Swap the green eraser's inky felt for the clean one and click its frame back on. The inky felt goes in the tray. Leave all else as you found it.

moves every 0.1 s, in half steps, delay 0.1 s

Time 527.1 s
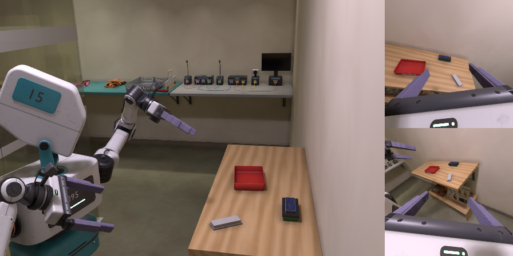C517 R432631491571549551533541415128e373657411 L495609590582549469486465408128e418626663

hold
L507504488498504496500
L520508469495508490500
L533514448495514484500
L543518427493520478500
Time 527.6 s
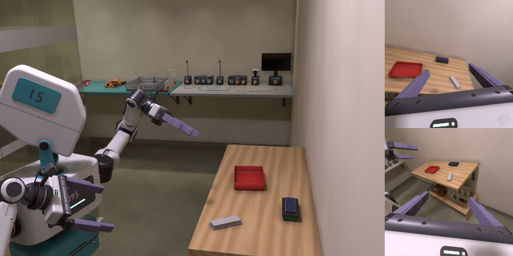C517 R432631491571549551533541415128e373657411 L498610586583544465481463409128e420628663

L551520415490524475500
L550520413490526473500
L548520411488526473500
L548522411488524473500
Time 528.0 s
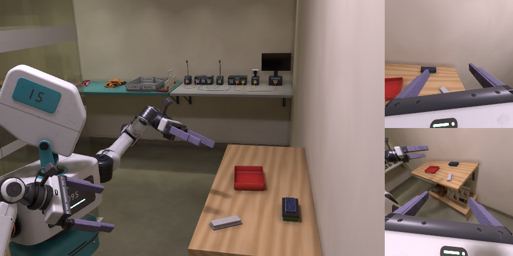C517 R432631491571549551533541415128e373656411 L508615567581526448458463417128e424632662

L550522413490524473500
L548522413490526473500
L546522413488526473500
L546524413490526475500
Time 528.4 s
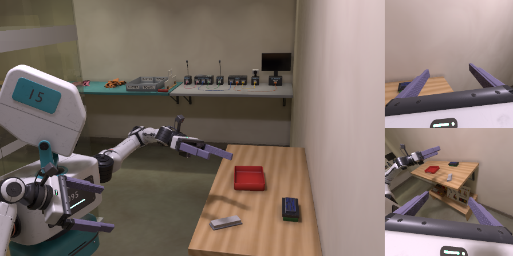C517 R432631491571549551533541415128e373656411 L519619548573505431436468430128e434635659

L542524411494528474500
L538524411496528476500
L530526412501528478500
L524526410505530480500
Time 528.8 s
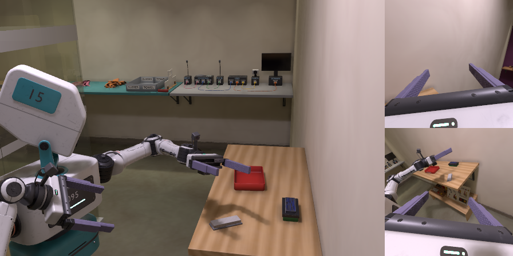C517 R432631491571549551533541415128e373656411 L527625528556490417418479447128e451642650

L515520419509528483500
L506516433513524487500
L498518444515520491500e533458460
L491520447522520493500e528456462
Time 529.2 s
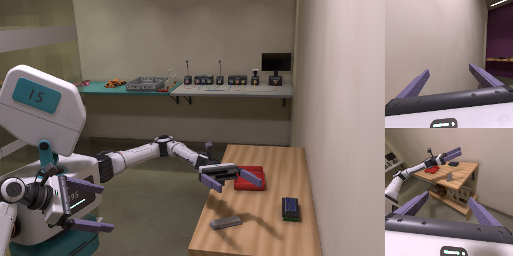C517 R432631491571549551533541415128e373656411 L530629512536491407407493464128e464639638

L482520445528522494500e523436458
L473516454532520498500e513416459
L468514464534516500500e502410464
L464512472534514502500e494410464
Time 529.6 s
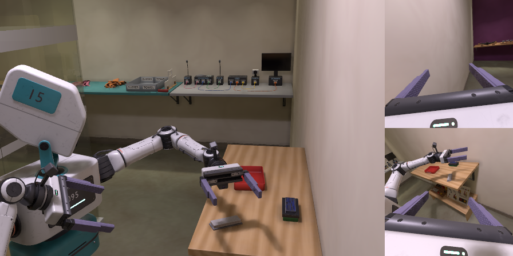C517 R432631490571549551533541415128e373657411 L525633501521510403402502479128e469626629

L463510478536512502500e488412463
L461508483536510502500e486422463
L459506485536510504500e487436461
L457508487538510506500e489446459
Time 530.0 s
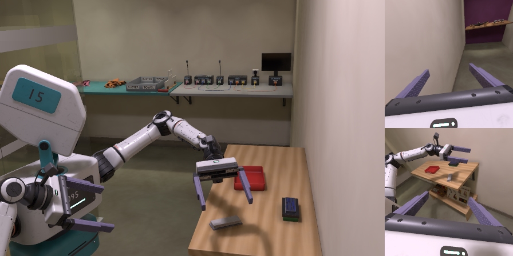C517 R432631491571549551533541415128e373656411 L516635496512536407401505489128e467608622

L457506487538510504500e491454456
L457504487536510504500e495462454
L457506489536510504500e499470450
L457506489536510504500e498474446
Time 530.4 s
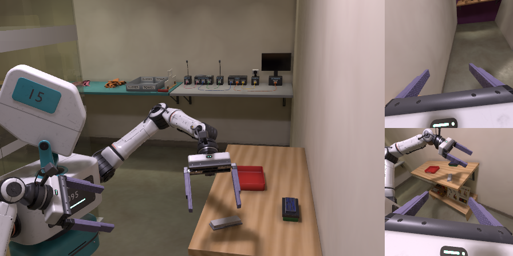C517 R432631491571549551533541415128e373656411 L507636494504561421400504498128e465598612

L457504489534508504500e498476444
L463504490530508504500
L472508494524508502500
L480514495516506501500
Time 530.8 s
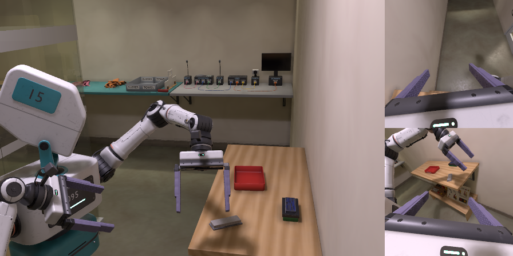C517 R432631491571549551533541415128e373656411 L499637492498578438400501505128e464593600

L488518499508502501500
L496514500
hold
hold
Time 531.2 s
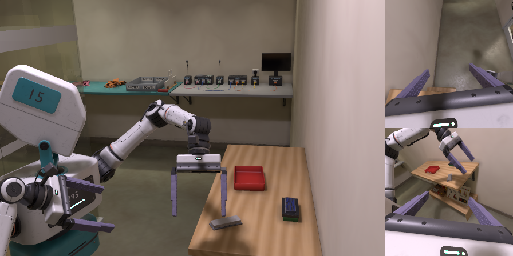C517 R432631491571549551533541415128e373656411 L497640491496582443400500507128e464591596

hold
B500500501
B500500506
B500500513
B500500520
B500500527
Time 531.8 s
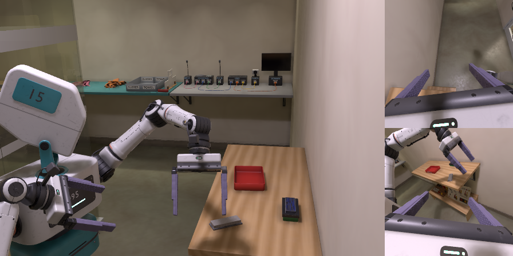C517 R433631492570549552535541416128e375657411 L497640494497582442400500505128e463591598

L502500502 B500500534
B500500540
R500500502 B500500546
B500500552
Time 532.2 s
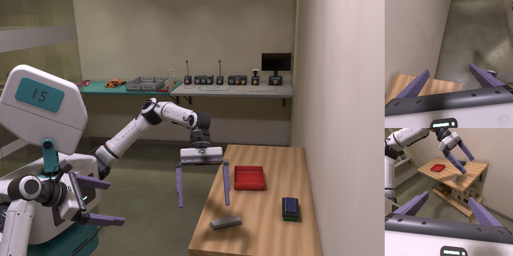C517 R437631499564549559543541419128e388657412 L502640507503582442400500495128e457591608

B500500558
B500500563
L500500502 B500500567
B500500571
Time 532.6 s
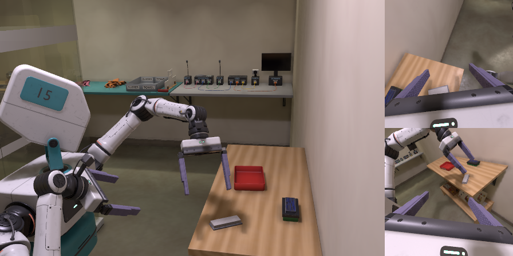C517 R443631512553549569556541428128e410656418 L506640532513582444403500478128e444591623

B500500575
R500500502 L498500500502500500500 B500500578
B500500580
L500500500 B500500581
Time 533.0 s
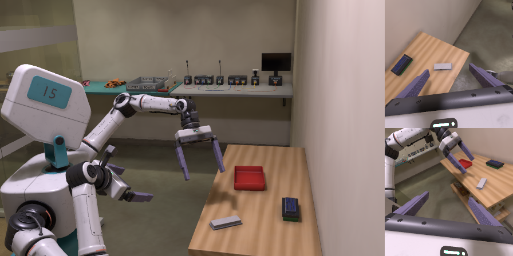C517 R448631531536549580571541443128e437656432 L504640564525582448410500456128e423591638

B500500582
B500500583
B500500583
B500500583
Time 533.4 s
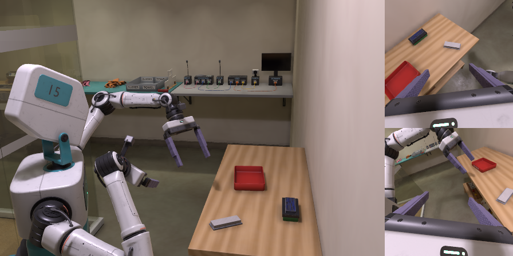C517 R448631552515549586583541462128e462656453 L494640598537582456424500435128e397591650

B500500581
B500500579
B500500577
B500500574
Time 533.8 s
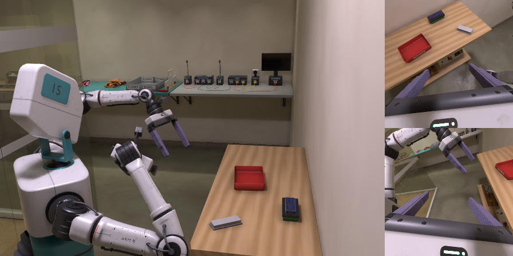C517 R442631572493549587590541484128e480656480 L476640628547582467442500418128e369591654

B500500570
B500500565
B500500561
B500500556
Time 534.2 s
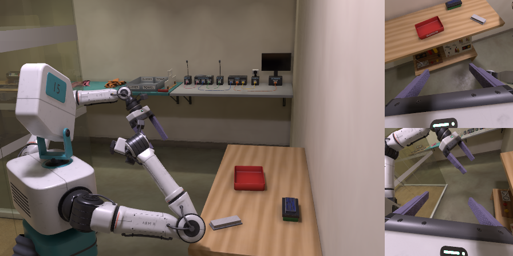C517 R434631588474549583591541504128e491656506 L454640650553582478461500408128e345591653

R502500500 B500500550
L502500498 B500500544
B500500538
R500500498 B500500532
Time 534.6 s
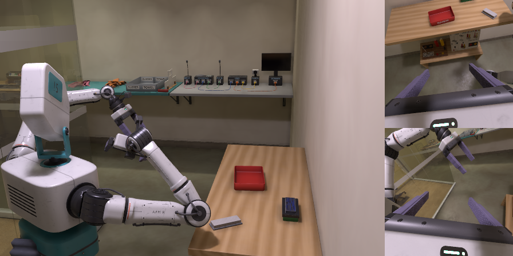C517 R426631598462549578590541518128e494656526 L436640662556582486476500403128e327591648

B500500525
B500500518
R502500500 L502500500 B500500510
hold
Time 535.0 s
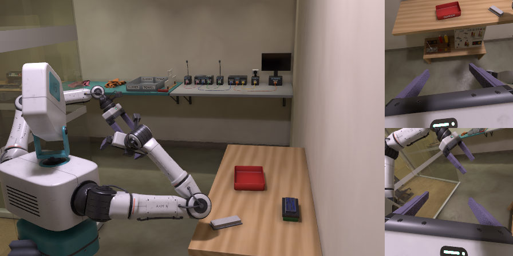C517 R421631603456549575588541525128e495656537 L426640668557582491484500401128e319591645

B505500500
B513500500
L502502502 B521500500
B529500500
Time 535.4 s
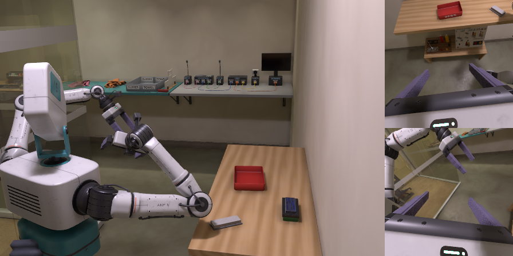C517 R422631605455549575588541526128e497657539 L427640670557582492485500401128e320591646

R500500500 B537500500
B544500500
B550500500
B555500500
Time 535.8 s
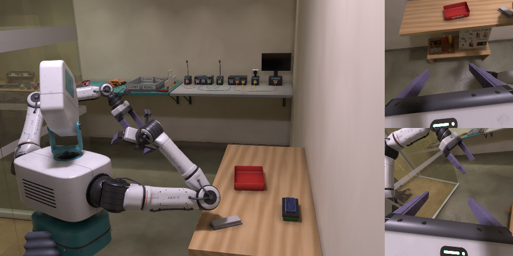C517 R431631618455549575588541526128e505656552 L436640683557582492485500401128e329591659

B560500499
B564500499
B567500500
B569500500
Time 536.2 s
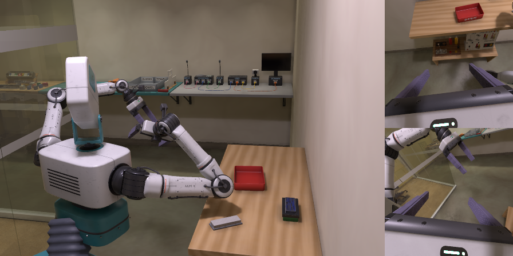C517 R445631639455549575588541526128e520656573 L450640704557582491485500401128e343591681

B570500499
B570500499
B569500500
B567500500
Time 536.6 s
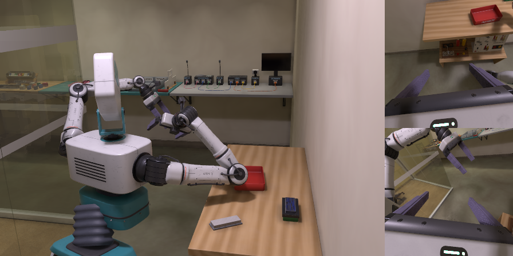C517 R463631665456549575588541525128e537656599 L468640729556582491484500401128e361591706

B564500500
B560500499
B555500499
B550500500
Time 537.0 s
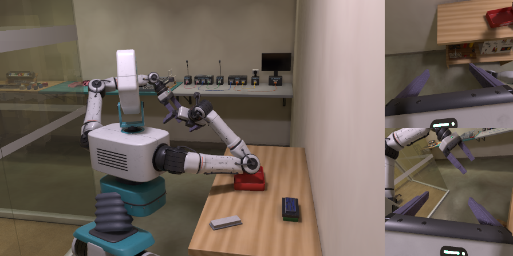C517 R479631688456549575588541525128e553656622 L484640753556582491484500401128e377591730

B543500500
B536500500
B529500500
B522500500
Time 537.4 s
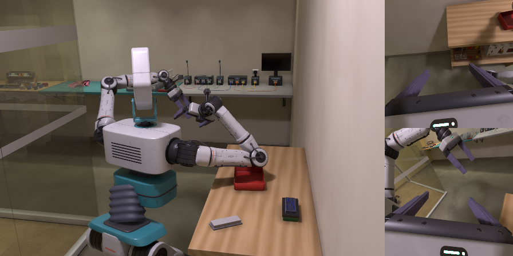C517 R490631704455549575588541525128e564656638 L495640769556582491484500401128e388591746

B513500500
B505500499
B501500496
B500500490
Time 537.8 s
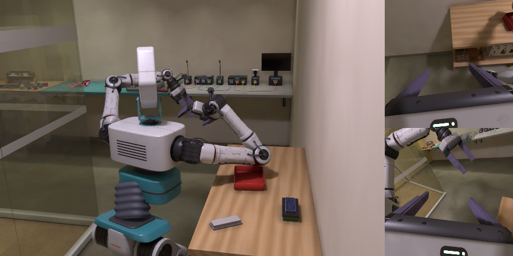C517 R493631710456549575588541525128e568657644 L499640775556582491484500401128e392591752

B500500483
B500500475
L502500498500502500500 B500500468
B500500461
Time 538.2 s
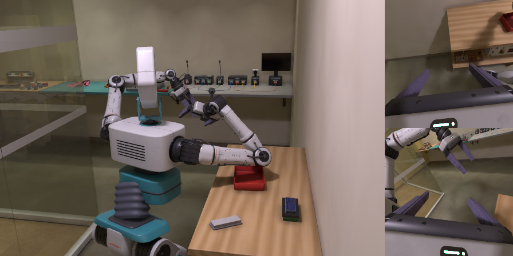C517 R496631707459549577589541521128e567656637 L505640771556582488479500402128e397591754

R502500498 B500500455
B500500449
B500500443
B500500437
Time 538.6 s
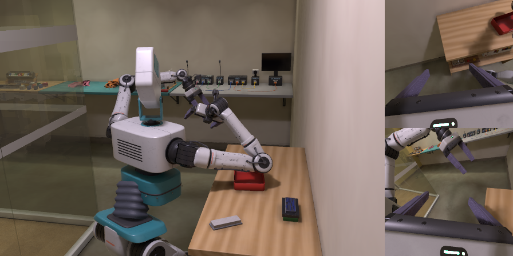C517 R504631698470549582591541509128e565657619 L521640761554582480465500406128e412591758

B500500433
B500500429
L502500500 B500500426
B500500423
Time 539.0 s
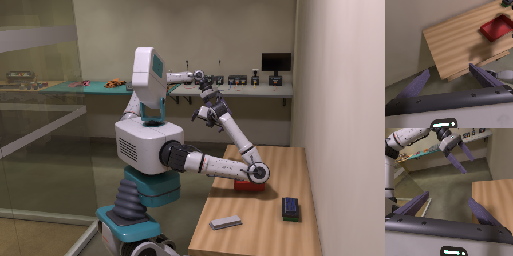C517 R513631683487549586591541490128e556657594 L542640741549582470447500415128e435591761

B500500420
B500500418
B500500417
B500500417
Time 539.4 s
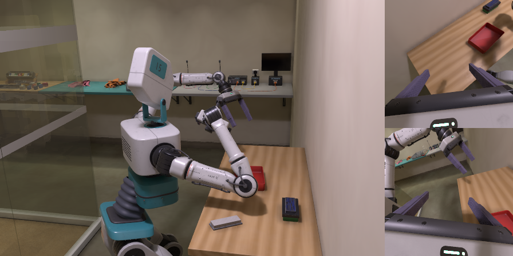C517 R519631664509549587586541469128e540657567 L562640713540582459428500430128e462591758

B500500418
B500500418
R500500500 B500500420
B500500422
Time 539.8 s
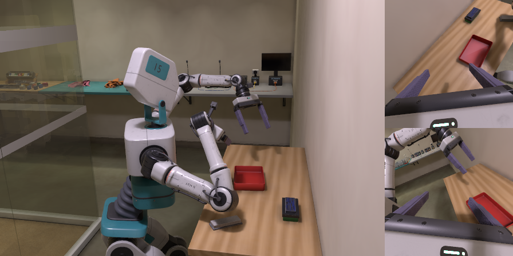C517 R521631643530549582575541448128e516657544 L575640680528582450413500451128e489591748

B500500425
B500500428
B500500432
B500500436
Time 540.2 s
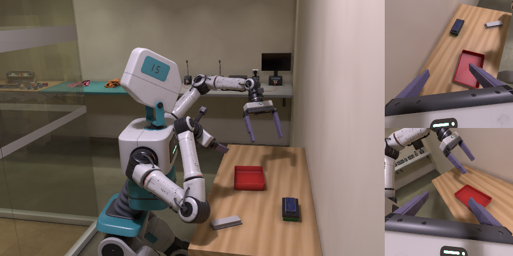C517 R517631624548549573561541432128e490657528 L578640647516582445404500472128e511591733

B500500442
B500500448
L500500502 B500500453
B500500459
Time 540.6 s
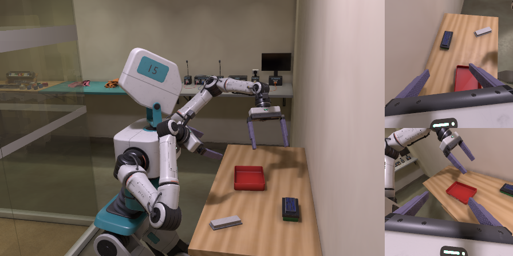C517 R512631610561549563548541422128e468657521 L576640621506582443401500490128e525591719

B500500466
B500500473
R502500502 L500500502 B500500480
B500500488
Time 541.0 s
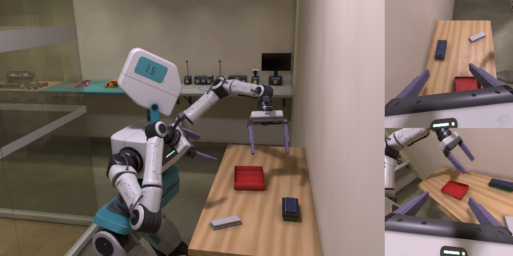C517 R507631602567549556539541417128e454657518 L572640607500582443400500501128e532591709

B500500495
L500498502
hold
L500500500
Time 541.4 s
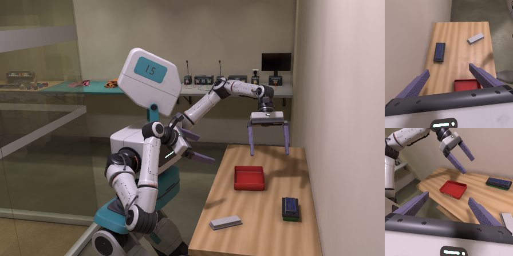C517 R506631600568549554537541417128e451657518 L571640604498582443400500503128e534591707

hold
hold
hold
R515500487494494500500 L505510486502504500500
R530498472488486501500 L510520467502508500500
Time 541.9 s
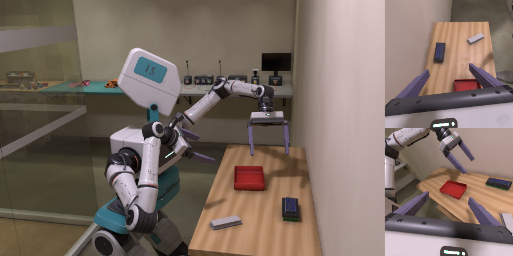C517 R507631600568549554538540417128e451657518 L571640604498582443400500503128e534591707

R547498457484480501500 L515532449504510500500
R557496450480474501500 L520540437504514500500
R562496444476472502500 L521546426504516500500
R564496442476472500500 L521550424504516500500
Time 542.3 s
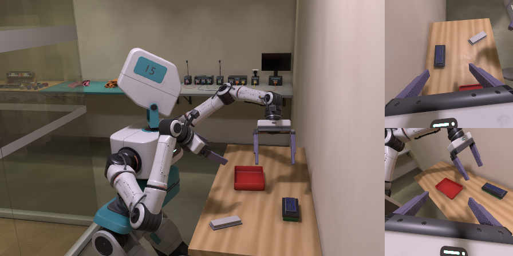C517 R517630591557558558552530420128e455656519 L575648592493584446401500513128e538596694

R564494442476472500500e531458510 L517552429504512498500
R564494442476474500500e527442508 L514554437504510498500
R564494442476474500500e518428505 L509550449502506498500
R564496440476472500500 L501546460500502500500
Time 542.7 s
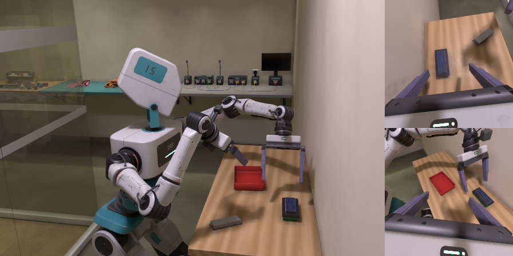C517 R531629578544568558568517429128e462647522 L578659577488586450402500522128e541607673

R564494440474472498500e519412519 L498536474
R566496442474474498500e520400527 L499526484
R566500442476476498500e537416546 L499514490500500498500
R565514454478478499500
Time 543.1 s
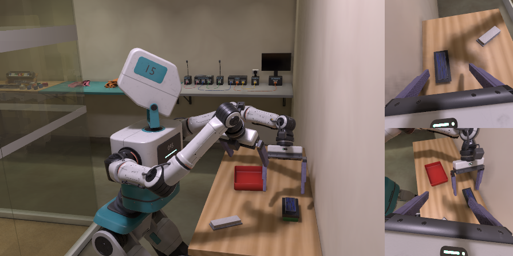C517 R545628565531578554582506444128e467628527 L578667572488586450403500523128e541613666

R553530479482484499500
R538540502488492499500 L500500500
R525538510494498498500 L500500500
R513528511
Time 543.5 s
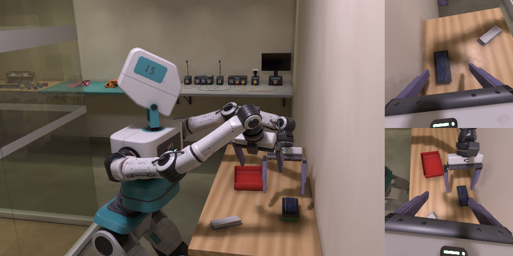C517 R555635562525584548588501453128e476620537 L578667572488586450403500523128e541613665

R505514508
R502504502500500500500
hold
hold
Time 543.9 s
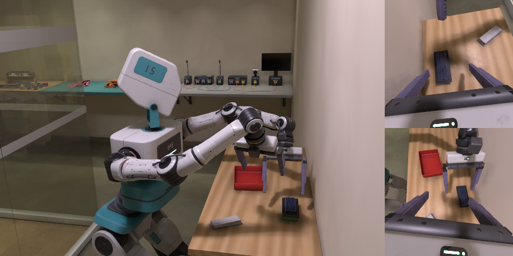C517 R556638563525584548588500453128e477623537 L578667572488586450403500523128e541613665

R500498500500500500460 L512506493500500500470
R500498500500500500460 L523514484
R500500500500500500460 L517530479500502500500
L504538476
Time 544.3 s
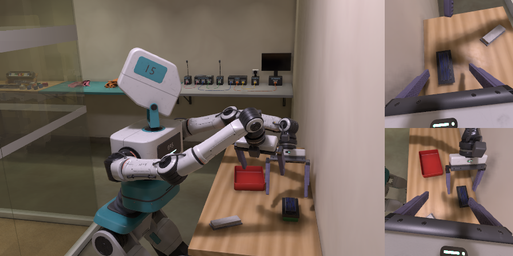C517 R556638563525584548588500453122e477623537 L581669570488586450403500523119e540616661

R500500500500500500460 L498540474
R500500500500500500460 L496538476
R500500500500500500460 L497532482
R500500500500500500460 L497522486
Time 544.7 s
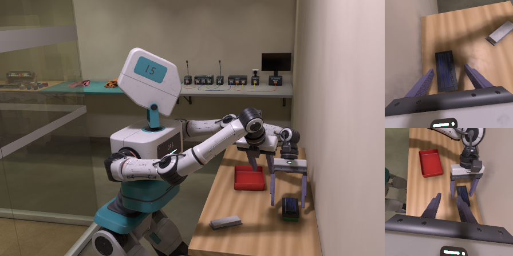C517 R556638563525584548588500453039e477623537 L580678565488586450403500524098e538624654

R500500500500500500469 L499510492
L500504498
hold
L500500500498500500460
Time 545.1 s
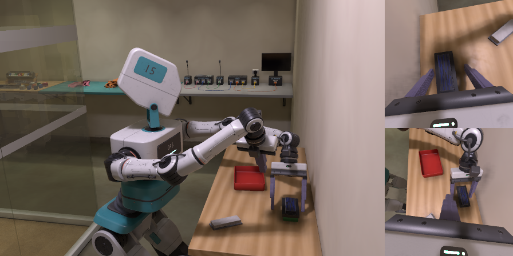C517 R556638563525584548588500453000e477623537 L580680563488586450403500524098e537626652

L500500500500500500460
L500498500500500500460
L500500500500500500460
L500500500500500502460
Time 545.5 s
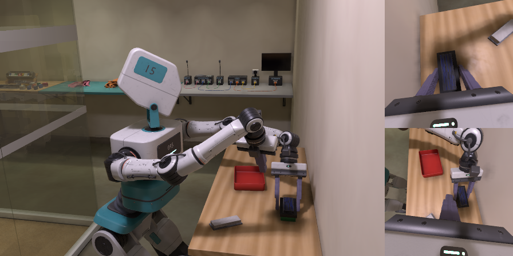C517 R556638563525584548588500453000e477623537 L580680563488586450403500524059e538626653

L500500500500500500490
L500500500500500500490
L500500500500500500490
hold
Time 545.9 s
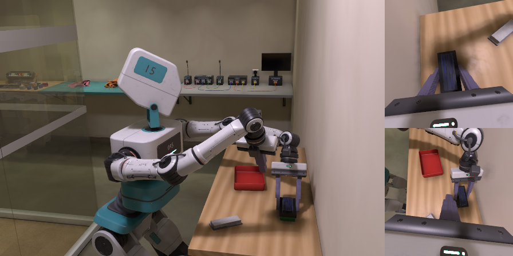C517 R556638563525584548588500453000e477623537 L580680563488586450403500524058e538626652

L500500500
hold
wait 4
R505514508 L496482502
R509530517 L490464507500504500500
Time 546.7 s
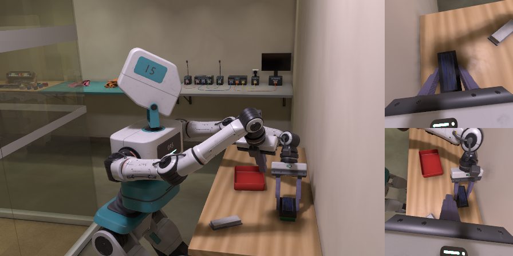C517 R556638563525584548588500453000e477623537 L580680563488586450403500524058e538626652

R514542525 L475464520500512500500
R516548529 L456478535500520500500
R518556533 L445486544498524500500e523448575
R520564537 L441496544500524502500
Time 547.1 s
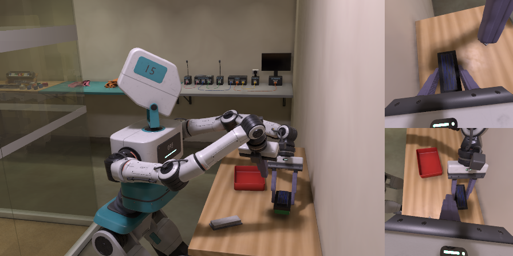C517 R559646568525584548588500453000e478628536 L575674567484586451405501532058e540618660

R523570539 L446510540500522502500
R520568537 L466524526500516502500
R516560531 L485530513
R511548521 L494528504
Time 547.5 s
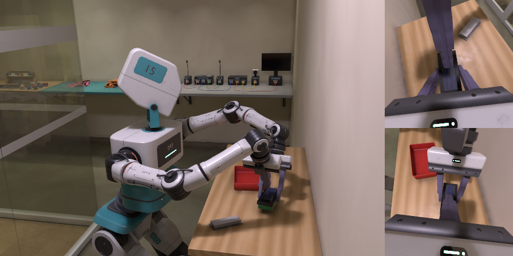C517 R564661576525584548588500453000e480637537 L564676575477585453411501546058e543613672

R507538516 L500518500
R505530510 L500508500
R502526504
R500522500
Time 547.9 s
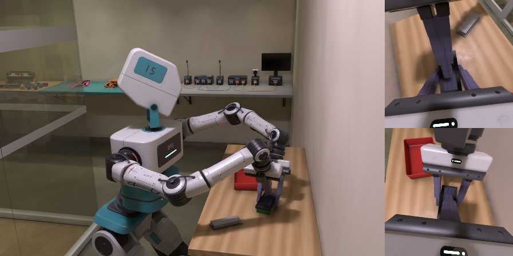C517 R566670580525584548588500453000e480642537 L564680576476585454411500546058e544615673

R500522498 L500500500500502500500
R500526498500500500500
R500530498
R500532498
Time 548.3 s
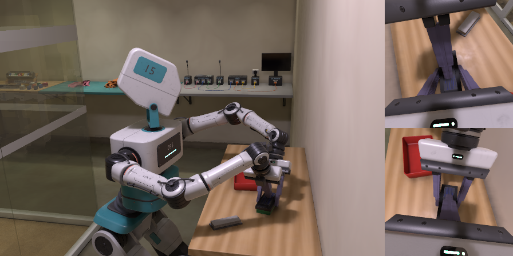C517 R566672580527583549588499453000e479644536 L564680576476586454411500546058e544615672

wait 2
L500490500
L500482500
L500474500
L500472500
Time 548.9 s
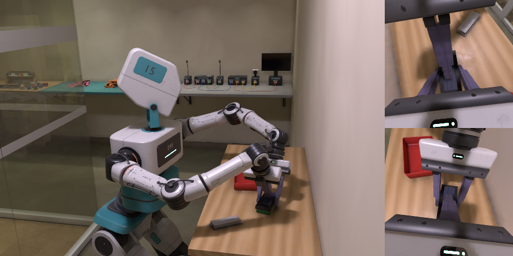C517 R566672580527583549588499453000e479645536 L564679576476585454411500546058e544615673

L502484498
L504484500
L504490500
hold
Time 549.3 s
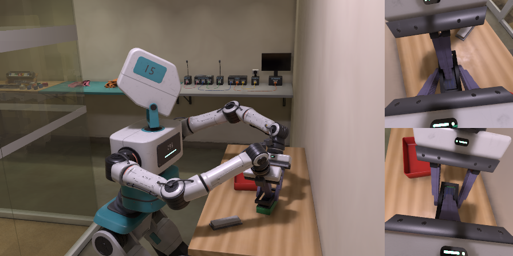C517 R566672580527583549588499453000e479645536 L563674576476585454412500547058e543613672

L502502498
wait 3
L504504500
hold
L504504498
hold
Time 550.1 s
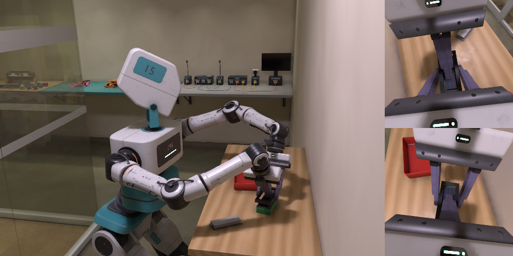C517 R566672580527583549588499453000e479645536 L563673576476585454412500547058e543613672

hold
L504502500
R500520498
R500498498
R500474498 L506500506
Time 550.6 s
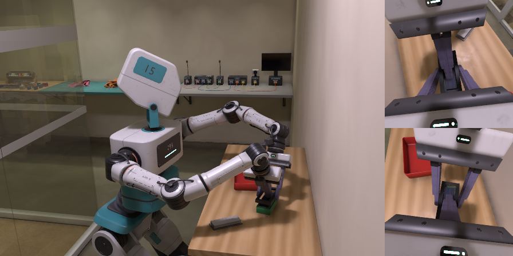C517 R566672580527583549588499453000e479644536 L564674576476585454412500547058e543613672

R498450496 L511492521
R496448494 L521484543500498498500
R495460492 L534482564500496500500e507482552
R495476490498500500500 L549486579500490500500e506482564
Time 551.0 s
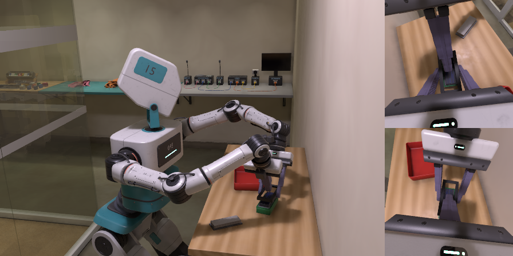C517 R565664579526584548588500453000e480639537 L566672581476585454411500546058e544612676

R495492490492500505500 L558490586500480500500
R495502488486500507500 L560494586502474502500
R493504488483500509500 L560498584502472502500
R493504486481500509540 L555500575502472500500
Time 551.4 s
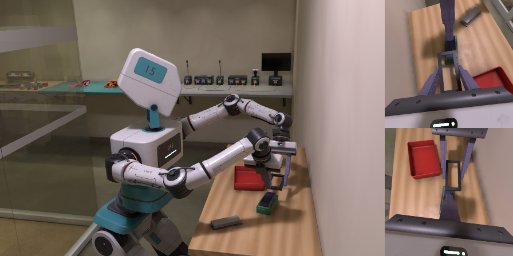C517 R564661577523587544588500453000e481635539 L578669599482585451406500534058e545609692

R493502488483500509540 L544500561500476500500
R495502490486500507540 L533500546500484500500
R497502492490500505540 L524502533502488500500
R498502494494500502540 L515500519e499506518
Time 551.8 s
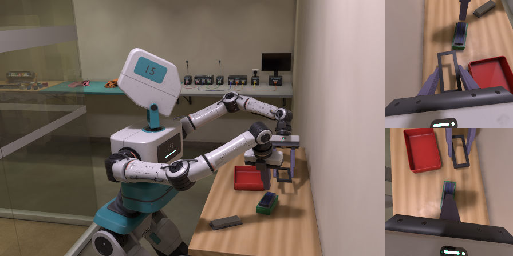C517 R563661574517593532588500453002e484630543 L588669612491585449402500517058e545608704

R498500498498500500534
L502502502500498500500
hold
L500500500
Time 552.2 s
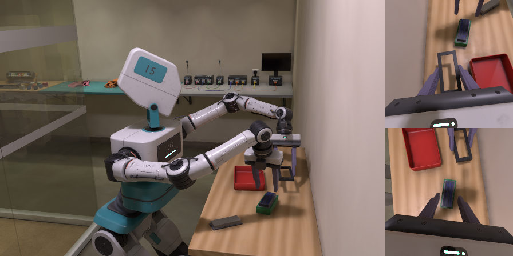C517 R562662574516594530588499453058e484630543 L590669615493586449401500514058e545609705

hold
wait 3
L498498500
hold
hold
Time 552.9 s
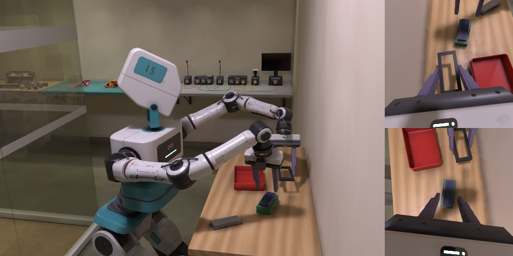C517 R562662574517594530588499453058e484630543 L590669615493586449401500514058e545609706

hold
R502518506500500502494
R503538512500498502500
R505548514 L500500500
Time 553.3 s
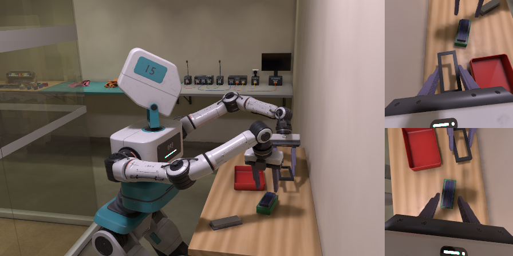C517 R563663574516594530588500453058e484630543 L590669615493586449401500514058e545609706

R505548514
R505538512
R505528508
R504514504
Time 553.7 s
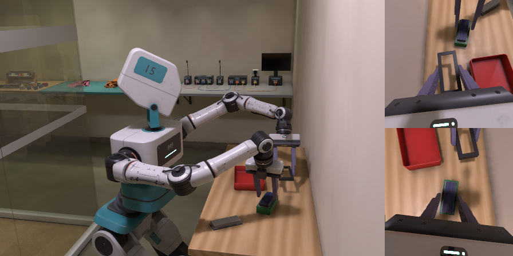C517 R564673577515594530589500454052e484636543 L590669615493586449401500514058e545609706

R500506502
hold
R500500500500500500481
hold
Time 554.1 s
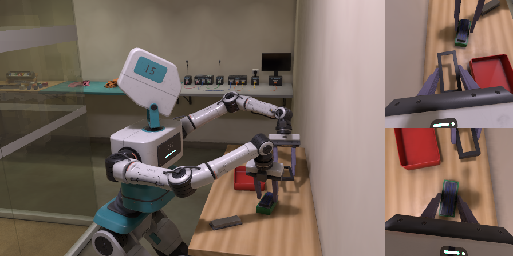C517 R564675578515594530589500454052e484637543 L590669615493586449401500514058e545609706

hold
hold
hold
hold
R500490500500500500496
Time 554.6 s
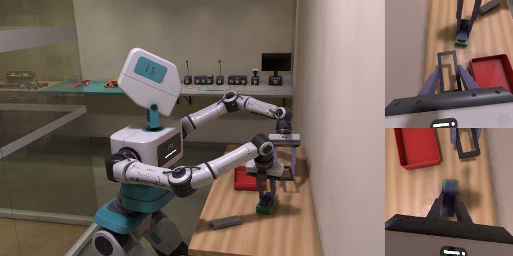C517 R564675578515594530589500454035e485637543 L590669615493586449401500514058e545609706

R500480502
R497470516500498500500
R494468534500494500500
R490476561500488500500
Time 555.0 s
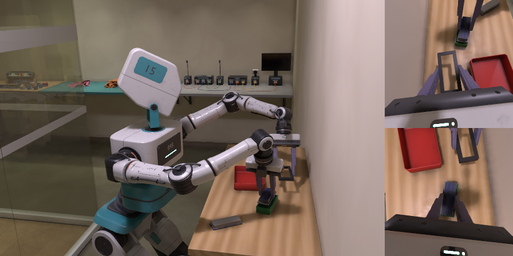C517 R564670580515594530589500455036e485635544 L590669615493586449401500514058e545609706

R485488583500484500500
R482496595500482500500
R482498597502480500500
R482500595502482500500
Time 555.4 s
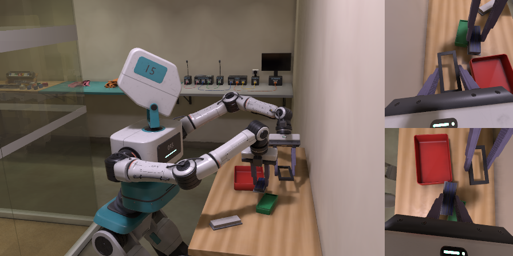C517 R560667598511594532594500466035e488633549 L590669615493586449401500514058e545609706

R484502595500482500500
R484502589500482500500
R485500581502484500500
R488498567502488500500
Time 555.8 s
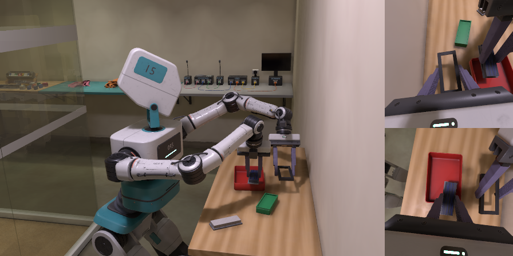C517 R557668618507594533598500479035e493633558 L590669615493586449401500514058e545609706

R492498555500490500500
R492500539500492500500
R496502524
R499500512
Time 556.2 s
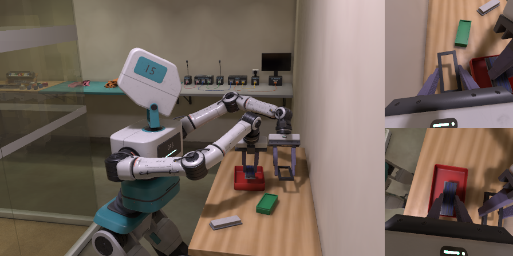C517 R555668629504594534599500486035e495632565 L590669615493586449401500514058e545609706

hold
R500500500
hold
R500502498
R500516498
R498532498
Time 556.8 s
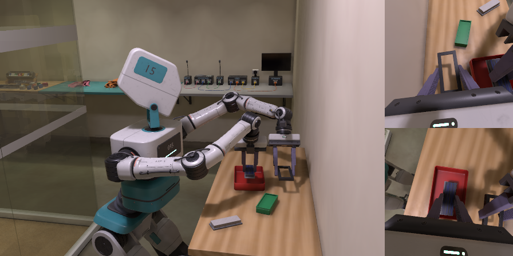C517 R555668630504594534599500486035e496632566 L590669615493586449401500514058e545609706

R498538496
R498538498500498500500
R498532498
R498524498
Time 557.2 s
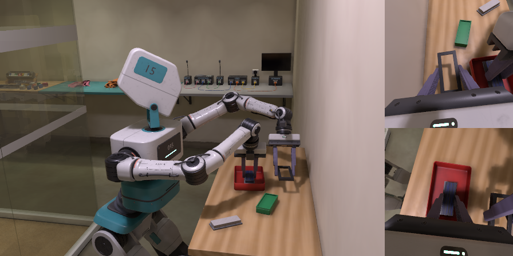C517 R554675630504594534599500487035e495637564 L590669615493586449401500514058e545609706

R500514500
R500508500498500500515
hold
hold
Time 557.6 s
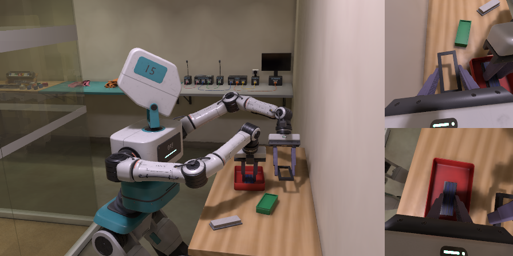C517 R554679629504594533599500487035e495639563 L590669615493586449401500514058e545609706

hold
hold
hold
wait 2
R500488500
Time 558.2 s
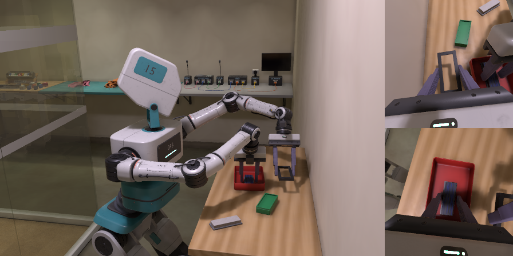C517 R554679629504594533599500487050e495639563 L590669615493586449401500514058e545609706

R500474500500502500516
R495462490500504500500
R488458475500510500500
R477468447500520500500e481500449
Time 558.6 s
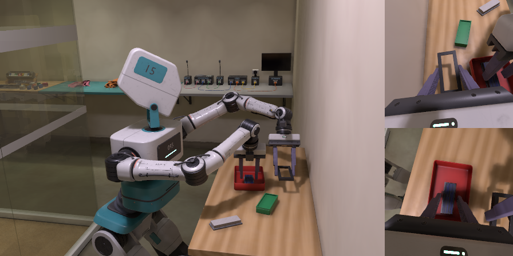C517 R554674629505594533599500486063e495636563 L590669615493586449401500514058e545609706

R467480424500530500500
R462492410500534502500
R460498410500536502500
R460500410500536502500
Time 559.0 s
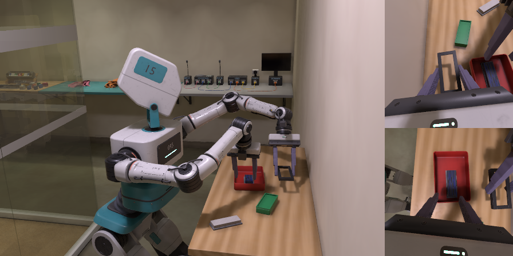C517 R547669614512594531594500466066e488637548 L590669615493586449401500514058e545609706

R460498410500534502500
R460500410500534502500
R460500410498534502500
R460498410498534502500
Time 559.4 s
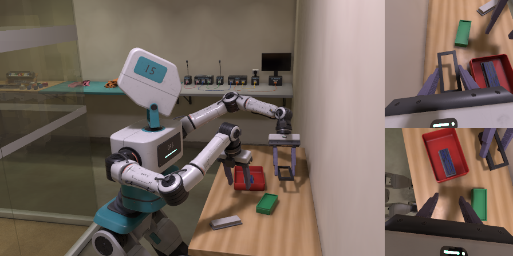C517 R539669594519594528581500442066e475639532 L590669615493586449401500514058e545609706

R460498410500534500500
R460500408500534500500
R460500408500536502500
R460498412498534502500
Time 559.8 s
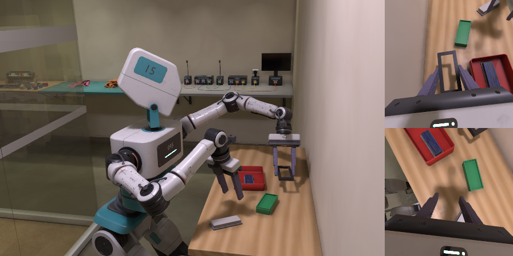C517 R530669574526594521563500423066e459641520 L590669615493586449401500514058e545609706

R462498414498532502500
R467498424498530502500
R472500438500524502500
R479500453500518500500
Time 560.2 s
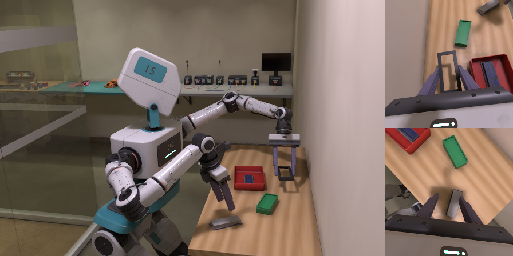C517 R522668556530594514542500409066e445641514 L590669615493586449401500514058e545609706

R486500467500512500500
R493500480498508500500
R497500492
hold
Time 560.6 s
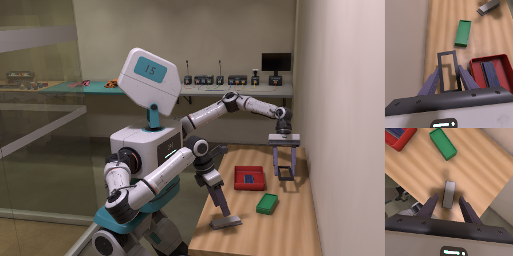C517 R518668548531594511532500405066e438641512 L590669615493586449401500514058e545609706

hold
R502516500500502500486
R506534500
R510544499500502502500
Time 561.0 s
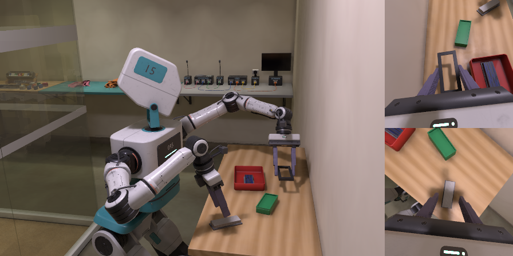C517 R518669548531595510531499405066e438642512 L590669615493586449401500514058e545609706

R510544501
R510534503
R508524503
R506514502
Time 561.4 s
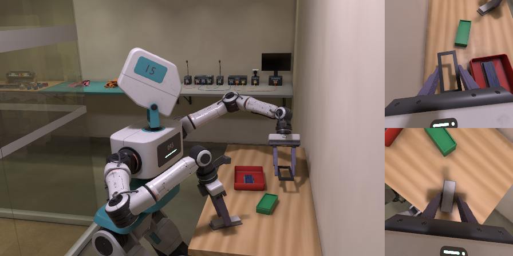C517 R520678548530595510530500405052e438645512 L590669615493586449401500514058e545609706

hold
hold
R498498500500500500481
hold
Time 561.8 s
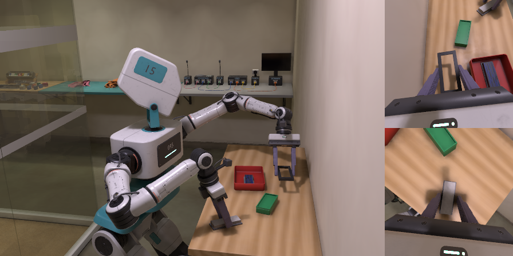C517 R521680548530595510530500405052e438646512 L590669615493586449401500514058e545609706

R500500500
hold
R500500500500500500496
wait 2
R500492500
R500482500
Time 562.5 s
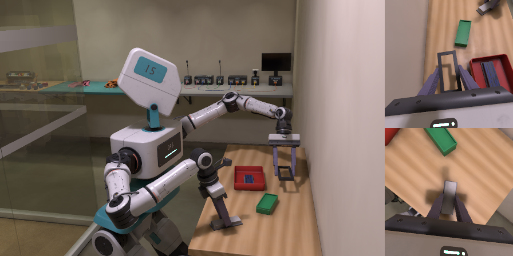C517 R521680548530595510530500405035e438646512 L590669615493586449401500514058e545609706

R502464502
R508450505500496500500
R525448516500486500500
R540458527500474500500
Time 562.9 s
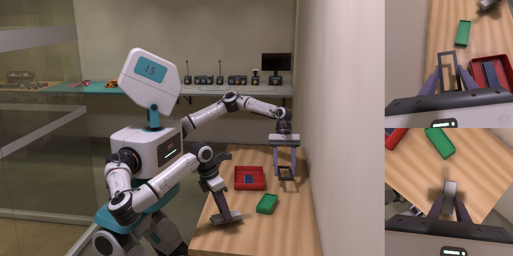C517 R522673549530595510532500405035e441643513 L590669615493586449401500514058e545609706

R550478535500468500500
R552494537500466500500
R553500539500466498500
R553500539500466498500
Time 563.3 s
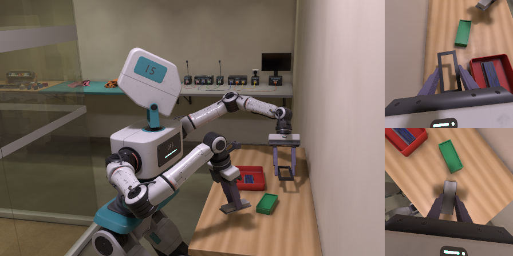C517 R532667555526595517552501415035e454640517 L590669615493586449401500514058e545609706

R552500537500468498500
R552502537500468498500
R552502535500466498500
R550500535500468500500
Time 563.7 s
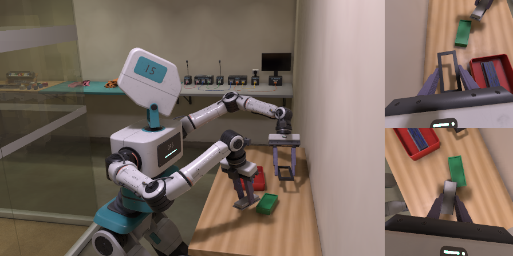C517 R543667564522595523572500431035e467639525 L590669615493586449401500514058e545609706

R544500531500472500500
R536502526498476498500
R527500518500482498500
R519500513500488498500
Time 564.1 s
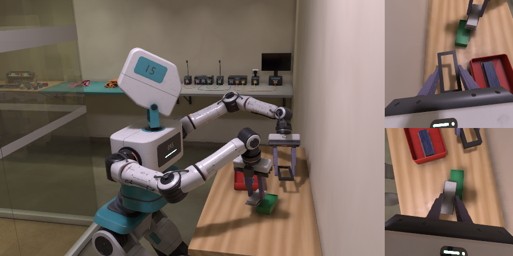C517 R553668571516595527586501448035e477636534 L590669615493586449401500514058e545609706

R510500507500494498500
R506500504
R502500500500498500500
R500500500
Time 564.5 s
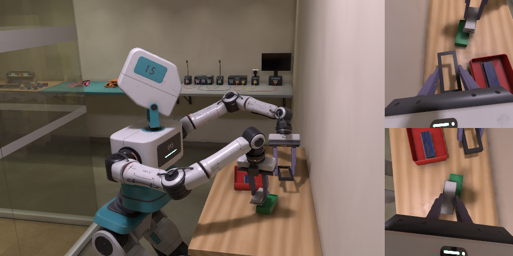C517 R556668573515595528588500453035e480636537 L590669615493586449401500514058e545609706

hold
hold
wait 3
R510506505498500496500
R523512513495500492500
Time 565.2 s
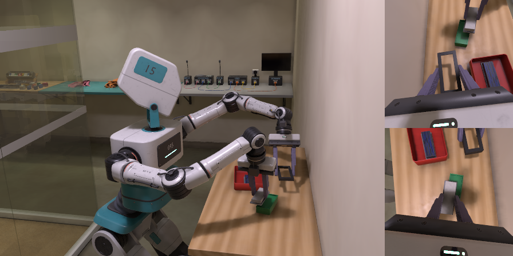C517 R556667573515595528589500454035e480635537 L590669615493586449401500514058e545609706

R529514518495500490500
R529514516495500490500
R523512513495502492500
R517510511497502492500
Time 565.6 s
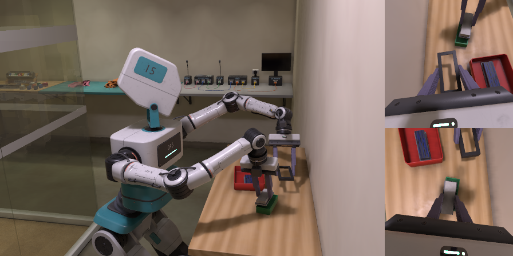C517 R561670576520595525589493454035e482637539 L590669615493586449401500514058e545609706

R508510505
R502512500
R498508500
R496504502500500502500
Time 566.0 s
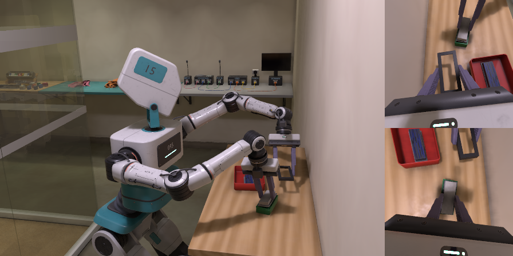C517 R564673577524594524588489454035e482638539 L590669615493586449401500514058e545609706

R498504502502500506500
R500504500505500512500
R500504500507498512500
R500502500507500510500
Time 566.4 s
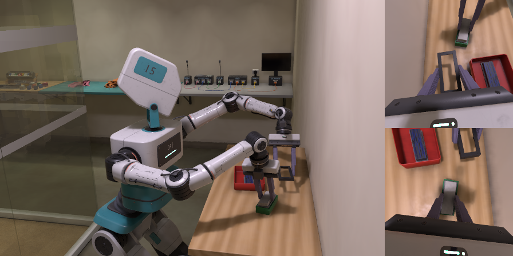C517 R563674577519595525588494454035e483638541 L590669615493586449401500514058e545609706

R500502500502500506500
hold
R498502502
hold
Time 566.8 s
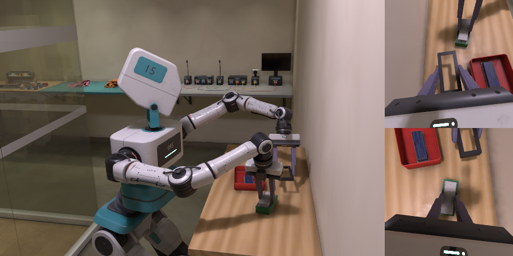C517 R563674577515595528589500454035e485637543 L590669615493586449401500514058e545609706

R498502500
hold
hold
hold
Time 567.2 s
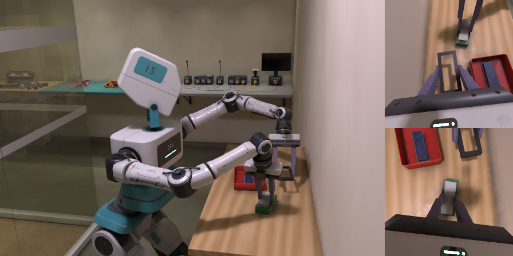C517 R563674577515595528589500454035e484637542 L590669615493586449401500514058e545609706

R500502500500500500517
hold
hold
hold
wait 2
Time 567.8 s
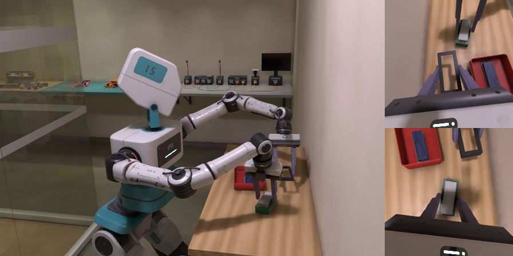C517 R563675577515595528589500454052e484638542 L590669615493586449401500514058e545609706

R500488498
R498468494
R489448481500506500540 L493500492500502500500
R477440459500516500540 L481500481500506500500
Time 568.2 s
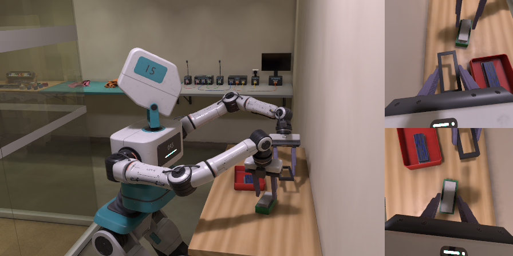C517 R562670576515595528588500453052e484636543 L590669615493586449401500514058e545609706

R468448440500526500540 L466500464500512500500
R463466430502532500540 L453502449500516500500
R464480432502532500535 L442504438500518500500
R468486442500526502500 L437500432498520498500
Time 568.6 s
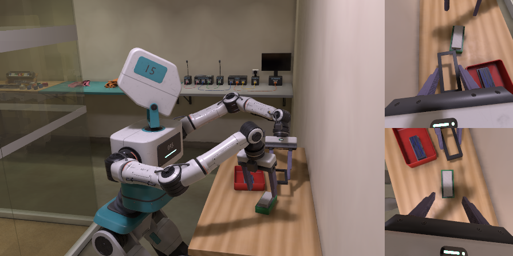C517 R555660563521594525577500436097e477632535 L581669606488586450403500523058e545609702

R475488458500520502500 L438500434498520500500e497494452
R484492471500516500500 L440502438500520500500
R491496481 L446502443500518500500
R495498492500502500500 L455500451498514500500
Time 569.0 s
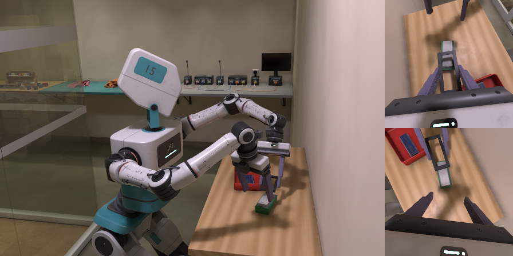C517 R551658555524595522567500426100e470632528 L568670592481586452407500538058e545608691

L465500462498512500500
L474500472500508500500
L483500483500504500500
L491500491
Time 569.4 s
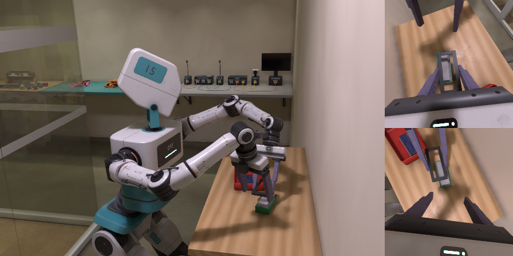C517 R550658554524595522567500426100e470632528 L561670584477586454411500545058e544609684

L498500496498502500500
hold
hold
hold
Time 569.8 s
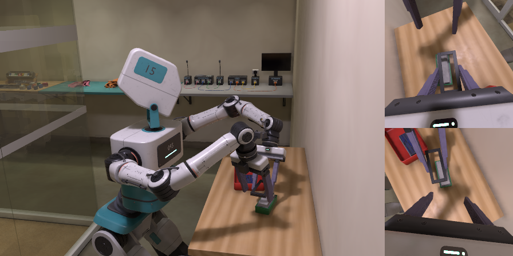C517 R550658554524595522567500426100e470632528 L560670583477585453411501546058e544609683

L500500500502500500500
hold
hold
hold
L501502490497500492500
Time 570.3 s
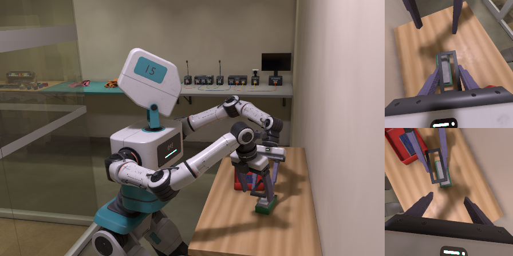C517 R550658554524595522567500426100e470632528 L560670583477586454411500546058e544609682

L505504478497500484500
L506506470497500480500
L506508470497500480500
L505516480497502486500
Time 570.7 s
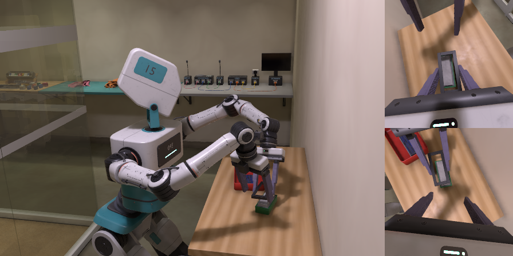C517 R550658554524595522567500426100e470632528 L561671579485587452412510546058e543607681

L503524490
L502526496500500498500
L500520500
R500500500 L500510504
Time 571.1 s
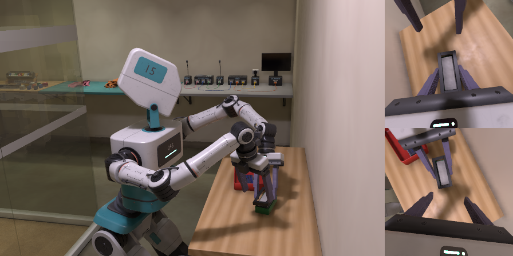C517 R550658554524595522567500426100e470632528 L562675576490587451413516546058e543608679

L505504508
L504502506494500502500
L502504502490500505500
L504504500e505506510
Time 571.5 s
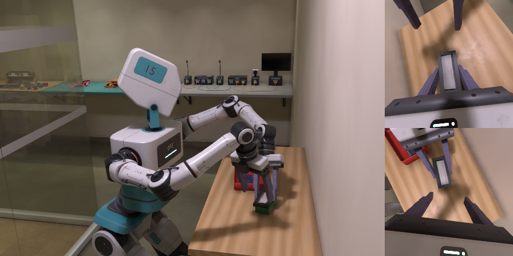C517 R550658554524595522567500426100e470632528 L562677577490586450413517546058e544609681

L506502496498500502500e500502496
L506500496502500506500
L502502500507500510500
L500502500507500514500
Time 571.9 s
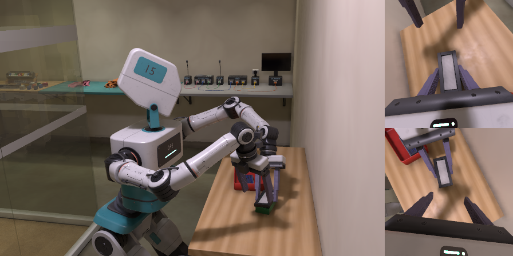C517 R550658554524595522567500426100e470632528 L563677577487585448412515546058e545610681

L500504500507500514500
L500504500505500512500
L498506500505500510500
L498506500
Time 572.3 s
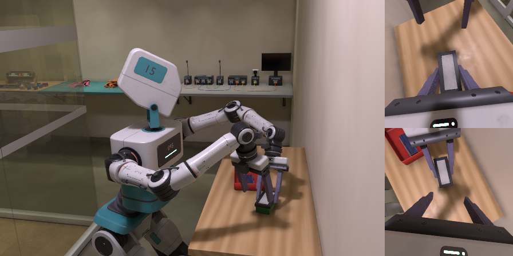C517 R550658554524595522567500426100e470632528 L563678577479585452411504546058e545614676

L500508498502500502500
hold
L500502500
hold
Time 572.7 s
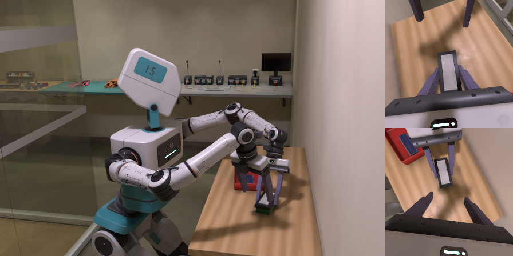C517 R550658554524595522567500426100e470632528 L563679576476586454411500546058e545615674

hold
L500504500
L500508500
L500512500
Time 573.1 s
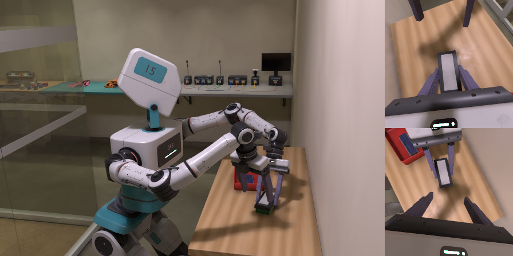C517 R550658554524595522567500426100e470632528 L563680576477586454411501546058e545616674

L500518502502500500500
L500526502504500498500
L500532502
L500536502
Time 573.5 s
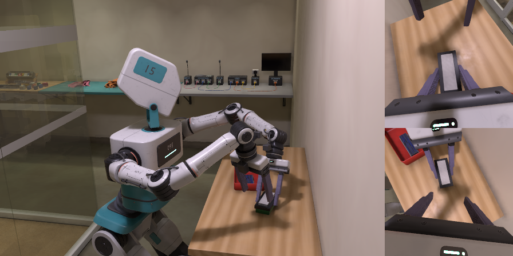C517 R550658554524595522567500426100e470632528 L563680576477586454411501546058e545616674

L500542502
L500544502508500499500
L500548502
hold
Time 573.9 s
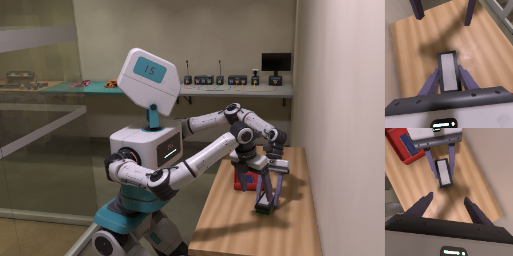C517 R550658555525595522567500426100e470632528 L563680576477586454411501546058e545616674

hold
L500540502506500498500
L500532502504500498500
L500522502
L500512502502500500500
L500504502
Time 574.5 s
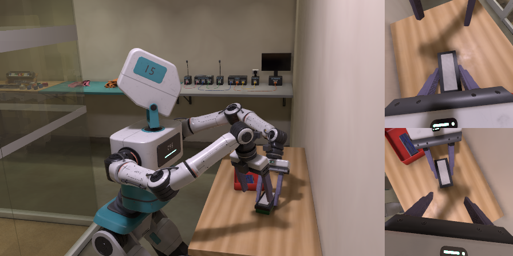C517 R550658554524595522567500426100e470632528 L563680576477586454411501546058e545616674

L500498502500500500500
L500492502
L500488500
L500490498
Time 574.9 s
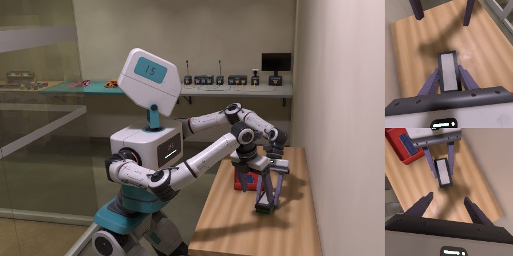C517 R550658554524595522567500426100e470632528 L563680577477585454411500546058e545616675

L500492498
hold
hold
hold
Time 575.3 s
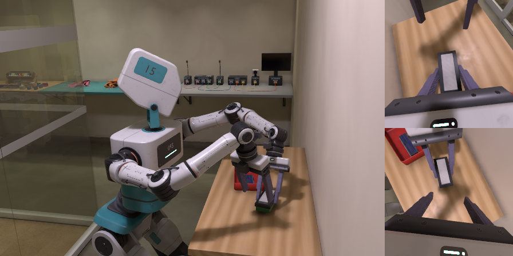C517 R550658554524595522567500426100e470632528 L563678577477586454411500546058e545615675

L500480500
L504458498
L521444485500492500500
L538446467500484500500
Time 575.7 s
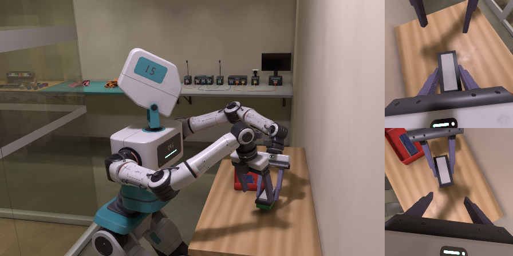C517 R550658554524595522567500426100e470632528 L564673576477585454411501546058e544614674

L549468459500480500500
L553494456500478500500
L553510458500478500500
L544530467500482498500
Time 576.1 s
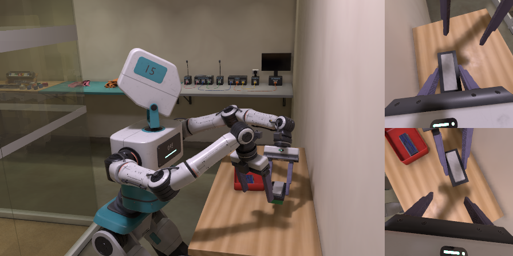C517 R550658554524595522567500426100e470632528 L573666568483585451406500533058e540616661

L531548478500488498500
L519552489
L508544495
L502532498500498498500
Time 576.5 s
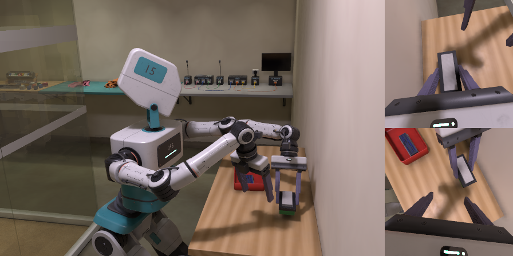C517 R550658554524595522567500426100e470632528 L580675563487586450403500524058e536626650

L502520500
L500508502
L500502500
L500500500
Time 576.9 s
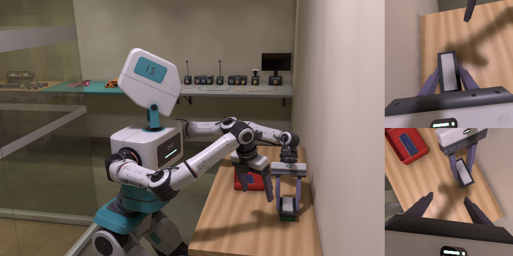C517 R550658554524595522567500426100e470632528 L580680563489586450403501523058e538626653

hold
hold
L500502500500500500524
hold
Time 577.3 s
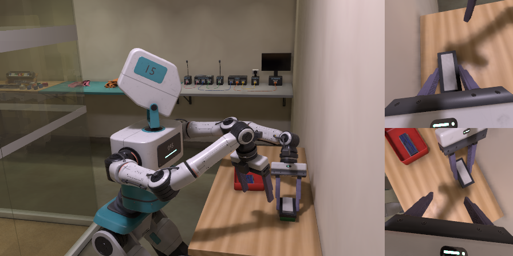C517 R550658554524595522567500426100e470632528 L580680563488586450403501523058e538626653

hold
L500500500
L500496502
L498480504
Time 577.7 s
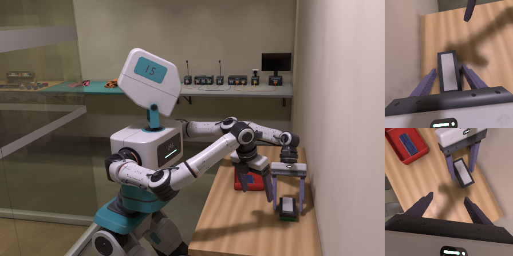C517 R550658554524595522567500426100e470632528 L580680563488586450403501523082e538627653

L497460510500500500540
L493438520500500500540e504452528
L488422531500500500524e505438544
L483424545e510434561
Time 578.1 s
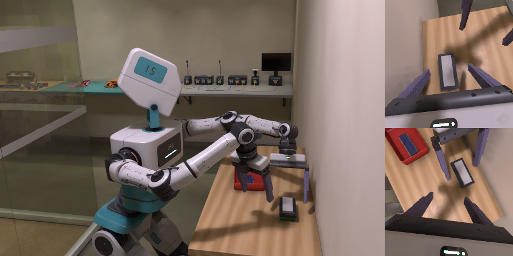C517 R550658554524595522567500426100e470632528 L579670566489586450403501523128e539621657

L479434551e509440572
L483448549e506452564
L485460541e501466548
L490472529
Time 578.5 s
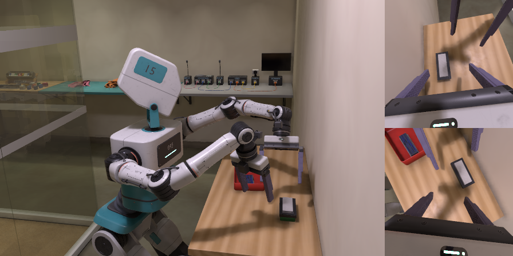C517 R550658554524595522567500426100e470632528 L575656577489586449403501523128e541607671

L493480518
L495490510
hold
hold
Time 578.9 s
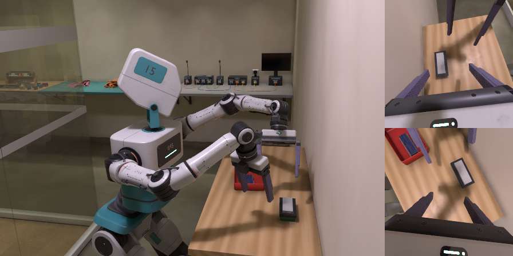C517 R550658554524595522567500426100e470632528 L574653580489586449403501523128e540604676

hold
hold
hold
hold
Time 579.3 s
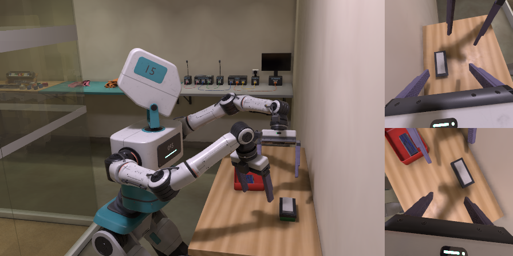C517 R550658554524595522567500426100e470632528 L574653580488586450403501523128e540604676

hold
hold
hold
hold
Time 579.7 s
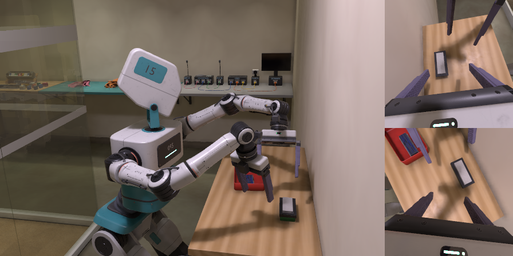C517 R550658554524595522567500426100e470632528 L574653580488586450403501523128e540604676

done
